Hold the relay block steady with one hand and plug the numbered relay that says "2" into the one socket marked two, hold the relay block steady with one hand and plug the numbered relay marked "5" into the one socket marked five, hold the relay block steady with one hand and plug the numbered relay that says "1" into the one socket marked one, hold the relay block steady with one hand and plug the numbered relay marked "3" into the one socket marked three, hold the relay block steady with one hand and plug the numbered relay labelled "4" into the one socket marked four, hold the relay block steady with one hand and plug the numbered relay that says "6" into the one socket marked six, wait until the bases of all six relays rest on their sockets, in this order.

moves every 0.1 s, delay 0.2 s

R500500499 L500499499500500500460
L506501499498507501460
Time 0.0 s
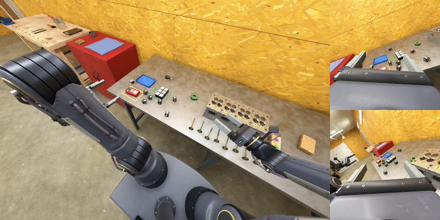C555 R561611314445507583578540548110e584539229 L425608359562507578570541441110e432541297

L514504500494519502460
R500499499 L523508502491528503500
L530512502490532505500
L537515502490535507460
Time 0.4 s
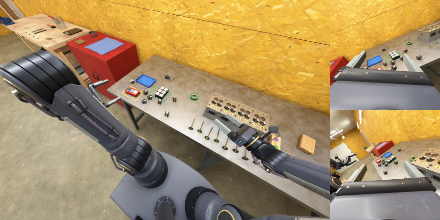C555 R561611314445507583578540548110e584539229 L430610360579515560552537423095e429543299

L541517502491536509460
L545518503492537511500
L545519502494536512500
L545520502496536512500
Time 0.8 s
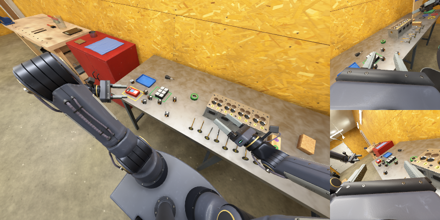C555 R561611314445507583578540548110e584539228 L445616361594529516507530405044e426546304

L545522502498536513500
L547524502500538513500
L546524502502537513500
L545526502504537513500
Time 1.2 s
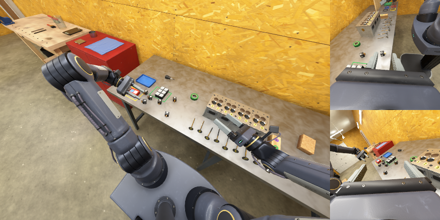C555 R561611314445507583578540548110e584539228 L468627362577547458444519419040e428555322

L544528501506537512500e530524541
L542530500508538511500e536525539
L542533500510539510500
L538536500511539509500
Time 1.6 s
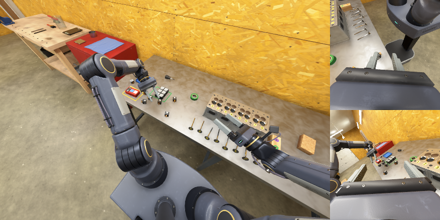C555 R561611314445507583578540548110e584539228 L486639363534562430407510464040e441566340

L531539499511537507500
L522537498510530504500
L513532497507521502500
L504520497504510501500
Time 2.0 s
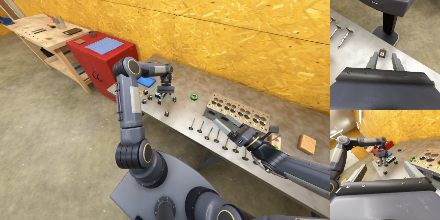C555 R561611314445507583578540548110e583539228 L500656363489574434402502518040e461575350

hold
hold
hold
L500499499
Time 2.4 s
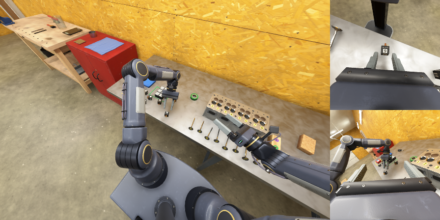C555 R561611314445507583578540548110e583539228 L502661362483576438404500527040e464576351

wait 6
L497509491
L495518483501500500500
L495519484
L497513488
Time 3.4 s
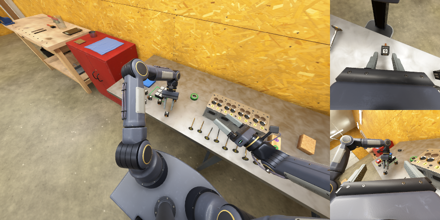C555 R561611314445507583578540548110e583539228 L501664360483576438404500527040e463576351

L498506494
L499501497
hold
hold
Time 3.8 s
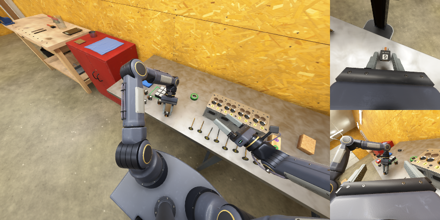C555 R561611314445507583578540548110e583539228 L500669356483577438404500527040e462577351

L500499500500500500472
hold
hold
hold
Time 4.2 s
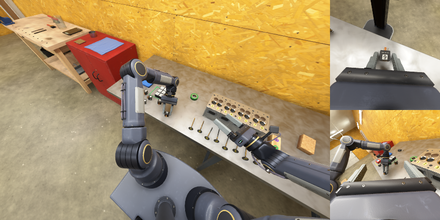C555 R561611314445507583578540548110e583539228 L500669356483577438404500527040e462577351

hold
hold
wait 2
L504492502507505497500
L510486505516510495500
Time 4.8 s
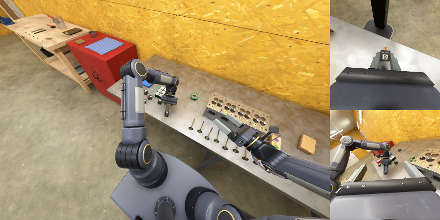C555 R561611314445507583578540548110e583539228 L500669356483577438404500527027e463577351

L516485508522515492500e497471482
L519488511524518489500
L522490514525519487500
L524492515525519485500
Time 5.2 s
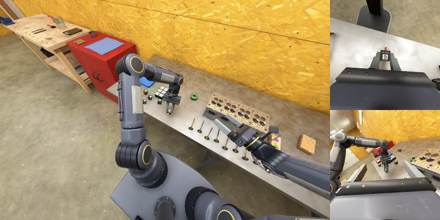C555 R561611314445507583578540548110e583539228 L506664360483593467411500546027e461565344

L525494515524519483500
L525495515522519481500
L525497516521519479500
L525498516519519478500
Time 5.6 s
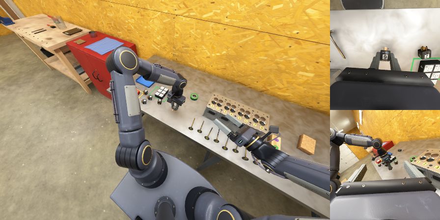C555 R561611314445507583578540548110e583539228 L517661367504600504428500570027e458557336

L524499515517518477500
L524501515516518476500
L524504515514519474500
L524506515512519474500
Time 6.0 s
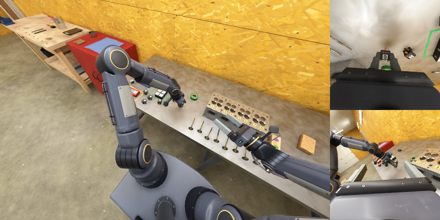C555 R561611314445507583578540548110e583539228 L528661374541589523451500587027e451557336

L519507514509515477500
L514508512506512481500
L508508508504507488500
L503507504
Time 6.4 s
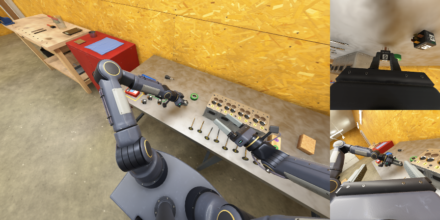C555 R561611314445507583578540548110e584539228 L537664378569569520472500596027e438574344

L502504500
hold
L500500499
hold
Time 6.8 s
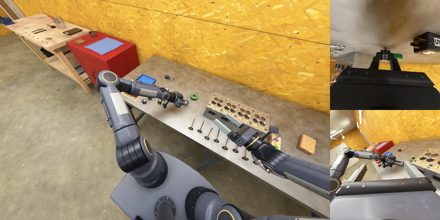C555 R561611314445507583578540548110e584539228 L538666380575563519476500597027e430589348

L500499499500500500523
hold
hold
hold
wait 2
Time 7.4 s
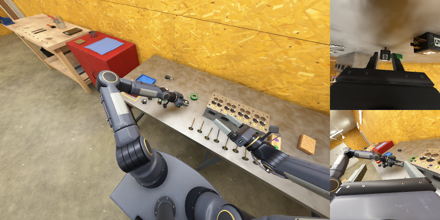C555 R561611314445507583578540548110e584539228 L538666380575563519476500597047e430589348

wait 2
L498485500498494506490
L495470502496487511500
L492463505494481516500e546424471
L487467509491476520500e543441470
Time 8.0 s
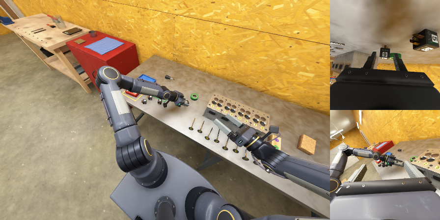C555 R561611314445507583578540548110e584539228 L537661380568570523467501594050e438574344

L484473511488473521500
L482479511485473520500
L481486512483473519500
L481491512482473518500
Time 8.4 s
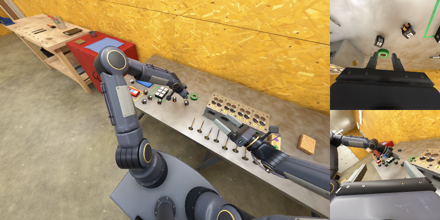C555 R561611314445507583578540548110e583539228 L531649385535589529435501576040e453556335

L481496510480474515500
L481500510478474513500
L482505510477474511500
L483510509478474508500
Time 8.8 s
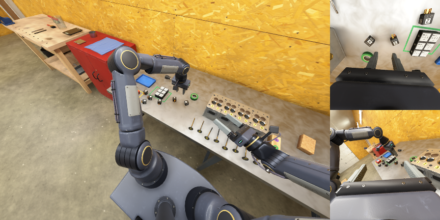C555 R561611314445507583578540548110e583539228 L523647391505600508410501544040e463560340

L484518507477474506500
L486524505478476504500
L491525503484483502500
L495523500490489500500
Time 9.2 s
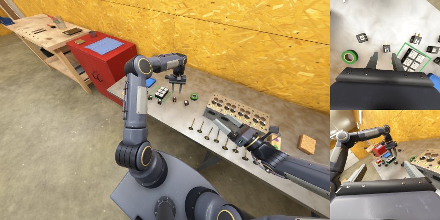C555 R561611314445507583578540548110e583539228 L517652394498598479401500512040e469571348

L498514498496495500500
L499505499
L500500499500500500500
hold
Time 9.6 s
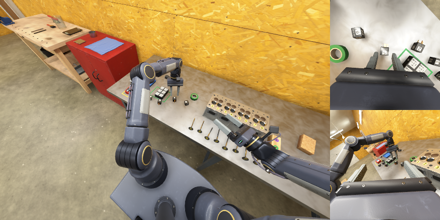C555 R561611314445507583578540548110e583539228 L516660394500594466400500497040e471582353

hold
L501511495
L501523491e496509504
L501524491
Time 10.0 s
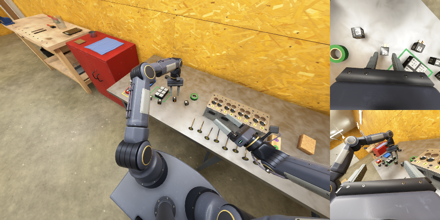C555 R561611314445507583578540548110e583539228 L516662394501594466400500498040e471582353

L500516493
L500507496
hold
hold
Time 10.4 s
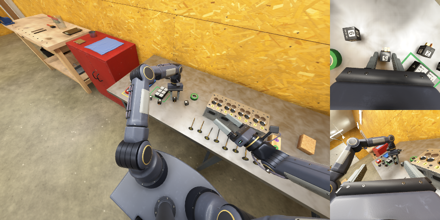C555 R561611314445507583578540548110e583539228 L516670391500594466400500498040e470585354

L500499499
L500499499500501499472
hold
L500499499500500500500
hold
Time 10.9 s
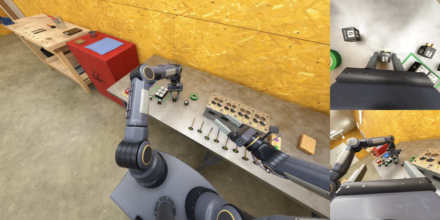C555 R561611314445507583578540548110e583539228 L516670391501594466400500498040e470585355

hold
hold
hold
hold
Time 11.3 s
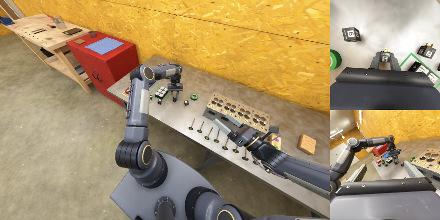C555 R561611314445507583578540548110e583539228 L516670391501594466400500498027e470585355

L492487499507503500500
L482476499514506500500
L469472499522509499500
L460477500527512498500
L452482500529513497500
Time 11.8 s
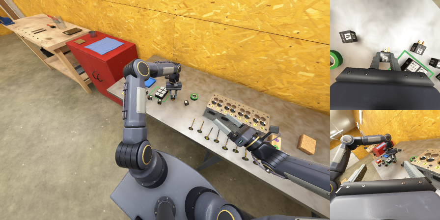C555 R561611314445507583578540548110e583539228 L509663391499599484400500506027e462571348

L450487500529513496500
L449491500528513494500
L451493499527512493500
L450496499526512491500
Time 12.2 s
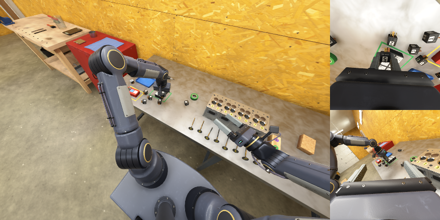C555 R561611314445507583578540548110e584539228 L488657392507596527403500526027e446552328

L455498499524512491500
L461499500521509492500
L468499500518508493500e466510487
L466501500517508492500e462516490
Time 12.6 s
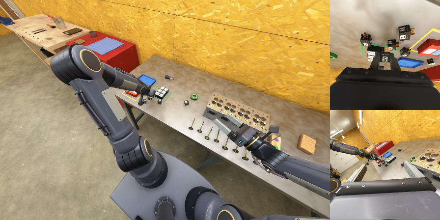C555 R561611314445507583578540548110e584539228 L469656392525579555409500541027e433548316

L461503500519509489500
L456507501521510487500
L453511500523512485500
L460515499519510487500
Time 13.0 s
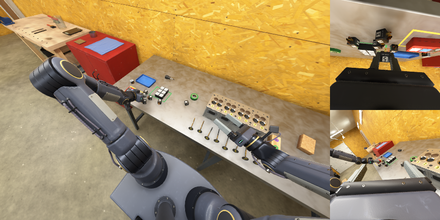C555 R561611314445507583578540548110e584539228 L455657393541560568414500552027e421554313

L470518498513506491500
L484515499507503496500
L493511499
L498504499
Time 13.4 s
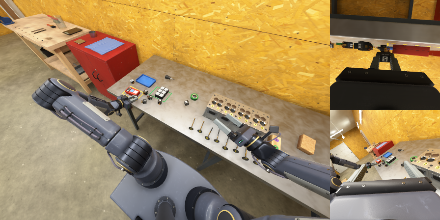C555 R561611314445507583578540548110e584539228 L440664393558535573422500562027e404572314

L500500499
hold
hold
hold
hold
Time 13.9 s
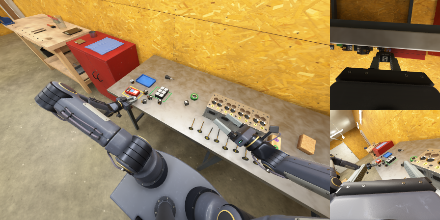C555 R561611314445507583578540548110e584539228 L439666393559534573422500563027e402576315

hold
L501499499
hold
hold
hold
L500499499500500500523
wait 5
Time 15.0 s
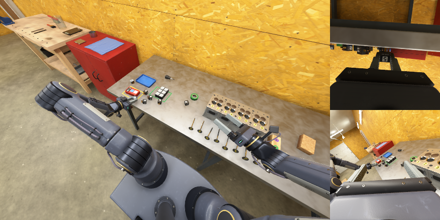C555 R561611314445507583578540548110e584539228 L439666393559534573422500563041e402576315

hold
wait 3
L502479499499494501490
L505460500498488501500
L509457499497483502500
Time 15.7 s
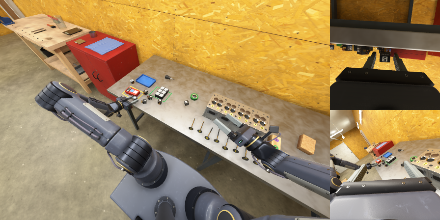C555 R561611314445507583578540548110e584539228 L439666393558535574421500562050e402576315

L511464500496480502500
L511471500495480502500
L511478499495482502500
L511482499496483501500
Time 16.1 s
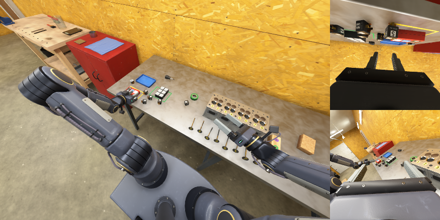C555 R561611314445507583578540548110e584539229 L442649394536540584408500539040e413558309

L510485500496483501500
L509488500496484501500
L508490500497485500500
L508491500497486500500
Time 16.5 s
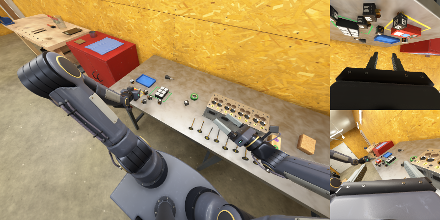C555 R561611314445507583578540548110e584539228 L447642394513546588401500515040e426547306

L508492499497486500500
L509492499497485499500
L510494500496485499500
L510494500496484499500
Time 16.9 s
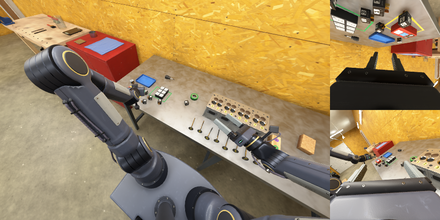C555 R561611314445507583578540548110e584539228 L452638394493551586400500491040e435543306

L512495500496482499500
L514497500495478498500
L518499500494473497500e508514533
L522503501492467495500
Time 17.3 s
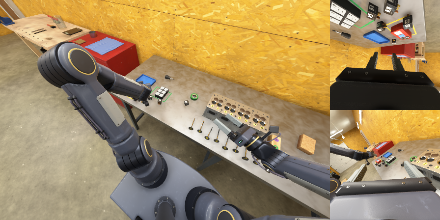C555 R561611314445507583578540548110e584539228 L456636395475555579405500469040e438543309

L524509500492462494500
L525517500493460493500
L524525499493459492500
L519537500495460491500
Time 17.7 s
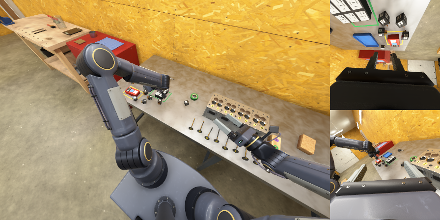C555 R561611314445507583578540548110e584539228 L467640395443567547437501422040e448555332

L513545500497465492500
L507541500498477495500
L502530499500489498500
L499515499501496499500
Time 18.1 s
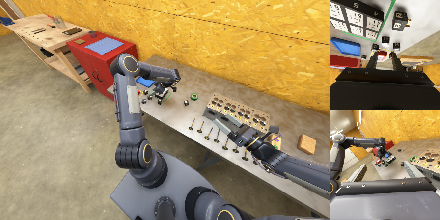C555 R561611314445507583578540548110e583539228 L474657395436576511482499402040e458572348

hold
hold
hold
hold
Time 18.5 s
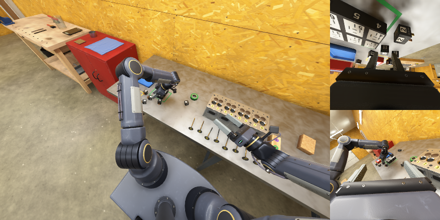C555 R561611314445507583578540548110e583539228 L474661396436577509485500401040e459574349

hold
hold
L499499499
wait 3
L491509501e493507503
L482519502500501500500
L482519502
L488512501
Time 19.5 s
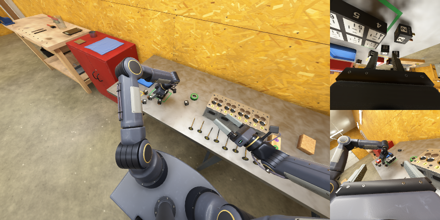C555 R561611314445507583578540548110e583539228 L471664396436577510485500401040e456576350

L494506499
hold
hold
hold
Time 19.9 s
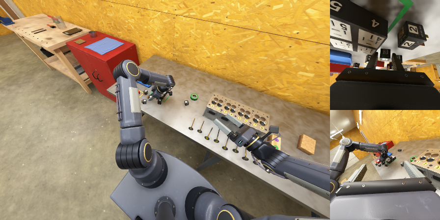C555 R561611314445507583578540548110e584539228 L467669397436577510485500401040e455578351

L499499499500500500472
hold
hold
hold
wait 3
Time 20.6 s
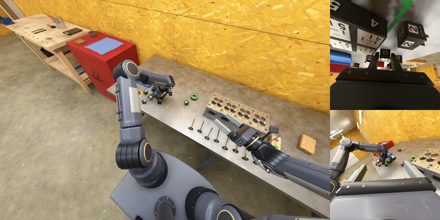C555 R561611314445507583578540548110e584539228 L466669397436577510485500401028e455578351

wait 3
L498488502500494494500
L495477506499488487500
L491474510500483480500
L489479512501479476500
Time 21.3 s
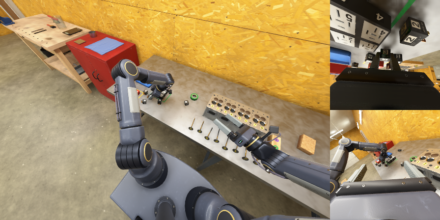C555 R561611314445507583578540548110e583539228 L465664398443582504493500400027e451575349

L487484515503477474500
L487488516505476474500
L485491517508476474500
L485493517511476474500
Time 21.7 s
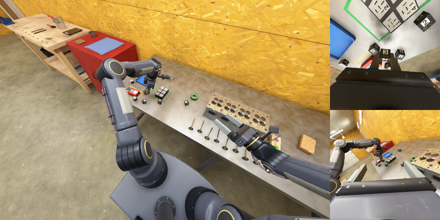C555 R561611314445507583578540548110e584539228 L461657404477597494526500404027e438573344

L485495517513476476500
L485497518515476477500
L486500518517477479500
L485501518518477480500
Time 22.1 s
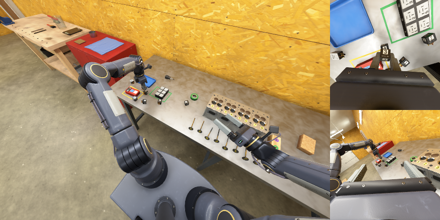C555 R561611314445507583578540548110e584539228 L454656413514599510559500419027e423573336

L486504517520477482500e469507476
L486507516522477484500e468513477
L487510516523477486500e476512483
L489512515522478489500e491504493
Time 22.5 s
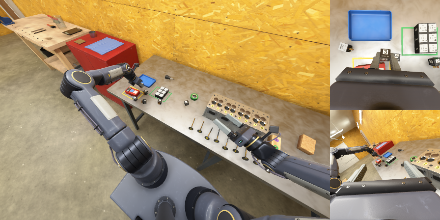C555 R561611314445507583578540548110e584539228 L448658421530584545583500445027e410576326

L492516511517484492500e503501504
L495516506511490495500e508501510
L497514503506495498500
L500509500
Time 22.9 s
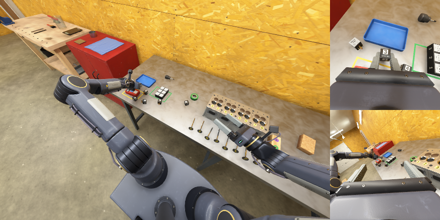C555 R561611314445507583578540548110e584539228 L443664427525566571595499467027e409577326

L500505499
hold
L501499498
L501499498
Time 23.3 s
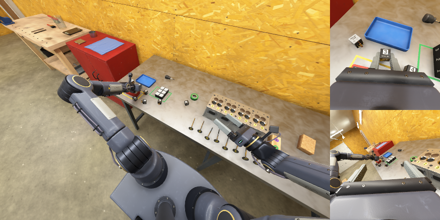C555 R561611314445507583578540548110e584539228 L443667427524564572595500468027e409579327

L501499499500500500523
L500499499
hold
hold
hold
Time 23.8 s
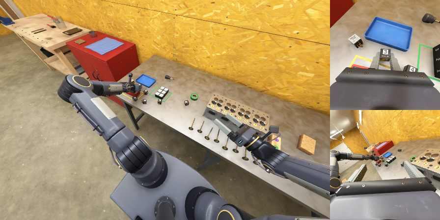C555 R561611314445507583578540548110e584539228 L443667427524564572595500468027e410579328

hold
hold
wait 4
L503478497496500502490
L508457494490500504500
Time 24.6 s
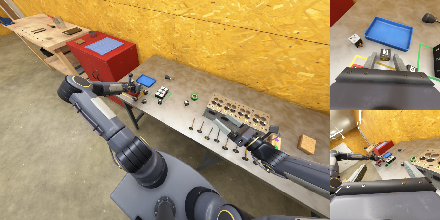C555 R561611314445507583578540548110e584539228 L443667427524565572595500468050e410579327

L517447488483500506500
L524449482477500507500
L531457477473500508500
L535468473471500509500
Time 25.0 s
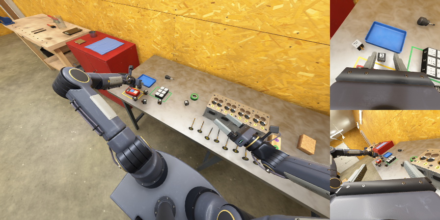C555 R561611314445507583578540548110e584539228 L448650424520578559595500468040e420563324

L538477471470500510500
L540485469469500510500
L541494467468500511500
L541503467468500511500
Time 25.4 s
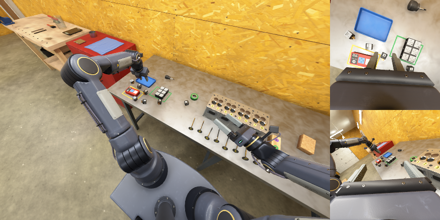C555 R561611314445507583578540548110e584539228 L463638413508597522595500468040e433560331

L539514468468500510500
L537525469468500510500
L532538472470500510500
L525546477475500509500
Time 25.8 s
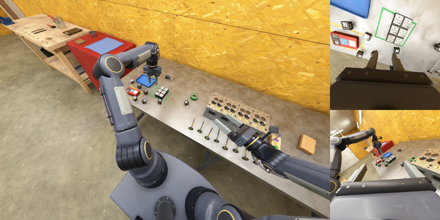C555 R561611314445507583578540548110e584539228 L479640399492597475595500469040e450573347

L514542485483500505500
L505531492492500502500
L500517495497500501500
hold
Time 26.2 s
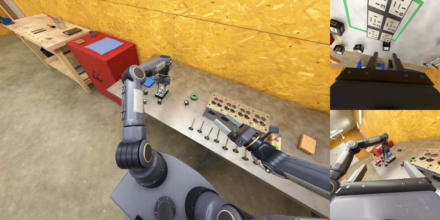C555 R561611314445507583578540548110e583539228 L488658391482583446595500469040e461591356

L500500499
hold
hold
hold
L498509492
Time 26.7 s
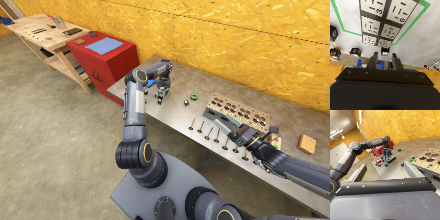C555 R561611314445507583578540548110e583539228 L488661390482582445595500469040e461592357

L496520485
L496520485
L497513489
L499506494
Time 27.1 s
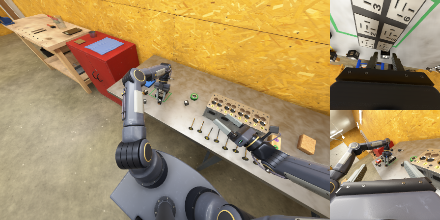C555 R561611314445507583578540548110e584539228 L487667387482582445595500469040e459592357

L500501497
hold
hold
L500499499500500500472
hold
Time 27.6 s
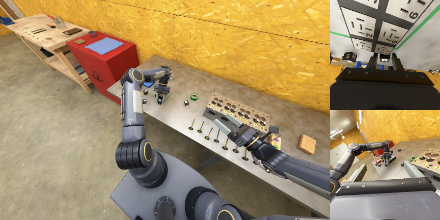C555 R561611314445507583578540548110e583539228 L487669385482582445595500469040e457592356

hold
hold
hold
hold
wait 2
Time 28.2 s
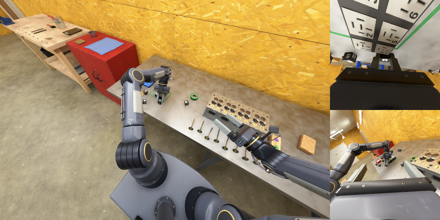C555 R561611314445507583578540548110e583539228 L487669385482582445595500469027e457592357

L500499499501500500523
hold
hold
hold
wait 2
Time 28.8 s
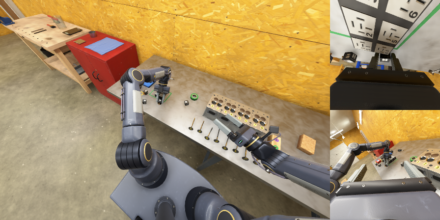C555 R561611314445507583578540548110e583539228 L487669385482582446595500469048e457591356

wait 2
L502487503500500500490
L505476508
L507477509500499500500
L506486507
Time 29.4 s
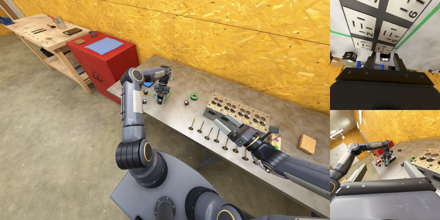C555 R561611314445507583578540548110e584539228 L487666386482582446595500469050e458590356

L503494503
hold
hold
L500499499
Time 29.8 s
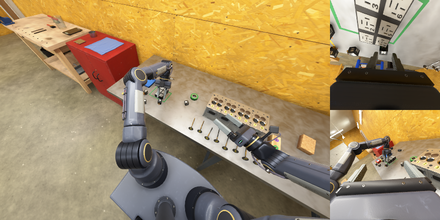C555 R561611314445507583578540548110e583539228 L489661389482582446595500469040e460591356

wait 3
L496510494
L493520489500501499500
L493520488
L496513491500501500500
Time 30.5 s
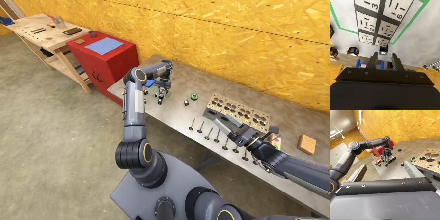C555 R561611314445507583578540548110e583539228 L489663388482582446595500469040e460591357

L498506495
hold
hold
hold
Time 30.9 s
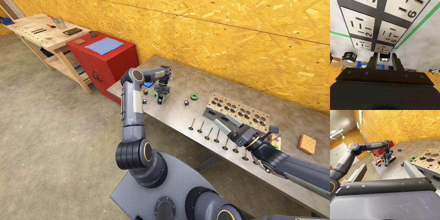C555 R561611314445507583578540548110e584539228 L487669385482582445595500468040e457592356

L500499499500500500472
hold
hold
hold
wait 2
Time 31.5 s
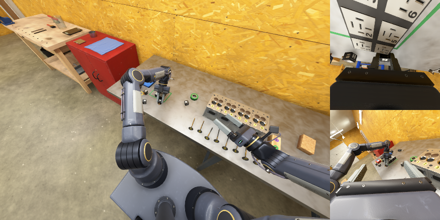C555 R561611314445507583578540548110e583539228 L487669385482582445595500468027e457592356

hold
hold
L500499499500500500523
hold
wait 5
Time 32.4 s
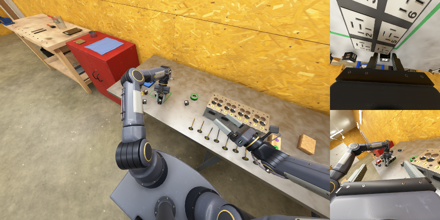C555 R561611314445507583578540548110e583539228 L487669385482582445595500468050e457592357

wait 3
L502487503501499500490
L505476507
L506477509
L506486507
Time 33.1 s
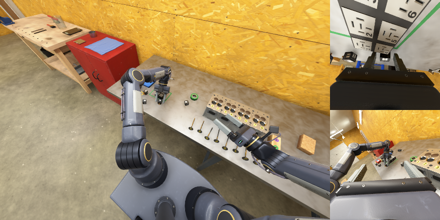C555 R561611314445507583578540548110e584539228 L487668385482582445595500469050e457591356

L503494503499499500500
hold
L500499499
hold
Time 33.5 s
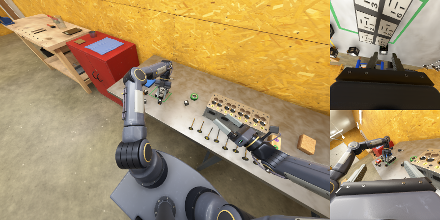C555 R561611314445507583578540548110e583539228 L489661389483582445595500469040e460590356

hold
hold
L496511495501501500500
L493521490501502500500
L493520489
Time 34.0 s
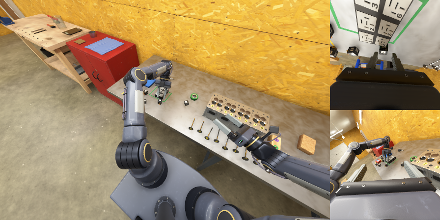C555 R561611314445507583578540548110e583539228 L489661389483582445595500470040e460591356

L496512491
L498506494
hold
hold
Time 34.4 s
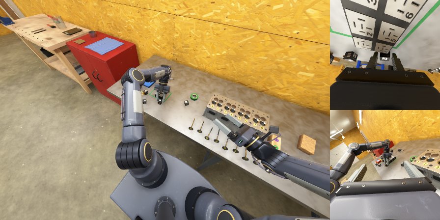C555 R561611314445507583578540548110e584539228 L487669385482582446595500468040e457591356

hold
L500499499500500500472
hold
hold
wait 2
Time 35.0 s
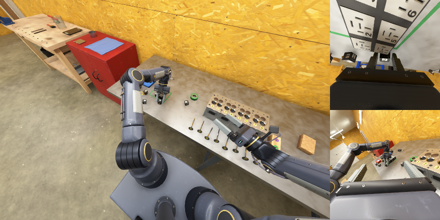C555 R561611314445507583578540548110e583539228 L487669385482582446595500468038e457591356

hold
hold
hold
L500499499500500500523
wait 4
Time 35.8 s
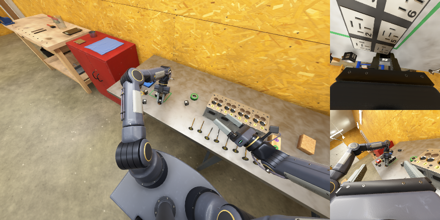C555 R561611314445507583578540548110e583539228 L487669385482582446595500468029e457591356

hold
hold
hold
L500499499500500500462
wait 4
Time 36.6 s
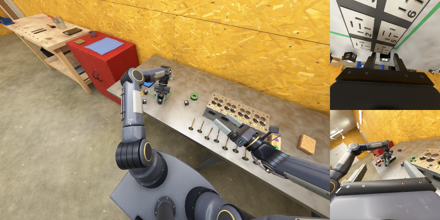C555 R561611314445507583578540548110e583539228 L487669385482582446595500468050e457591356

hold
hold
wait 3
L503492499506493498500
L507486499513485497500
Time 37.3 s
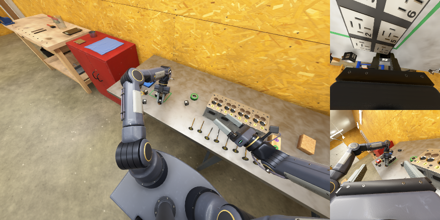C555 R561611314445507583578540548110e583539228 L487669385482582446595500468027e457591356

L511485498519479497500
L514488498523475498500
L516490498524474499500
L517492498523474501500
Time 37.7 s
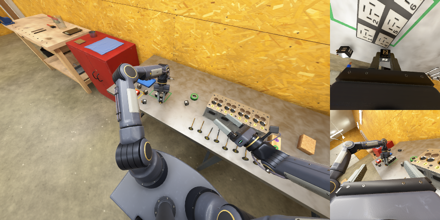C555 R561611314445507583578540548110e584539228 L491665384496592462600501492027e448576349

L518494498523474504500
L517495498522475506500
L516495498520477507500
L515496499518478508500
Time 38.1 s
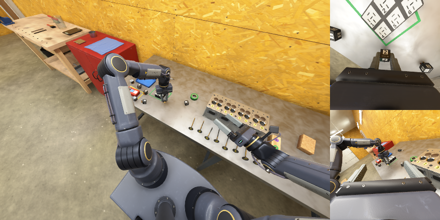C555 R561611314445507583578540548110e584539228 L497662384502600492597500526027e448565341

L515497499516479510500
L516498498516478512500
L517499498516476514500
L518500498516475516500
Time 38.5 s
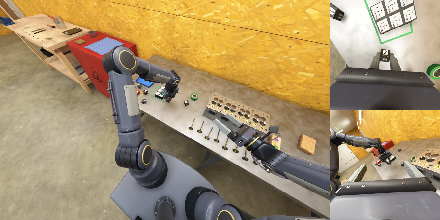C555 R561611314445507583578540548110e584539228 L505661384485597520581500559027e464557337

L519500499515474519500
L518501499513473520500
L518503498511473521500
L517505498509474522500
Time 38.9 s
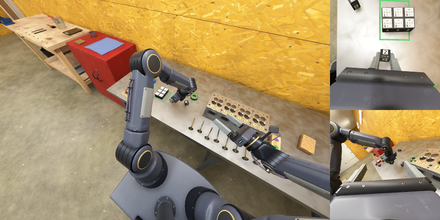C555 R561611314445507583578540548110e583539228 L512661383453583529553501585027e490564339

L514507498507478520500
L511508498504483515500
L507508498502490508500
L503507499501497503500
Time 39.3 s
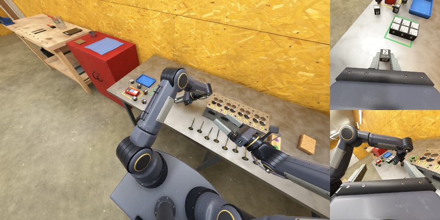C555 R561611314445507583578540548110e583539228 L519664383423562516520500598027e511584340

L500504499
hold
hold
hold
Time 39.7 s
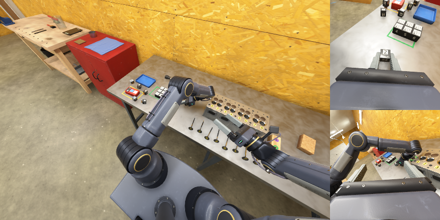C555 R561611314445507583578540548110e583539228 L521666382419557512515499599027e514588340

hold
L499499499500500500523
hold
hold
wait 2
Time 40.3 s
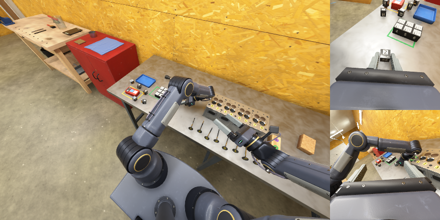C555 R561611314445507583578540548110e583539228 L521666382419557512515500599047e514588340

L499500500
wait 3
L499495499498500488500
L498491500497500477500
L497490500496500470500
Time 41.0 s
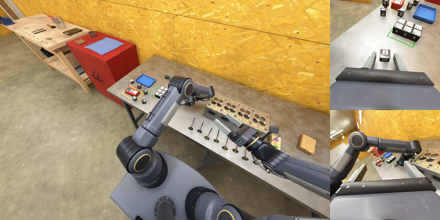C555 R561611314445507583578540548110e583539228 L521667382420559512515500599050e511585340

L499493499495500469500
L500495499496500474500
L500498499498500481500
L500500499499499490500
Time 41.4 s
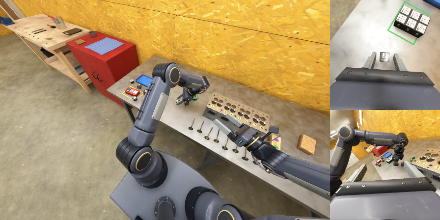C555 R561611314445507583578540548110e583539228 L520663383452587508515500599050e490570342

hold
hold
hold
hold
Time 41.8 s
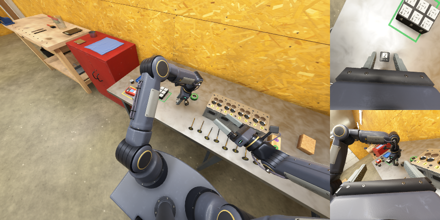C555 R561611314445507583578540548110e583539228 L521663382463593506515500599050e486568343

hold
hold
L499500499
hold
hold
hold
L499499500500500500462
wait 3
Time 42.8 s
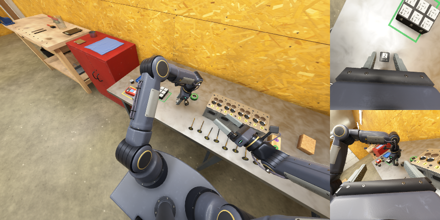C555 R561611314445507583578540548110e583539228 L520663383463593506515500599050e486568343

hold
hold
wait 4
R495501503494490495482 L498482500
R490504508488480488500 L495464503500501500500
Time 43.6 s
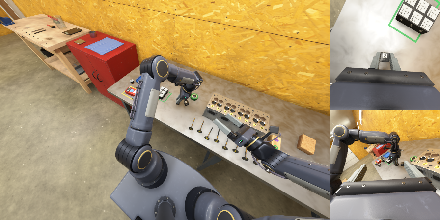C555 R561611314445507583578540548110e583539228 L520663383463593506515500599027e486568343

R481509516484477482500 L487453509
R471516525483478479500 L478453516500501500500
R463520534485483478500 L468459524499501500500
R458522539489489480500 L461469529499501500500
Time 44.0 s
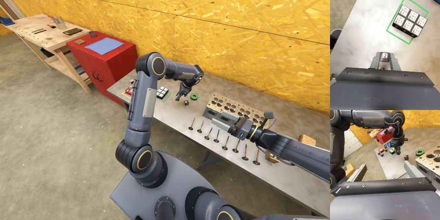C555 R556614318430528565571537560110e581538230 L518651385463593506516500599027e482562340

R455523541492496483500 L456479532500502501500
R455524540495501487500 L455487533501502501500
R455524540498506490500e466508539 L454495533
R456524540499510492500 L457501531500501500500
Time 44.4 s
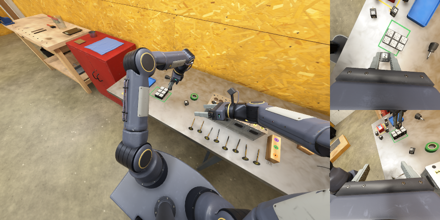C555 R537624337434561544570528566092e571540252 L500636399463593506518501598027e471559339

R457525539501513493500 L467504523500502500500
R457525540503516494500 L478504515
R459524539505519496500 L490502506
R460524538506521497500 L497500501
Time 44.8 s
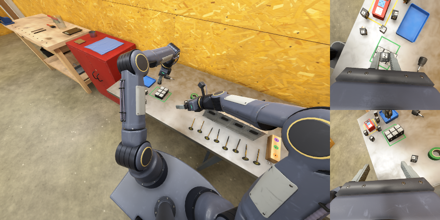C555 R519635355449569552582519555092e555545266 L484637411464593507520501598027e466563342

R464524534506521497500
R468522530507522498500
R468522534510526497500e481546540
R465523539513530497500e441550531
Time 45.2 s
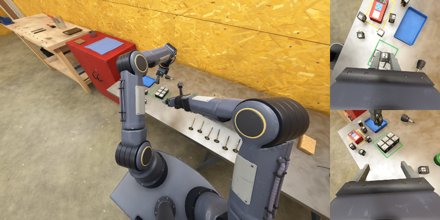C555 R501646372471566569595511530092e549558282 L482638412463593507520500598027e466563342

R464523533513530495500e426555522 L499499498
R474521527513529494500
R484517519511524495500
R492513511508518496500
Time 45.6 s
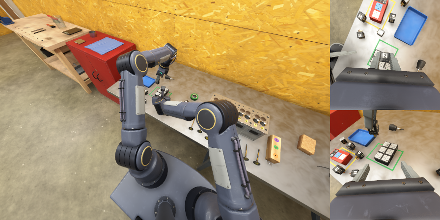C555 R488654386502555584600504495092e530575291 L482638412463593507520501598027e466563342

R498508506506512497500
R500504501503505498500
hold
hold
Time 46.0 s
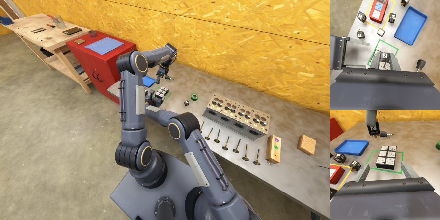C555 R483660393529543586595501468092e512595293 L483638412463593507520501598027e467563342

hold
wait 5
R501498497 L502498498
hold
hold
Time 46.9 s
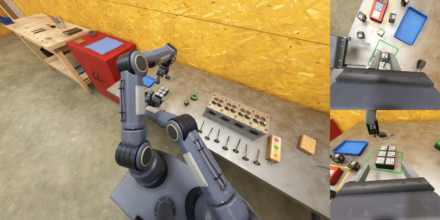C555 R483660393530542586594500467092e512596292 L483638412463593507520501598027e466563342

hold
R505510510
R509520521
R510521521
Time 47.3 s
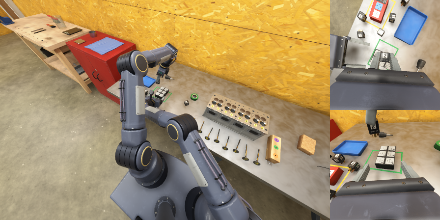C555 R484660393530542586594500467092e512598293 L483638412463593507520501598027e467563342

R506513514500500500500
R503506506
hold
hold
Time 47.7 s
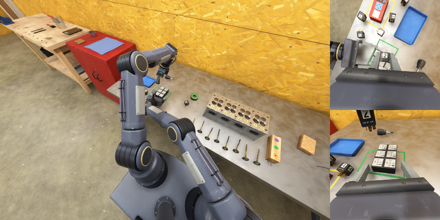C555 R487668401530543585594500467092e512608295 L483638412463593507520501598027e467563342

hold
R500499499500500500463
hold
hold
R501499498
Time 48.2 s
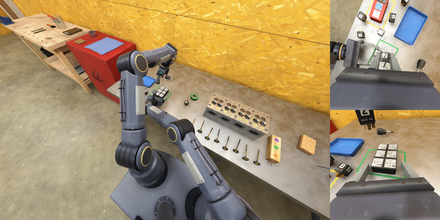C555 R487668401530543585594500467092e512609295 L483638412463593507520501598027e467563342

hold
hold
hold
hold
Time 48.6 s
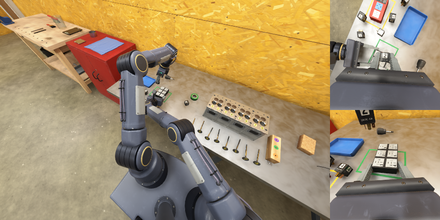C555 R487668401530543585594500467073e512609295 L483638412463593507520501598027e467563342

R503497498501493500500
R507496496501486500500
R511496495500481500500
R512498494500479500500
R510500494500484500500
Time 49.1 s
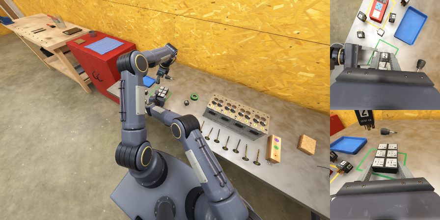C555 R489668400518542589598500480073e516601296 L483638412463593507520501598027e467563342

R507502494500490500500e510490501
R503501497
R501501498
hold
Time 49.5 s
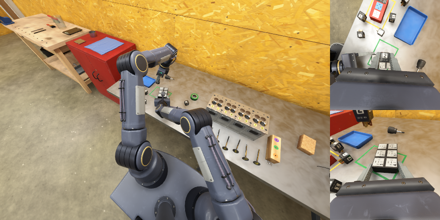C555 R492669399499542591600500501072e524591296 L483638412463593507520501598027e466563342

hold
L508515494501498501500
L514530490501497501500
L514535491500497500500
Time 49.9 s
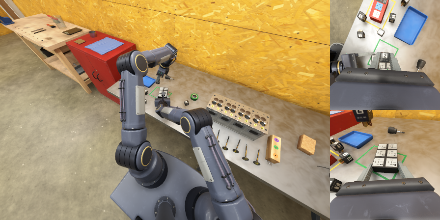C555 R492669399499542591600500501072e524591296 L484640411463593507519500598027e467564342

L509532494500497500500
L505523496
L502513497
L500504498
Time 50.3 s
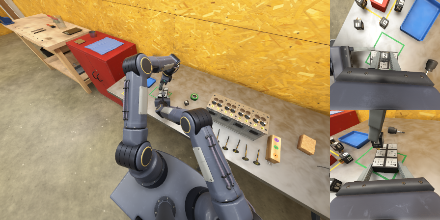C555 R492669399499542591600500501072e524591296 L488654409462592506515500599027e470568345

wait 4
L501499499
hold
hold
hold
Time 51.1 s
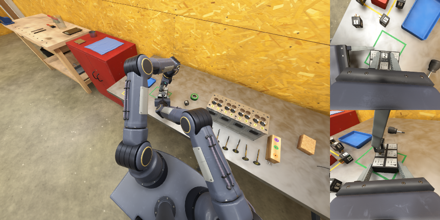C555 R492669399499542591600500501072e524591296 L488655409462592506515500599027e470569346

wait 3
L499499499
L499499500
L499500500
L500501499
L500501499
L500501499
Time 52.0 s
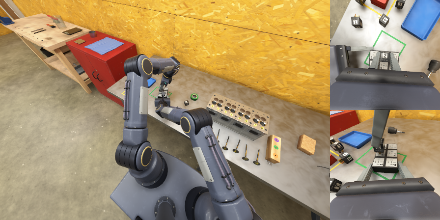C555 R492669399499542591600500501072e524591296 L488656409462592506515500599027e470569346

hold
L501501498500500500500
L501502498
L500503498
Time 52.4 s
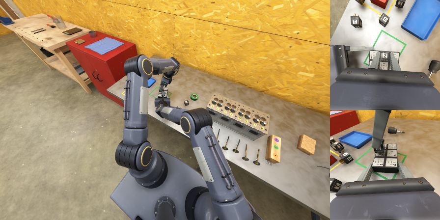C555 R492669399499542591600500501072e524591296 L488656409462592506515500599027e470569346

L500503499
L500504499
hold
hold
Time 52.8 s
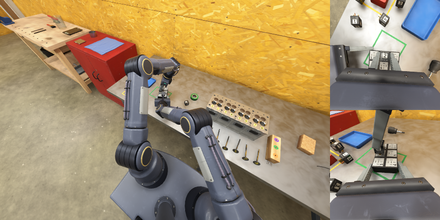C555 R492669399499542591600500501072e524591297 L488657409462592506515500599027e471570347

hold
L500503498500500499514
L500503498500500499508
hold
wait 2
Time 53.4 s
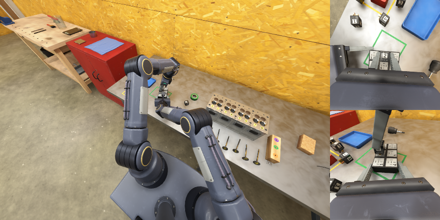C555 R492669399499542591600500501072e524591297 L488657409463593506515500599027e470570347

hold
L501494499
L501487499
L501486499
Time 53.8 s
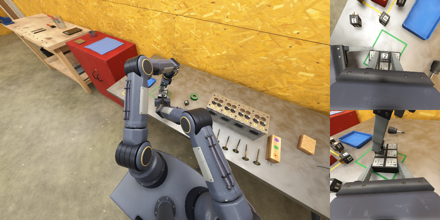C555 R492669399499542591600501501072e524591296 L488658409463593505515500599035e470570347

L500491498
hold
hold
hold
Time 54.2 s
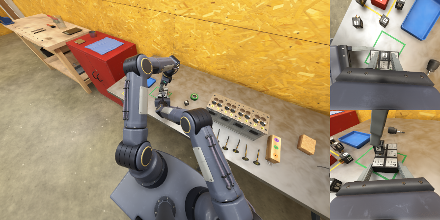C555 R492669399499542591600501501072e524591296 L488654409463593506515500599035e470568346

L502501499498500490465
L503502499497500479500
L502501498497500474500
L503501498497500475500
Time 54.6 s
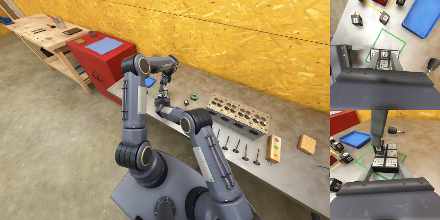C555 R492669399499542591600500501072e524591296 L489654409477597503515501599035e464568345

L502502499498500484500
L501504499
L502507498
L501509498
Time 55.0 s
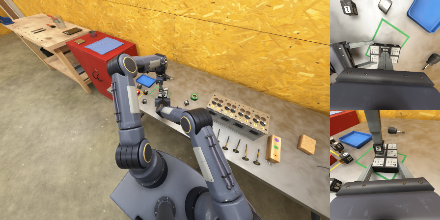C555 R492669399499542591600501501072e524591296 L490656409500600500516500599000e455568345

L500514498
L500517497
L500521497
L500524497
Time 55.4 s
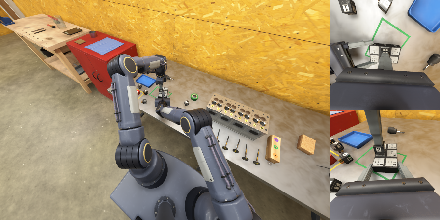C555 R492669399499542591600500500072e524592297 L490657410500600501516499599000e455569346

L500522497499500500500
L500519497
L500512497
L500503498
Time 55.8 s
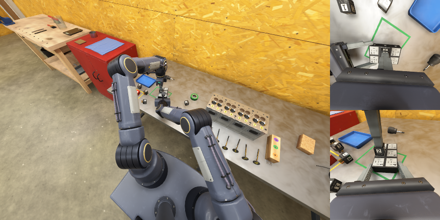C555 R492669400499542591600501500072e524592298 L490658410500600501515499599000e455569347

L500495499
L501489499
L501488498
hold
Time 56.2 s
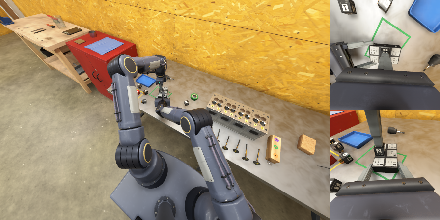C555 R492668399499542591600501501072e524591296 L489656409500600499515501599000e455569345

hold
L500499499
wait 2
L485490495500489504540
L469482490500477508500
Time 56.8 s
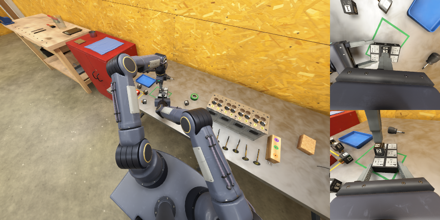C555 R492669399499542591600501501072e524591296 L490655409500600500515500599000e454568344

L454482485500470511500
L446490482498468512500
L440496480496467512500
L440500480495468511500
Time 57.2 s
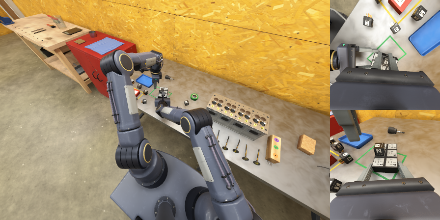C555 R492669399499542591600501501072e524591297 L475649405488599498482500598025e453562340

L442504480494468511500
L446507481493469510500
L460510485494475508500
L476510490495483505500
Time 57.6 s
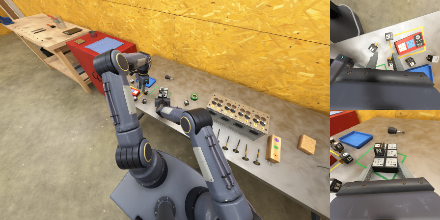C555 R492669399499542591600501501072e524591297 L447650396477595479433500574040e448561338

L489507494497491502500
L497502497499497501500
hold
hold
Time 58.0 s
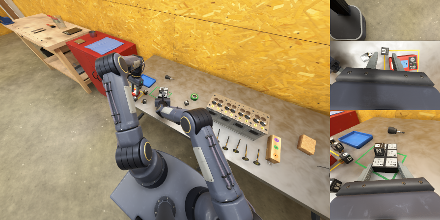C555 R492669399499542591600501501072e524591296 L440654394477593470422500562040e447565341

hold
L498512495
L495523491
L494523491
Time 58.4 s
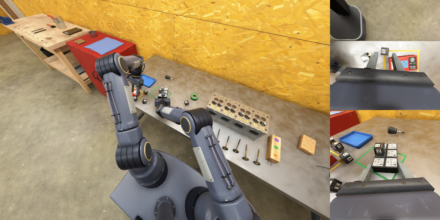C555 R492669399499542591600501501072e524591297 L440655393477593470422500563040e447565341

L496515494
L498508495
L499502498501500500500
hold
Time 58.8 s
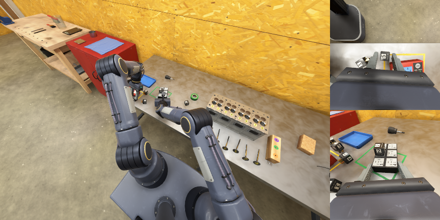C555 R492669399499542591600501501072e524591296 L438663391477593470422500563040e446567342

hold
L501499498500500500472
hold
hold
L500499499
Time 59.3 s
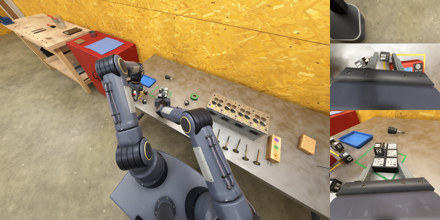C555 R492669399499542591600501501072e524591296 L438663391477593471422500562040e446567342

hold
hold
hold
hold
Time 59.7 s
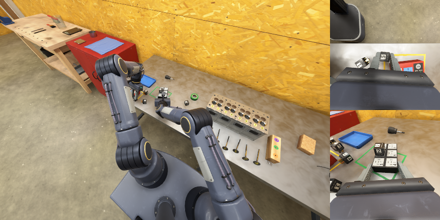C555 R492669399499542591600501501072e524591297 L438663391477593471422500562027e446567342

L505482500500508500500
L512466502500519500500
L521463505500530500500
L529469508500540500500
L535476510500544500500
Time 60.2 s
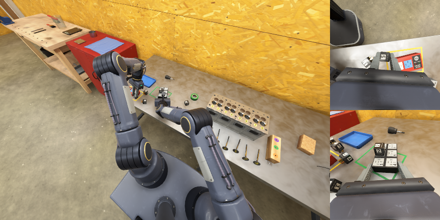C555 R492669399499542591600501501072e524591297 L443653392470593478440500580027e448560337

L537483510500544500500
L539488510500544500500
L540490511501545500500
L539494511501544499500
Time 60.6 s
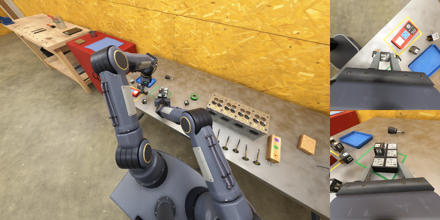C555 R492669399499542591600501501072e524591297 L458645397463593501503501600027e452555332

L540496511500544499500
L540498511500543500500
L540500511500544500500
L539502510500544500500
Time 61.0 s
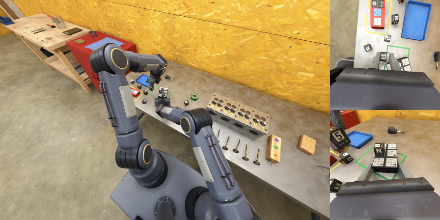C555 R492669399499542591600501501072e524591297 L473643401470593521558500582027e453553331

L537503510500544499500
L534505509500544499500
L531508508501542499500
L523514505501533500500
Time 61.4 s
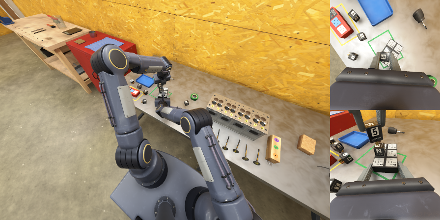C555 R492669399499542591600501501072e524591297 L492645407492593536598500521027e451555332

L515520502500523500500
L507518500500511500500
L502513500
L500506499
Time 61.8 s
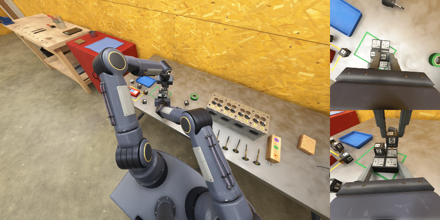C555 R492669399499542591600501501072e524591296 L499653408505593537599500485027e449560337

L500501499500500500500
hold
hold
hold
hold
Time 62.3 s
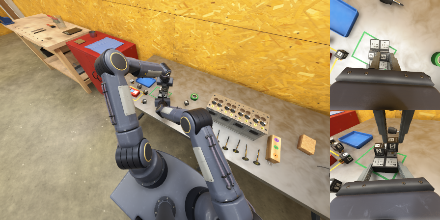C555 R492669399499542591600501501072e524591297 L499655409505593536599500485027e449560338

hold
hold
L500499498
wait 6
L500500500
L499501500501499501500
L499502500
L500501499
L500501499
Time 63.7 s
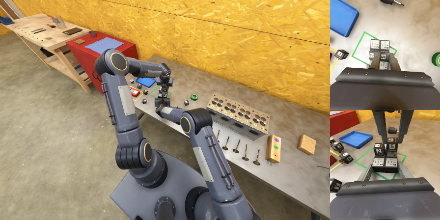C555 R492669399499542591600501501072e524591296 L498655409504593537599501485027e450561338

hold
L501500498
L501500498
L501502498
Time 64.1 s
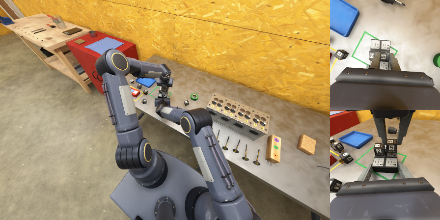C555 R492669399499542591600501501072e524591297 L498656409504593537599501485027e450561338

L501503499
L500503499
L500503499
hold
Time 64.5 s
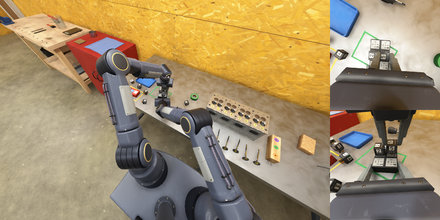C555 R492669399499542591600501501072e524591297 L498657409504593537599501485027e450561339

hold
hold
L500503499500500500514
L500503499500500500508
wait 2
L498498499
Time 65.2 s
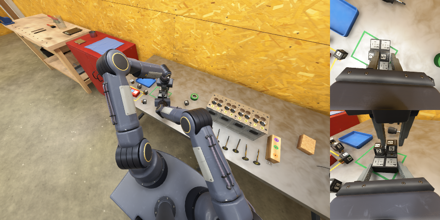C555 R492669399499542591600501501072e524591297 L499657409504593537599501485040e450561339

L498490499
L501486499
hold
hold
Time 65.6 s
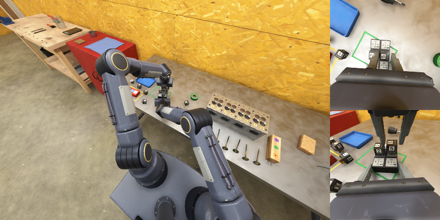C555 R492669399499542591600501501072e524591297 L498654409504593537599501485035e450560337

L500499499
hold
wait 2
L500500498490500501465
L500502497479500502500
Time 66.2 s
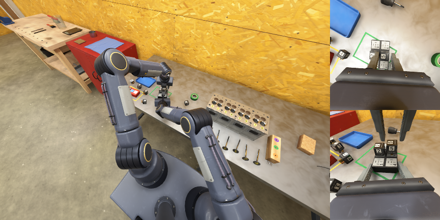C555 R492669399499542591600501501072e524591297 L498653409504593537599501485035e450560337

L500503497474500503500
L500502496476500502500
L501502496486500501500
L500504497495500501500
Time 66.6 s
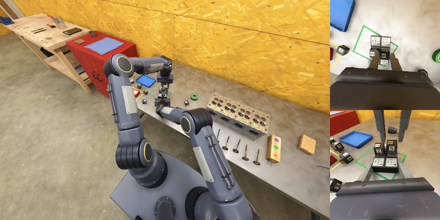C555 R492669399499542591600501501072e524591296 L498654408501600509599500485024e451568344

L500507497
L500509498
L500513498
L500516498
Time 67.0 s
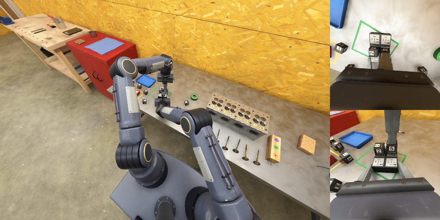C555 R492669399499542591600501501072e524591297 L498656408500600500599500485000e454573348

L500520497
L499523497
L499522497
L499518497
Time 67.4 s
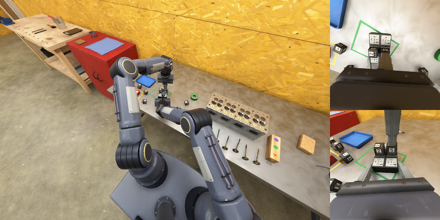C555 R492669400499542591600501501072e524592298 L498658408500600501599500485000e454574349

L500511498
L500502499
L500494499
L500488499
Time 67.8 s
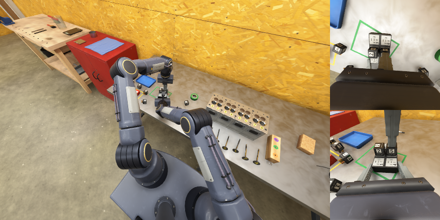C555 R492668399499542591600501501072e524591297 L498658408500600500599500485000e454574349

L501489498
L501494498
L500498499
hold
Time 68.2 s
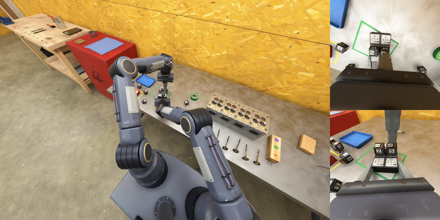C555 R492668399499542591600501501072e524591297 L498654408500600500599500485000e454572347

hold
hold
L494481495500510500540
L485464490500521500500
L472464484500531500500
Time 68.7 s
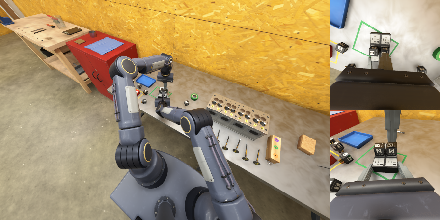C555 R492669399499542591600501501072e524591296 L498654407500600500599500484000e453571346

L462476478500538500500
L456487475500541500500
L454497473500542500500
L455508474499541500500
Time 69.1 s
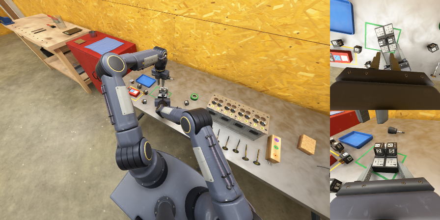C555 R492669399499542591600501501072e524591297 L487642402500600500584500446033e444564339

L456517475499540500500
L460528477500540500500
L466535480500537500500
L478535487500527500500
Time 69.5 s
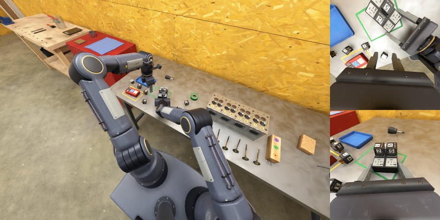C555 R492669399499542591600501501072e524591297 L468644392500600500537500407040e431559328

L490528493500515500500
L498514497500506500500
hold
L500499499
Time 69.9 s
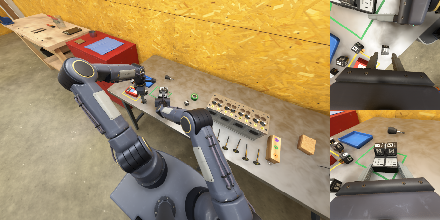C555 R492669399499542591600501501072e525591297 L457660386501600500497500400040e423563326

hold
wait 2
L500513499
L500525500
L501524499
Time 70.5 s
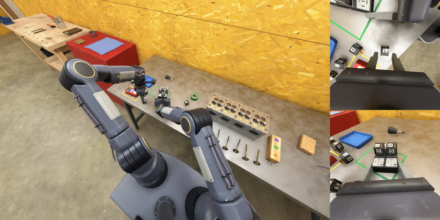C555 R492669399499542591600501501072e524591297 L457660386501600500497500400040e423563326

L501517499
L500508499
L500502499
hold
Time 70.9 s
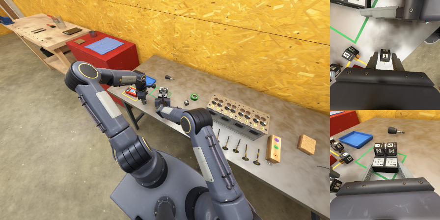C555 R492669399499542591600501501072e525591297 L457670386500600500497500400040e422568331

hold
L501499498500500501472
hold
L500499499
hold
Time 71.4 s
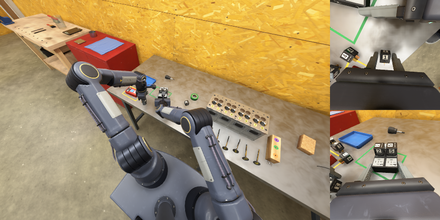C555 R492669399499542591600501501072e524591297 L457670386500600500497500400040e423568331

L500499499
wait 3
L511486505500491500500
L521476511500481500500
L527488515500477500500
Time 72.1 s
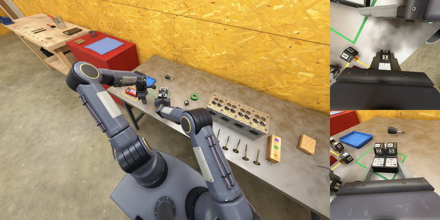C555 R492669399499542591600501501072e525591297 L458670386500600500498500400027e424568331

L525509514500478500500
L516515509500486501500
L506511503e502511509
L501505499
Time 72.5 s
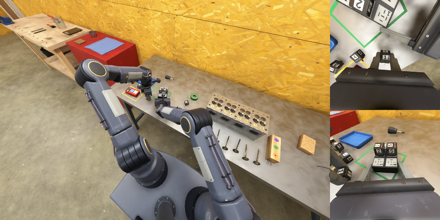C555 R492669399499542591600501501072e524591296 L468668393500600499529499404027e430570338

hold
hold
hold
L500499499500500500523
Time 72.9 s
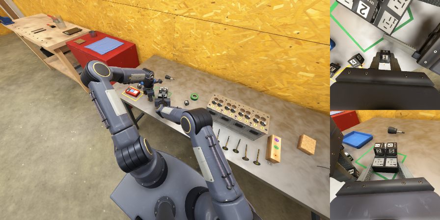C555 R492668399499542591600501501072e524591297 L469670393499600499531500405027e430572338

hold
hold
hold
hold
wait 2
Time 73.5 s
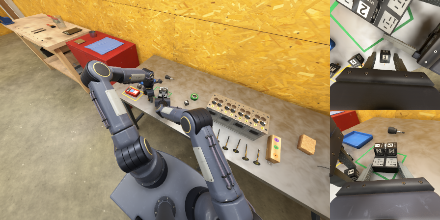C555 R492668399499542591600501501072e524591297 L469670393499600499531500405050e430572338

hold
L500498499499500505500
L500497499497500510500
L501498499497500511500
L500500498497500509500
hold
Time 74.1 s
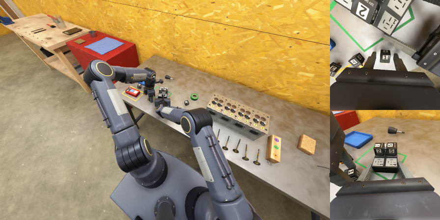C555 R492668399499542591600501501072e524591297 L469670393490599497531500405050e435572341

hold
hold
L500499499
hold
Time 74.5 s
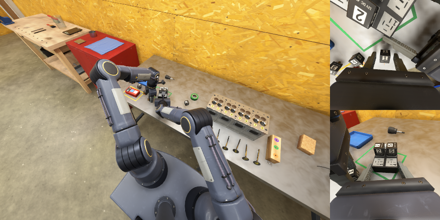C555 R492668399499542591600501501072e524591297 L469670393484599495531500405050e436573342

hold
L500499499500500501462
hold
hold
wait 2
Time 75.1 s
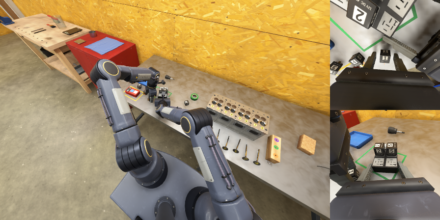C555 R492668399499542591600501501072e524591297 L468670393483598494531500405050e437573342

hold
hold
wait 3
L499491497503495492500
L498484495507489484500
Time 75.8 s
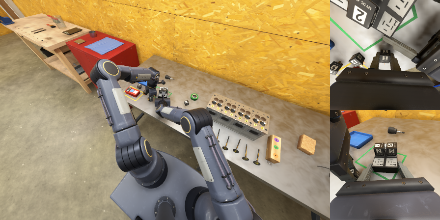C555 R492668399499542591600501501072e524591297 L468670393483598494531500405027e437573342

L495483492510485479500
L495487491513482476500
L494489491515480474500
L494491490517480475500
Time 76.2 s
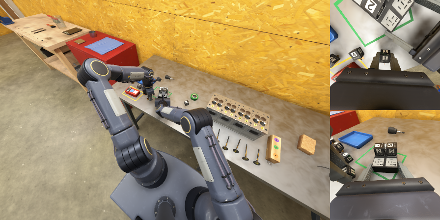C555 R492668399499542591600501501072e524591297 L467666391502600502543501410027e428567334

L493494490519481477500e466497458
L493495490521481479500e464507460
L493496490522481480500
L494497489523481481500
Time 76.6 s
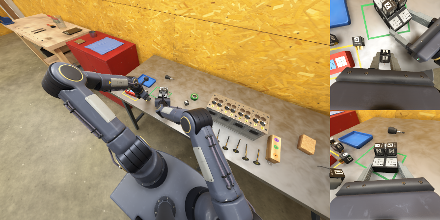C555 R492668399499542591600501501072e524591297 L465662388533589531568501426027e415561316

L495498490524482484500
L494499490524482486500e484521502
L494500492524482488500e475540508
L493503492525482490500e467562510
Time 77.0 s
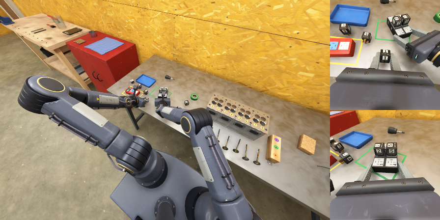C555 R492668399499542591600501501072e525591297 L462661383540558571587500451027e404567307

L494505492523484493500e469574510
L495507493520486495500e475576507
L497508495512491497500e486554503
L498508497505496499500e494526501
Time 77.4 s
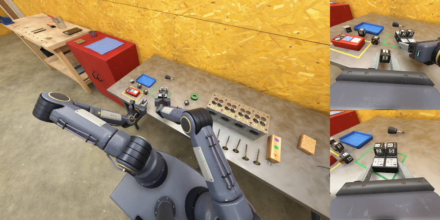C555 R493668399499542591600501501072e525591297 L459663381527529592596500471027e394587310

L499504498
hold
hold
hold
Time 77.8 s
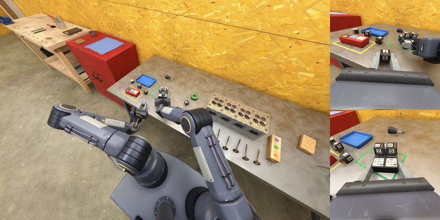C555 R493668399499542591600501501072e525591297 L458666379520518596598500479027e390602311

hold
hold
L500499500
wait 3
L500499499500500500523
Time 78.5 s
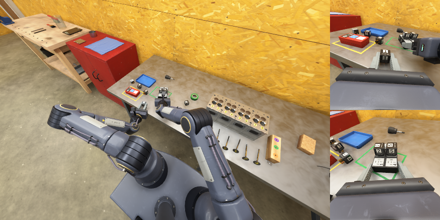C555 R493668399499542591600501501072e525591297 L458666380520518596598500479027e390602311

hold
hold
hold
hold
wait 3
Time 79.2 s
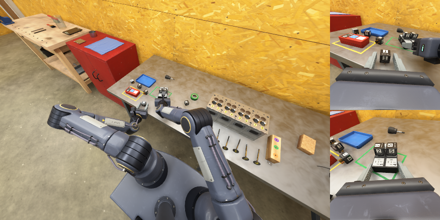C555 R493668399499542591600501501072e525591297 L458666380520518596598500479050e390602311

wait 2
L501497498498511501500
L501496498494522502500
L500496497492526503500
L500497497493525504500
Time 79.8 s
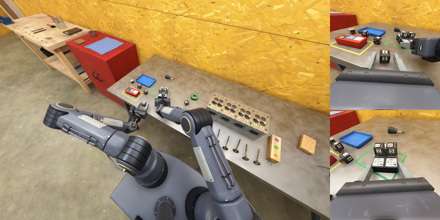C555 R493668399499542591600501501072e525591297 L458665380535522591593500464050e391593307

L499499498494523504500
L499499498494522504500
L500498498494522505500
L501498498494524506500
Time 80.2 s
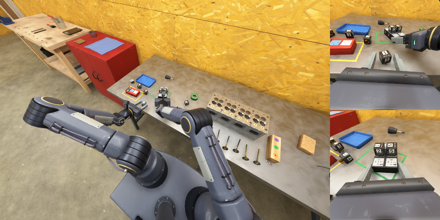C555 R493668399499542591600501501072e525591297 L458665379559531574578500438050e393582303

L501498498495529508500
L501498497494534509500
L501498496494538511500
L501498496496539512500
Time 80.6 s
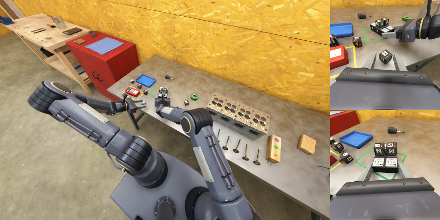C555 R493668399499542591600501501072e525591297 L458664379581545538542501409050e405571315

L500498496498540513500
L500498497500538513500
L501498497502539513500
L501498497504539512500
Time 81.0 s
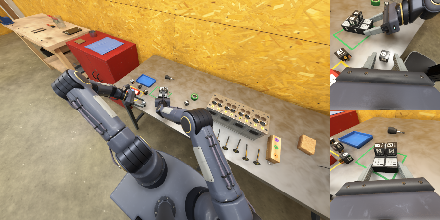C555 R493668399499542591600501501072e525591297 L457663378578562489485501401050e415573328

L501499497506540511500
L501499498507539510500e521506520
L501499497508540509500
L501499498509539508500
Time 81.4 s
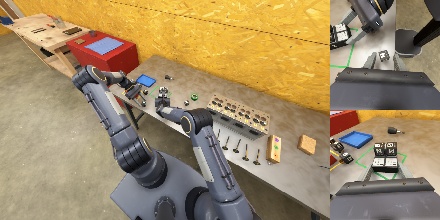C555 R493668399499542591600501501072e525591296 L457663378554574459439501421050e423575336

L501499498511539507500
L500499498512539505500
L500499498512538503500
L501499498512536502500e507488494
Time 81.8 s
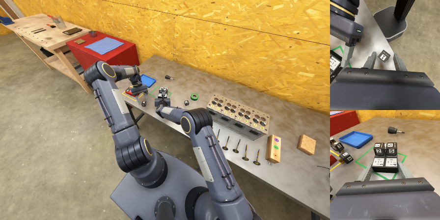C555 R492669399499542591600501501072e524591297 L457663377517585450405500468050e432573341

L501499499509529500500
L500499499506520500500
L500499499504510500500
hold
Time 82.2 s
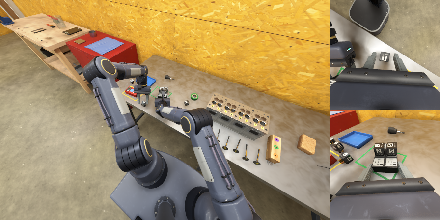C555 R492668399499542591600501501072e524591297 L457663377493592462402500518050e436567338

L500499498500500500500
hold
hold
L500499499500500500462
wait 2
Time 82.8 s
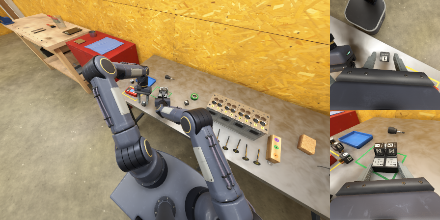C555 R492668399499542591600501501072e524591297 L457663377492593464402500521050e436566337

hold
hold
hold
hold
hold
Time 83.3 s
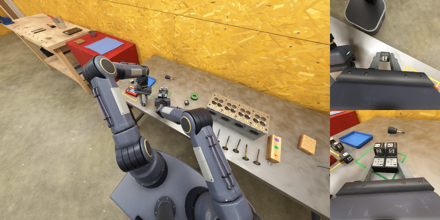C555 R492668399499542591600501501072e524591297 L457663377492593463402500521027e436566337

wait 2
L504480501500493500500
L509461505500483500500
L519456512500470500500
L527465517500461500500
L531476521500457500500
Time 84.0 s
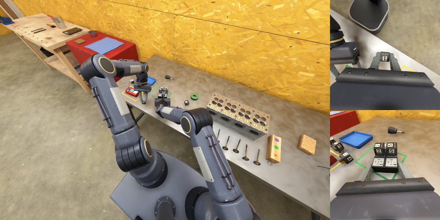C555 R492668399499542591600501501072e525591296 L459655378496593463400500509027e437563335

L533485522500455499500e503502504
L534493523500454499500
L533499523501455500500
L533504522501455500500
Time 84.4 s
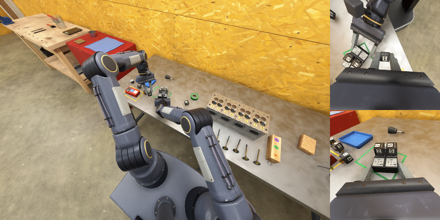C555 R492668399499542591600501501072e524591296 L473643389522593469419500442027e440562336

L530508520501457500500
L522516515501465499500
L514522509501476499500
L505520503500488500500
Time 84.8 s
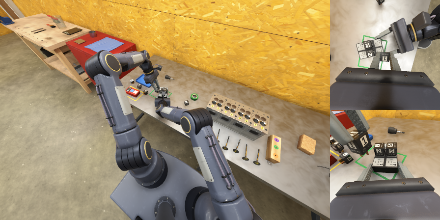C555 R492668399499542591600501501072e524591297 L487646398536593489470500404027e444561336

L502514499
L500507498
L500502499501500500500
L500499499
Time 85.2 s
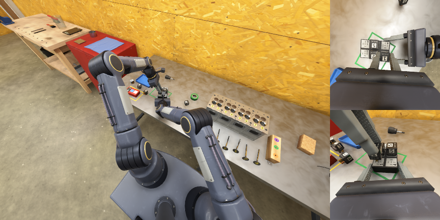C555 R492668399499542591600501501072e524591296 L489654400538593494486500401027e444562338

hold
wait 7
L500500499
L501502499
L501503499
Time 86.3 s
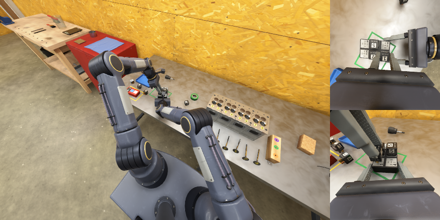C555 R492668399499542591600501501072e524591297 L489654400538593495486500401027e444562338

L500502498
L499501499
hold
L501500499
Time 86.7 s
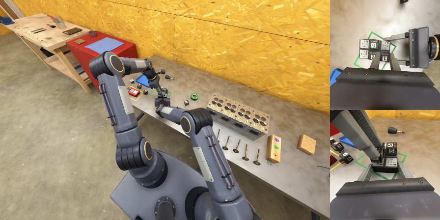C555 R492668399499542591600501501072e524591297 L489656400538593495486500401027e444563338

L501501498
L501502498
L500503499
L500504499
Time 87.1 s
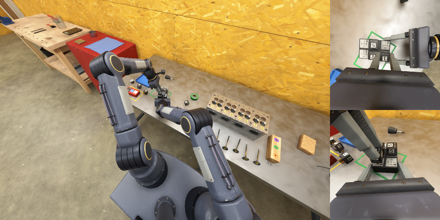C555 R492668399499542591600501501072e524591297 L489656400538593495486500401027e444563338

hold
hold
L500503499500500501500
hold
hold
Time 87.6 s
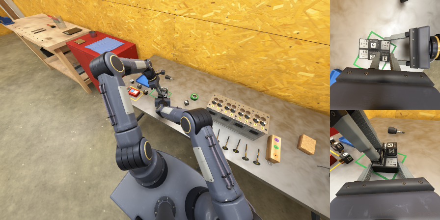C555 R492668399499542591600501501072e524591297 L489656400538592495486500401027e444563339

L500503499500500500515
L500503499500500500508
hold
hold
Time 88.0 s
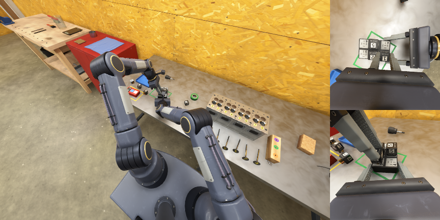C555 R492668399499542591600501501072e524591297 L489656400538592494486500401027e444563339

hold
hold
L501498500
L501491500e497499498
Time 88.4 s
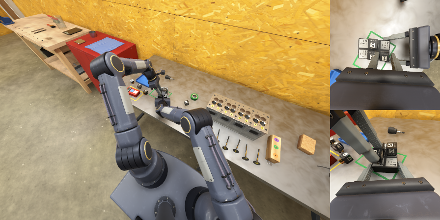C555 R492668399499542591600501501072e524591297 L489657400538593494486500401034e444563339

L501487499
L500491498
hold
hold
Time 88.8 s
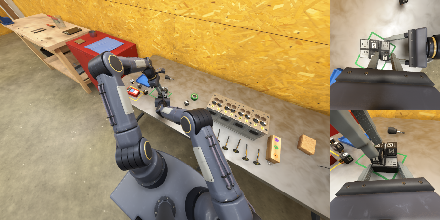C555 R492668399499542591600501501072e524591297 L489653400537593495486500401035e444562338

L499501499502500511465
L498502499503500522500
L500501499503500525500
L498501499503500524500
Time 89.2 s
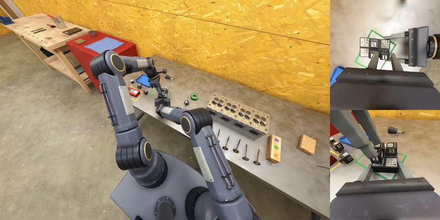C555 R492668399499542591600501501072e525591297 L489654400527596496486500401035e446561337

L498502500503500516500
L499504499
L499507498
L500509498
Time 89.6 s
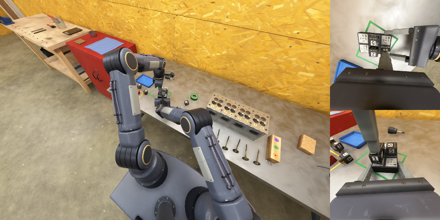C555 R492668399499542591600501501072e524591297 L488656400500600500486500401000e458559338

L500514498
L500517497
L500520497
L500523496
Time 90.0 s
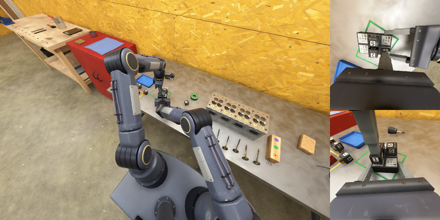C555 R492669399499542591600501501072e524592297 L488657401500600501486501401000e459559339

L500521496
L500519496
L500511497
L500502498
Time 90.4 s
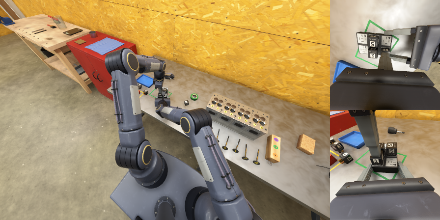C555 R492669400499542591600500501072e524592298 L488658401500600501486501401000e459560340

L500494498
L500488498
L501488499
hold
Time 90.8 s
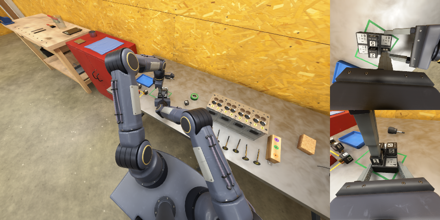C555 R492668399499542591600501501072e524591296 L488655400500600500486500401000e459558338

hold
hold
L491491502501513503540
L481484507502527507500
L470485513504536509500e487499497
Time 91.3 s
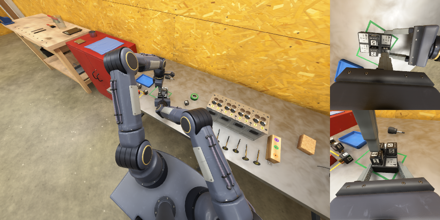C555 R492668399499542591600501501072e524591296 L488654400499600500484500401000e458558337

L462490516505541509500
L456494518507543509500
L455496519508543508500
L457498519509541506500
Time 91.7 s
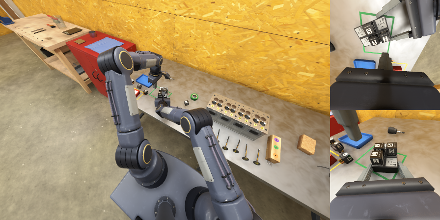C555 R492668399499542591600501501072e524591296 L474649407489599510434501425000e451557334

L457501520510541505500
L462503518510538503500
L466503515509534502500
L471505513509532501500
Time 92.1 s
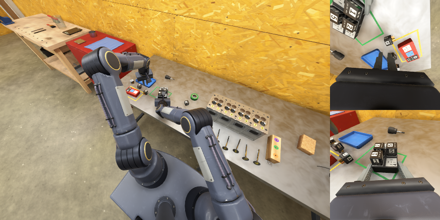C555 R492668399499542591600501501072e524591297 L455649416494595530403501477028e440557331

L477507512508529500500
L484507509506523499500e470520499
L492506506504515499500e478518500
L497504502503508500500
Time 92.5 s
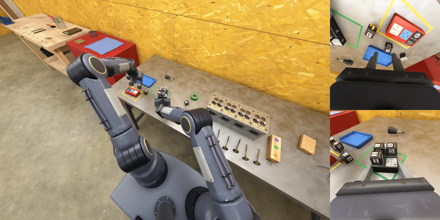C555 R492668399499542591600501501072e525591297 L444651422507591540402500518040e430561329

hold
hold
hold
hold
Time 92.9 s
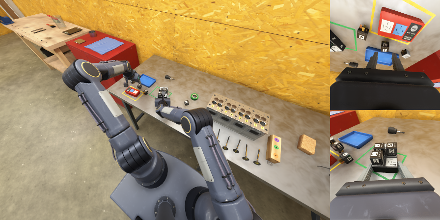C555 R492668399499542591600501501072e525591297 L442653423514590542405500532040e424565329

L503511505
L505522510
L505523510
L502515507500500500500
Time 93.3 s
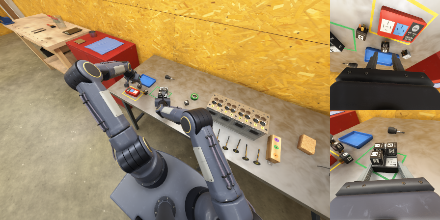C555 R492668399499542591600501501072e525591297 L443657425514590542405500532040e424566330

L502507502
hold
hold
hold
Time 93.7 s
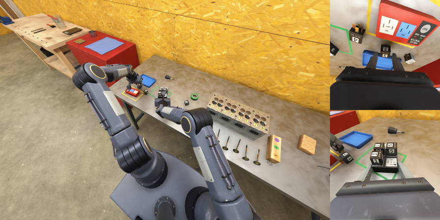C555 R492668399499542591600501501072e525591296 L444663428514590542405500532040e425572335

L500499499500500500472
hold
hold
hold
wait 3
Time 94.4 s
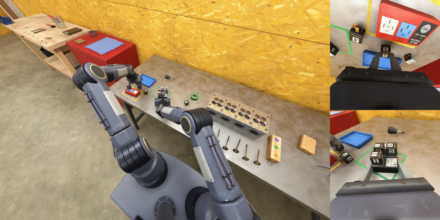C555 R492668399499542591600501501072e525591297 L444662428514590542405500532027e425572335

hold
L505488498500493500500
L511478496500484500500
L519476495500477500500
L522482495500474500500
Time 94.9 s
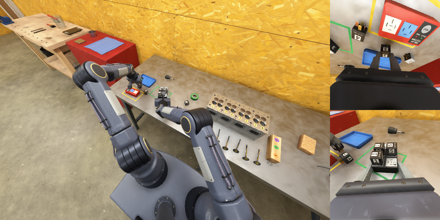C555 R493668399499542591600501501072e525591296 L446658427509590543402500521027e429567334

L524486495500473500500
L526489494500472500500
L530491493500469500500
L532493492500467500500e541496508
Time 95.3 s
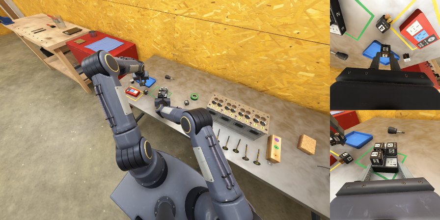C555 R492668399499542591600501501072e524591297 L456652425492590543402501482027e446558335

L536494492500463500500e542503511
L540495491501459500500e546510514
L543497490501457501500
L543499490500455500500
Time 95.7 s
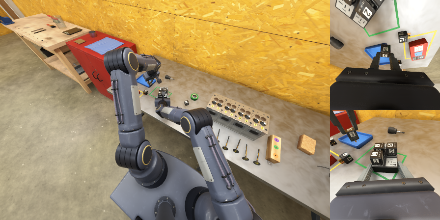C555 R492668399499542591600501501072e524591297 L471650422472590533425501434027e464559338

L537502492500458500500
L529505493500463500500
L517507495501477500500
L507508497501490500500
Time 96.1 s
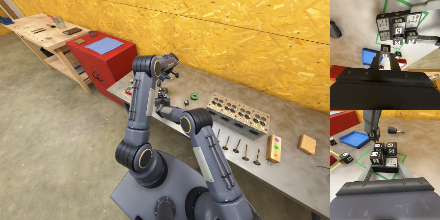C555 R492668399499542591600501501072e524591296 L486651419458590513471500404027e479567344

L502505498
hold
hold
hold
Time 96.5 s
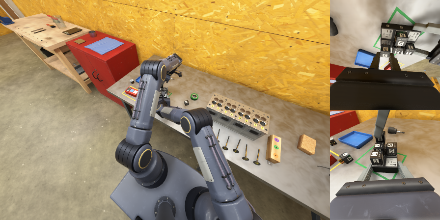C555 R492668399499542591600501501072e524591296 L489654418456590507486501401027e485574346

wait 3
L500500499
L500501499
L500502498
L500502498
hold
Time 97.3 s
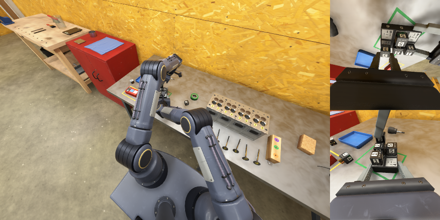C555 R492668399499542591600501501072e524591296 L489654418457590507486501401027e485574347

L499500499
L500500499
L501501498
L501502498
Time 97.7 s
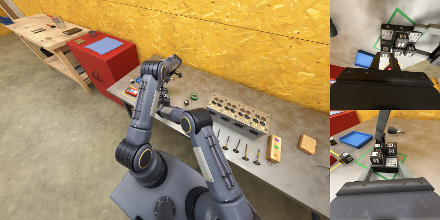C555 R492668399499542591600501501072e524591296 L489655418457590507486501401027e485574347

L500502499
L500503499
L500503499
hold
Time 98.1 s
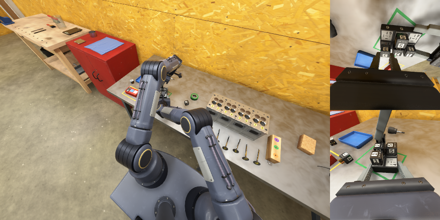C555 R492668399499542591600501501072e524591297 L489656419456590507486501401027e485575347

hold
hold
L500503499500500500515
L500503499500500500508
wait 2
L500497499
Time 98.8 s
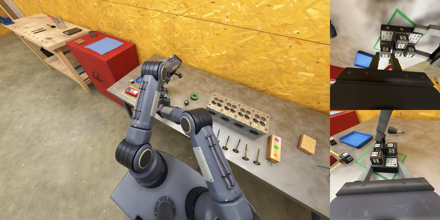C555 R492668399499542591600501501072e524591297 L489656419456590507486501401036e485575347

L500490499
L500487499
L500491498
hold
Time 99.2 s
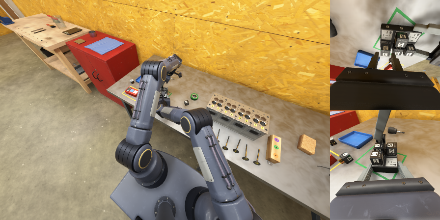C555 R492668399499542591600501501072e524591296 L489654418456590507486501401035e485574347

hold
hold
L502501499498500487465
L503503499496500475500
L502502498496500470500
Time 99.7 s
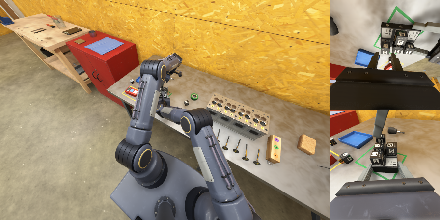C555 R492668399499542591600501501072e524591296 L489653418458591507486501401035e482572346

L504502498496500471500
L503502499497500482500
L501503499499500493500
L502506498
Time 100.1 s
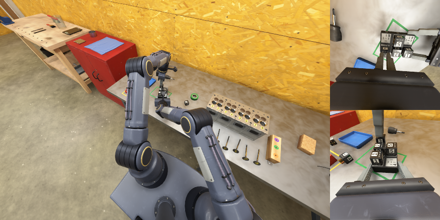C555 R492668399499542591600501501072e525591296 L490655418497600500486500401000e467571348

L500509498
L500514497
L500517497
L500520496
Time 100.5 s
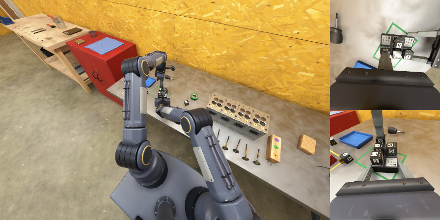C555 R492668399499542591600501501072e524591297 L491656419500600500486500401000e467571348

L500523496
L500523496
L500518496e497508505
L500511497
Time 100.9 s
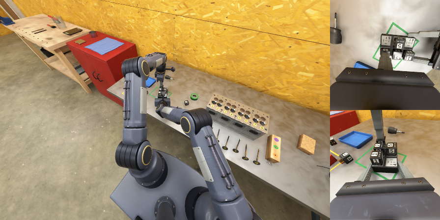C555 R492668400499542591600501501072e524592298 L491657419501600501486501401000e467572349

L500502498
L500494498
L500488498
L500488498
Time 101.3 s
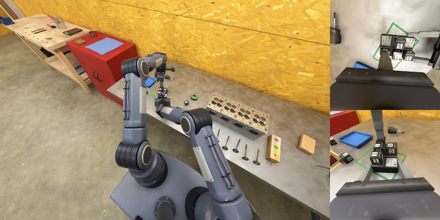C555 R492669399499542591600501501072e524591297 L491657419500600500486500401000e466573349

hold
hold
hold
L497493499500513498540
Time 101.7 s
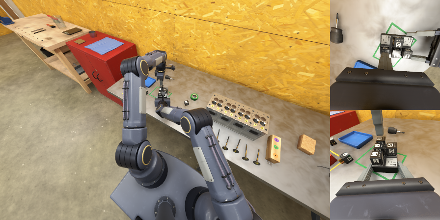C555 R492669399499542591600501501072e524591297 L490654418500600500486500401000e466571348

L492488498499525495500
L486489497498533493500
L483494497496538493500
L480498497495539493500
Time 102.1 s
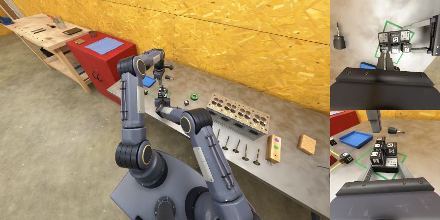C555 R492669399499542591600501501072e524591297 L487651418506600497456500410018e461571347

L479500496494539494500
L477502495494541495500
L478504495493541496500
L477505495492540497500
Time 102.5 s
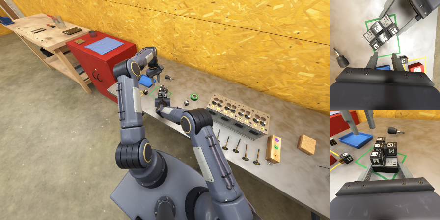C555 R492669399499542591600501501072e524591296 L479651417510599486418500443040e457576350

L478506495492540498500
L477508495492540500500
L478509495492540501500
L480510494492540502500
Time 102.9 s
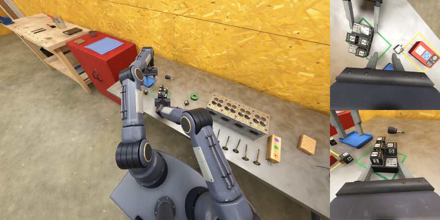C555 R492669399499542591600501501072e524591296 L469654416500596471400500500040e458587355

L483511495493538503500
L487510495495530503500
L492509496497520503500
L496505497498510502500
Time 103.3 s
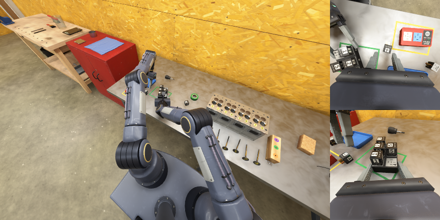C555 R492669399499542591600501501072e524591296 L461659414479592466415500553040e462594357

hold
hold
L500499498501500500500
hold
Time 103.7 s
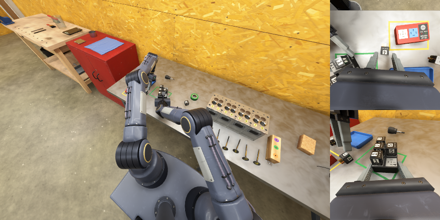C555 R492669399499542591600501501072e524591296 L460661414473590467423500564040e463593357

hold
hold
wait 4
L498511494
L495521490e488501499
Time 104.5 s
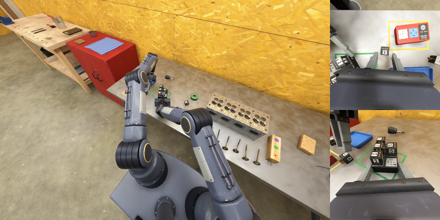C555 R492669399499542591600501501072e524591296 L459661414473591468423500564040e462592357

L494521490
L495515493
L498507496
hold
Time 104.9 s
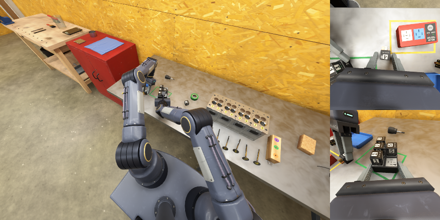C555 R492668399499542591600501501072e525591296 L458668411473591468423500564040e459592356

L501499498
hold
hold
L500499499500500500472
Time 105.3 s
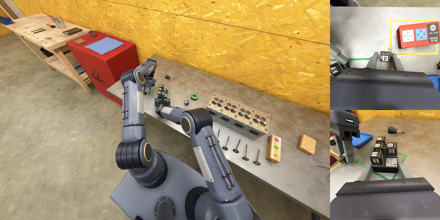C555 R492668399499542591600501501072e524591296 L457670410473591468423500564040e458592356

hold
hold
hold
hold
hold
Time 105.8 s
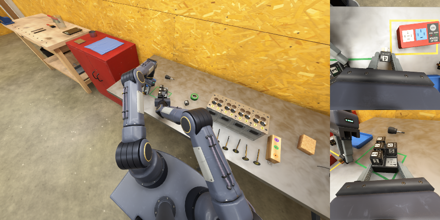C555 R492668399499542591600501501072e524591296 L457670410473591467423500564028e458592356

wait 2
L501492497506498495500
L502485496513497489500
L501482494520495485500
L504486493523494483500
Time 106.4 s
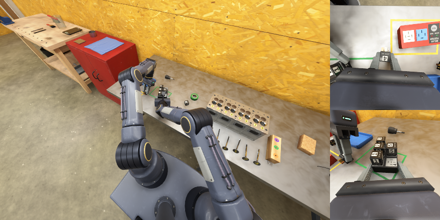C555 R492668399499542591600501501072e524591296 L457667410480595475422500562027e452583352

L505489492524493483500
L505491491525493483500
L505493491526493483500
L505494491526493484500
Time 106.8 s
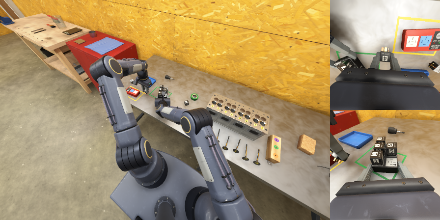C555 R492668399499542591600501501072e525591297 L459663408502600504417500556027e441568341

L505496491526494485500
L504498492526494486500
L504499492526494487500
L504500492526494488500
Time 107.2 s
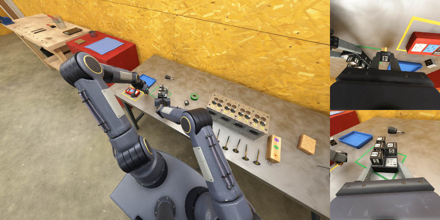C555 R492668399499542591600501501072e524591297 L461661404523588542412500547027e431557326

L504502493525494489500e469522497
L504503493525494490500
L505504494522495491500
L503506495517496493500
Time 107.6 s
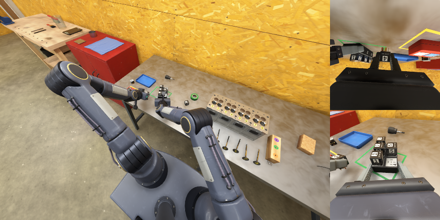C555 R492669399499542591600501501072e525591297 L462663401531561573408500539027e419562320

L502507497510498496500
L501507497
hold
L500500499
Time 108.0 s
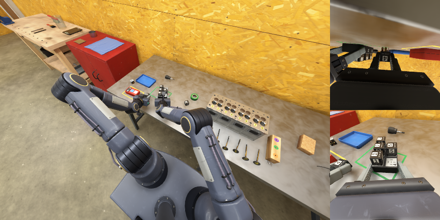C555 R493669399499542591600501501072e525591297 L464666399531542585406501534027e410575324

hold
hold
hold
L500499499500500500523
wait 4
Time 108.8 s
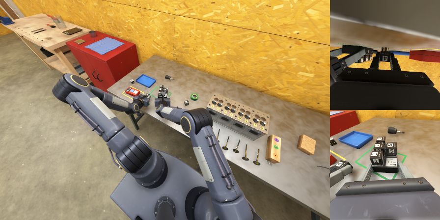C555 R492669399499542591600501501072e525591297 L463666399531543585406501534027e410576325

hold
hold
hold
L500498498491500504500
L500496497482500507500
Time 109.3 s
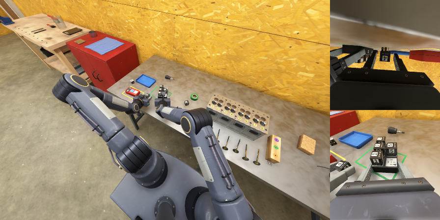C555 R492669399499542591600501501072e525591297 L463666399531543585406501534050e410576325

L501494496476500509500
L499496496474500509500
L500495497476500508500
L500496497478500507500
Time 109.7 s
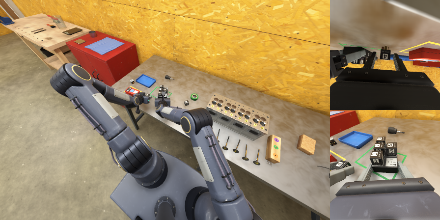C555 R492669399499542591600501501072e525591297 L463665399526567570406500534050e425559323

L501495498477500508500
L500496497476500509500e545491511
L500496497475500510500
L497498497472500511500
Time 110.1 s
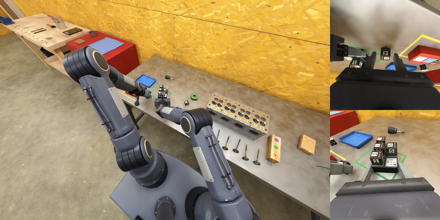C555 R492669399499542591600501501072e524591297 L463664398517589543406501535050e445550325

L499498497471500511500
L500499497472500510500
L500500497473500510500
L499500497474500510500
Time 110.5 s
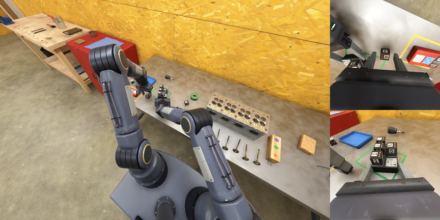C555 R492668399499542591600501501072e524591297 L463663397502600504406500534050e456556335

L500500497477500508500
L501500497484500506500
L500500497491500503500
hold
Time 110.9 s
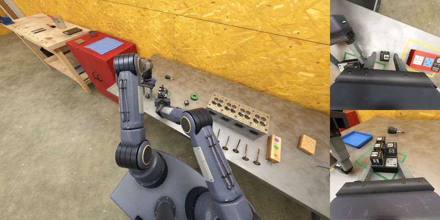C555 R492668399499542591600501501072e524591296 L462663397490596472406500534050e463567345

hold
hold
hold
hold
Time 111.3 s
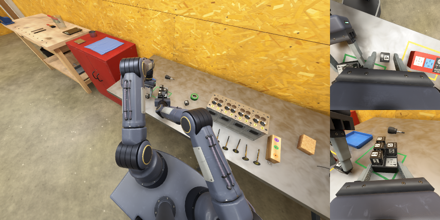C555 R492668399499542591600501501072e524591297 L462663397488593465406500534050e464572348

L500499499500500500462
hold
hold
hold
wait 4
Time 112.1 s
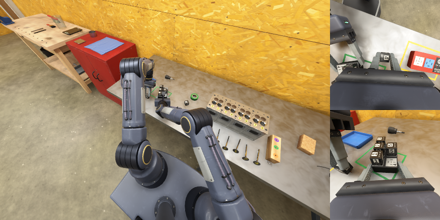C555 R492668399499542591600501501072e524591297 L462663397488593465406500534027e464572348

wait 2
L503483499
L508466499500499500500
L520457499501496500500
L531460499500494500500
L543471500499493500500
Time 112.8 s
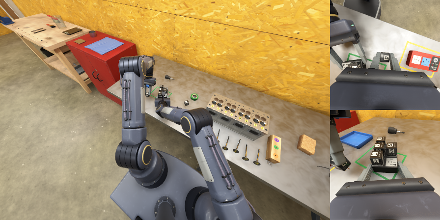C555 R492668399499542591600501501072e524591297 L465654397488593465405500533027e465567345

L553483500499491500500
L555499499500491500500
L551509499500491500500
L535519499500493499500
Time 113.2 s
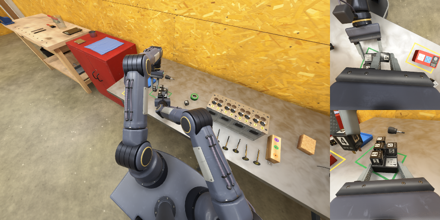C555 R492668399499542591600501501072e524591297 L484644397492593463402500521027e474568345

L515523499
L504519499
L501512499
hold
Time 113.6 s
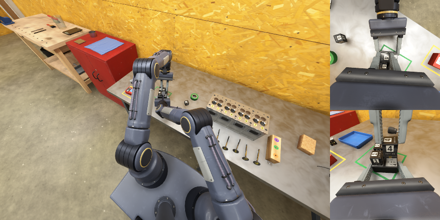C555 R492668399499542591600501501072e524591296 L496652397496593463401501514027e478573347

hold
hold
hold
hold
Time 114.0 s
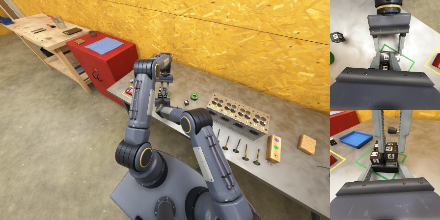C555 R492668399499542591600501501072e524591296 L497654397496593463401501514027e478573348

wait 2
L500501499
L501502499501500500500
L501502498
L500501498
L499501499
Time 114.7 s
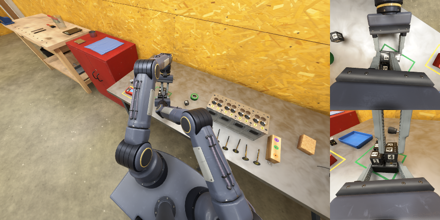C555 R492668399499542591600501501072e524591296 L497655397496593463401501514027e478573348

L500501499
hold
L501501498
L501502498
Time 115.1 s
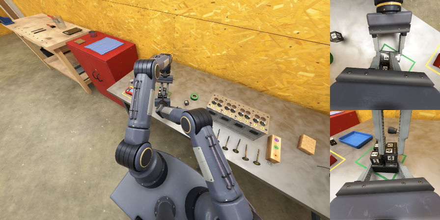C555 R492668399499542591600501501072e524591297 L497656397496593463401501514027e478573348

L500503499
L500503499
L500504499
hold
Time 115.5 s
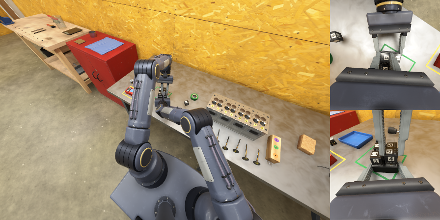C555 R492668399499542591600501501072e524591297 L497656397496593463401501514027e478574348

hold
hold
L500503499500500500514
L500503499500500500508
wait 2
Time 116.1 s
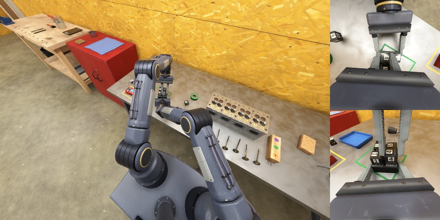C555 R492668399499542591600501501072e524591297 L497656397496593463401501514027e478574349

L498502499501500501500
hold
hold
hold
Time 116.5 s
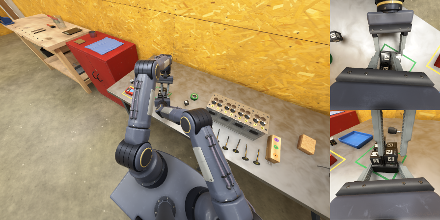C555 R492668399499542591600501501072e524591297 L497657397495593463401500514034e478574348

L499498498
L499491498
L500487499
L501491499
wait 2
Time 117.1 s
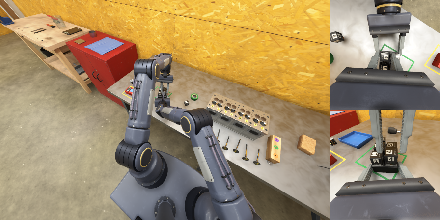C555 R492668399499542591600501501072e524591297 L497654397495593464401500514035e478573347

L501500500510500499465
L501502501521500498500
L500501501526500497500
L500501502523500497500
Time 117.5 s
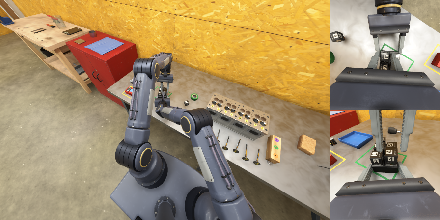C555 R492668399499542591600501501072e524591296 L497654397496595468401500514035e477570345

L501502502515500498500
L501504500
L500507499
L500509498
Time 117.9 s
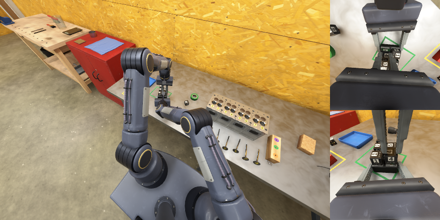C555 R492668399499542591600501501072e524591297 L497655399500600500401500514004e473556336

L499514498
L499517498
L499520497
L499523497
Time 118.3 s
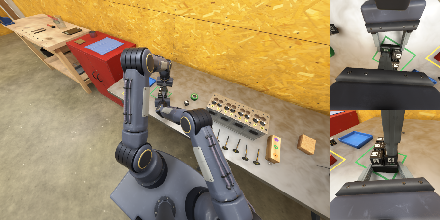C555 R492669400499542591600501501072e524592297 L497657399500600501401500514000e474557337

L499521497
L499519497
L499511498
L499503499
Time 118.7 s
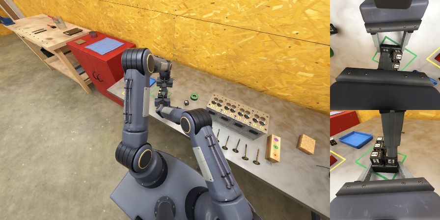C555 R492669400499542591600501501072e524592298 L497658400500600501401500514000e474557337

L499495499
L499489499
L500488499
hold
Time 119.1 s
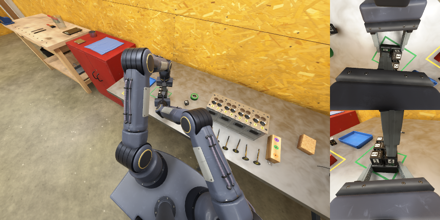C555 R492668399499542591600501501072e524591297 L497656399500600500401500514000e474557336

hold
hold
L505494496498512500540
L509488493497525501500
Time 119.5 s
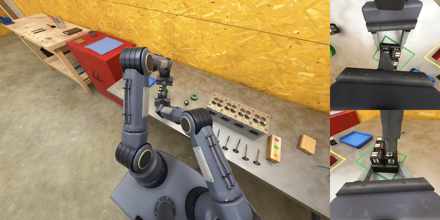C555 R492668399499542591600501501072e524591297 L497654399500600500401500514000e473556335

L514487491496534502500
L519490489495539503500
L522493488495541503500
L523494487496541504500
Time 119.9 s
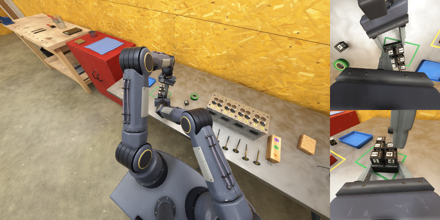C555 R492668399499542591600501501072e524591297 L501650396497600496413500550005e473556335

L524496486497540505500
L526497485497541505500
L525498486498541505500
L525499485499541506500
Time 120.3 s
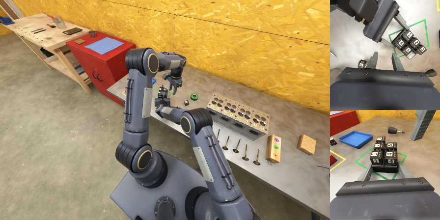C555 R492668399499542591600501501072e524591297 L511648391487599495459500591040e477557335

L526500485500541506500
L525500486501540506500
L524501486502540505500
L524501487502540505500
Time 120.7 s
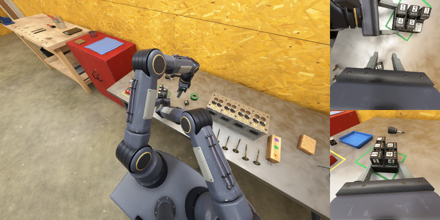C555 R492668399499542591600501501072e524591297 L523648384477597506527500596040e484556333

L524502487503541505500
L523504488504540504500
L520505490504539503500
L516506492504537502500
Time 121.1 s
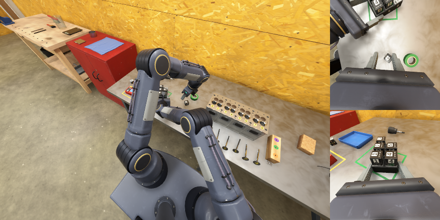C555 R492668399499542591600501501072e524591297 L533650379480595524577500563040e487554330

L511507494504530501500
L506506496503519501500
L503504498501510500500
hold
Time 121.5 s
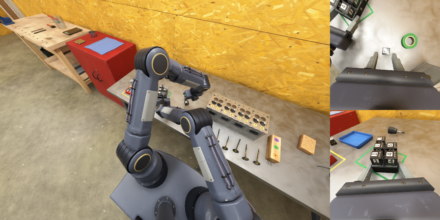C555 R492668399499542591600501501072e524591297 L538653377491593536597500525040e486553329

hold
hold
hold
L499511504501498500500
L498523509501497500500
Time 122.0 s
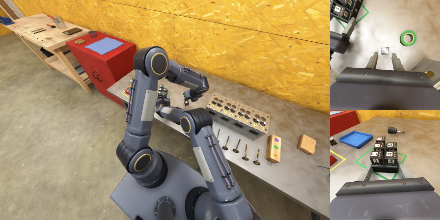C555 R492668399499542591600501501072e524591297 L539653377492593536598500521040e485553329

L498525509
L499516506
L499507502
hold
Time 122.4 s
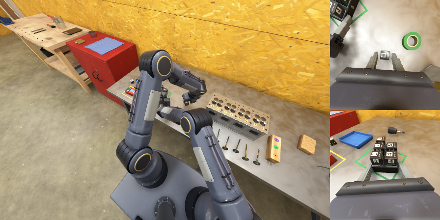C555 R492668399499542591600501501072e524591297 L538662380491593537597500524040e489558333

L500499499
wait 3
L500499499500500500472
hold
hold
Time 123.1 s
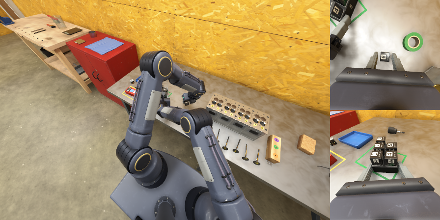C555 R492668399499542591600501501072e524591297 L538663381491593537597500524040e489558333

hold
hold
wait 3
L497482501500501500500
L492466506500503500500
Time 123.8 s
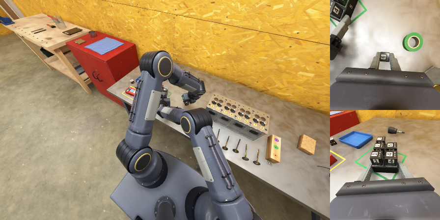C555 R492668399499542591600501501072e524591297 L538663381491593537597500524027e489558333

L482459517500506500500
L472463527500508500500
L463471535500510500500
L459482537500511500500
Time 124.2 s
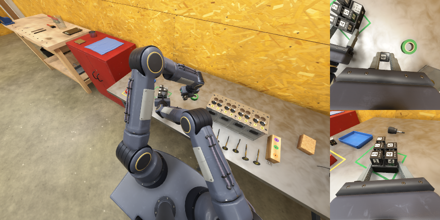C555 R492668399499542591600501501072e524591297 L530648388494593537599500516027e477552331

L457491539500511500500
L458497539501511500500
L457503540501512501500
L459509538501512500500
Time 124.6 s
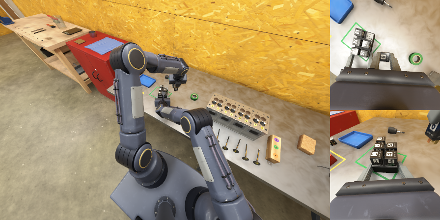C555 R492668399499542591600501501072e524591297 L513644405500593537600500500027e464553333

L471518526501509500500
L485522512501505500500
L495519504
L499513500
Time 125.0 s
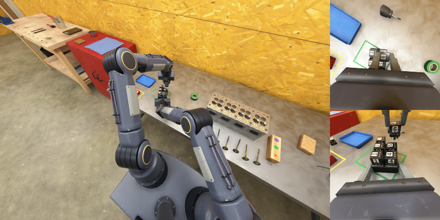C555 R492668399499542591600501501072e525591296 L501649417505593538599500487027e458558337

L501505498500500500500
hold
hold
hold
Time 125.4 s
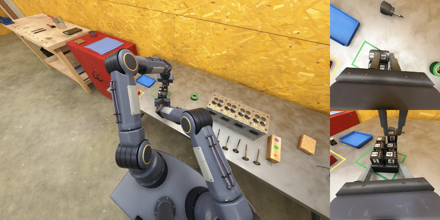C555 R492668399499542591600501501072e524591297 L500654418505593538599500487027e457561340

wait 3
L500500499
L500501500500500501500
L500501500
L500501499
hold
L500500499
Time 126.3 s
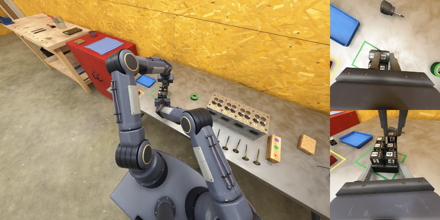C555 R492668399499542591600501501072e524591297 L500655418504593537599501487027e458562340

L501500498
L501501498
L500501498
L500502499
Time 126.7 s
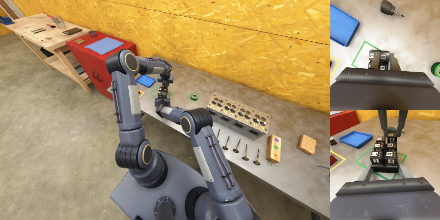C555 R492668399499542591600501501072e524591297 L500656418504593537599501487027e458562340

L500503499
L500503499
hold
hold
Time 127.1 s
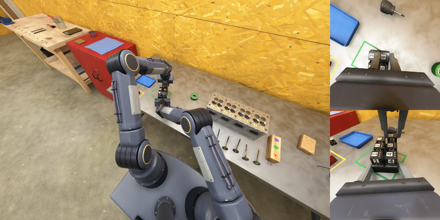C555 R492668399499542591600501501072e524591297 L500656418505593538599501487027e458562341

hold
L500503499500500500515
L500503499500500500508
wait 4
L500497499
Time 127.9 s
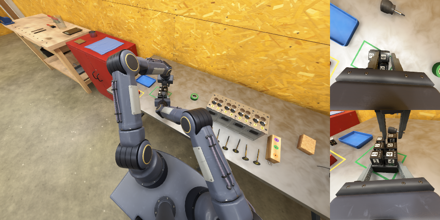C555 R492668399499542591600501501072e524591297 L500657418504593538599501487035e458562341

L500489499
L501486499
hold
hold
L500499499
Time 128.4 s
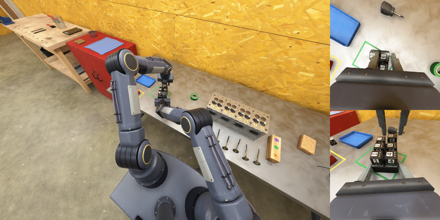C555 R492668399499542591600501501072e524591297 L500653418505593538599501487035e458561340

hold
L499499498495500501465
L499501497485500502500
L500502497477500502500
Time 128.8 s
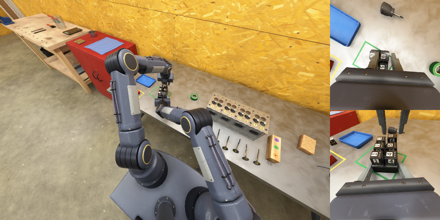C555 R492668399499542591600501501072e524591297 L499653418504594535599501487035e458561340

L501502496474500503500
L500502496480500502500
L501504496490500501500
L499506497
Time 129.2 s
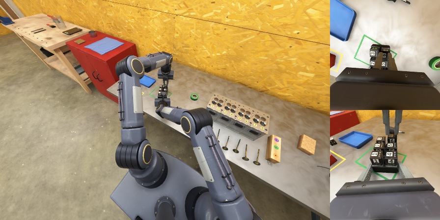C555 R492668399499542591600501501072e524591296 L500654417501600505599500486006e461571347

L500508498
L500511498
L500515498
L499518497
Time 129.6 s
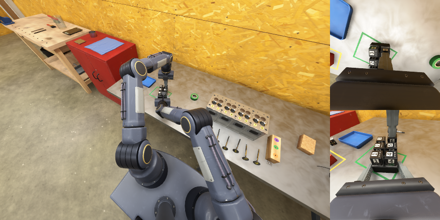C555 R492669399499542591600501501072e524591297 L500656417500600501599500486000e463576351

L499522497
L499523497
hold
L499515497
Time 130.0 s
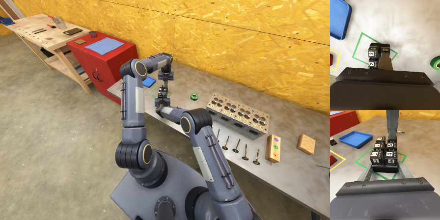C555 R492669400499542591600501501072e524592298 L500658418500600502599500486000e463576352

L500506498
L500498499
L500490499
L500487499
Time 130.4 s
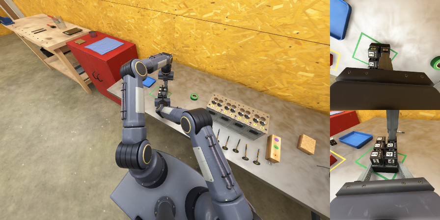C555 R492668399499542591600501501072e524591297 L499657417500600501599500486000e463576351

L500491498
hold
hold
hold
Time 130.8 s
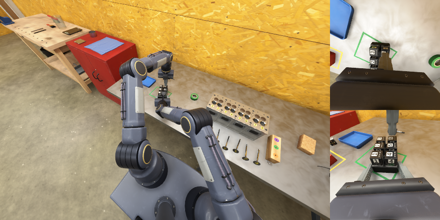C555 R492668399499542591600501501072e524591297 L499654417500600500599500486000e463575350

R501501499499500499523 L495482499501500500540
L488466498504500500540
L477459498513500498540
L466462498521500497540
L461469497525500497540
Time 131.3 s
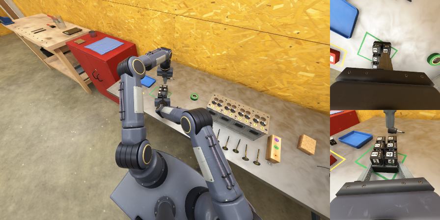C555 R492668399499542591600500501073e524591296 L497647417500600503599500486000e461571347

R500497496 L463478496524500497537
R501490483 L470487496519500498500
R501481469 L479494497513500498500
R501470459499500500500 L489497498
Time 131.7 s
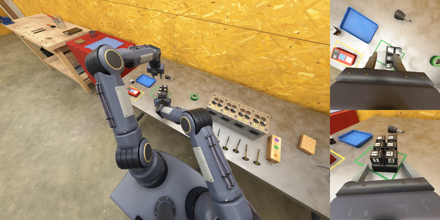C555 R493668398500543590600500501095e525588296 L480634416505592539599500487059e445550326

R501463456497500500500e506451476 L497498499502500500500
R502462464491500500500e505452472 L501499499
R502463472486500500500
R501467481486500500500
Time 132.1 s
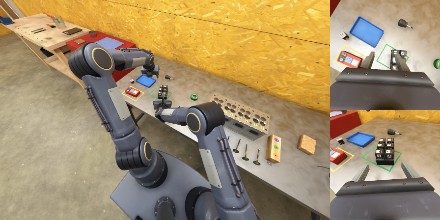C555 R492655381499546589600500501095e528568286 L476633416506588547599500486060e444549323

R500472488488500500500
R499478494491500500500
R500485496494500500500
R501492497
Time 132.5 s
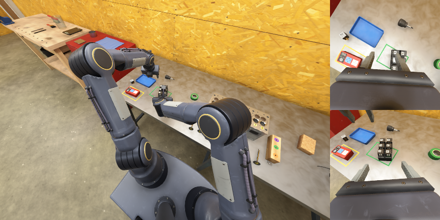C555 R493644375499560580600500501095e531559280 L476633416506588547599500487060e444549323

L500499498
R500499499
hold
hold
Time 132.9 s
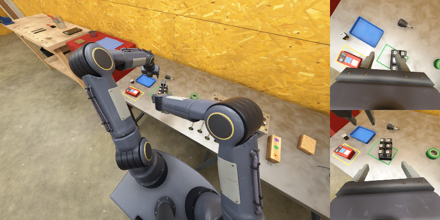C555 R493640374499565576600500501095e534557279 L476633416506588547599500486060e444549323

hold
hold
hold
hold
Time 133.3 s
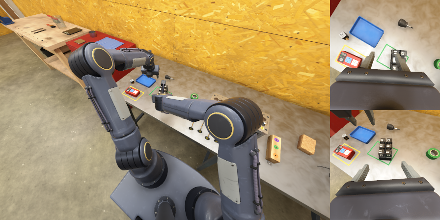C555 R493640374499565576600500501095e534557279 L476633416506588547599500487060e444549323

hold
hold
hold
hold
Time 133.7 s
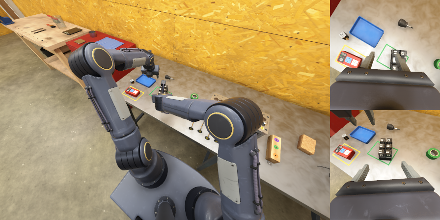C555 R493640374499564576600500501095e534557279 L476633416506588547599500487060e444549323

hold
hold
hold
hold
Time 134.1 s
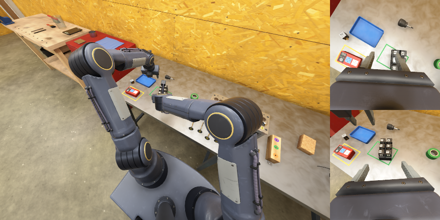C555 R493640374499564576600500501095e534557279 L476633416506588547599500487060e444549323

hold
hold
hold
hold
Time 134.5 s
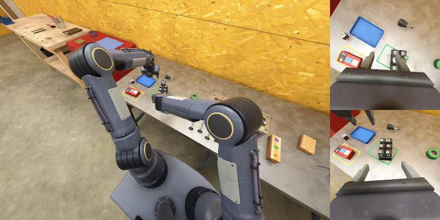C555 R493640374499564576600500501095e534557279 L476633416506588547599500486060e444549323

done
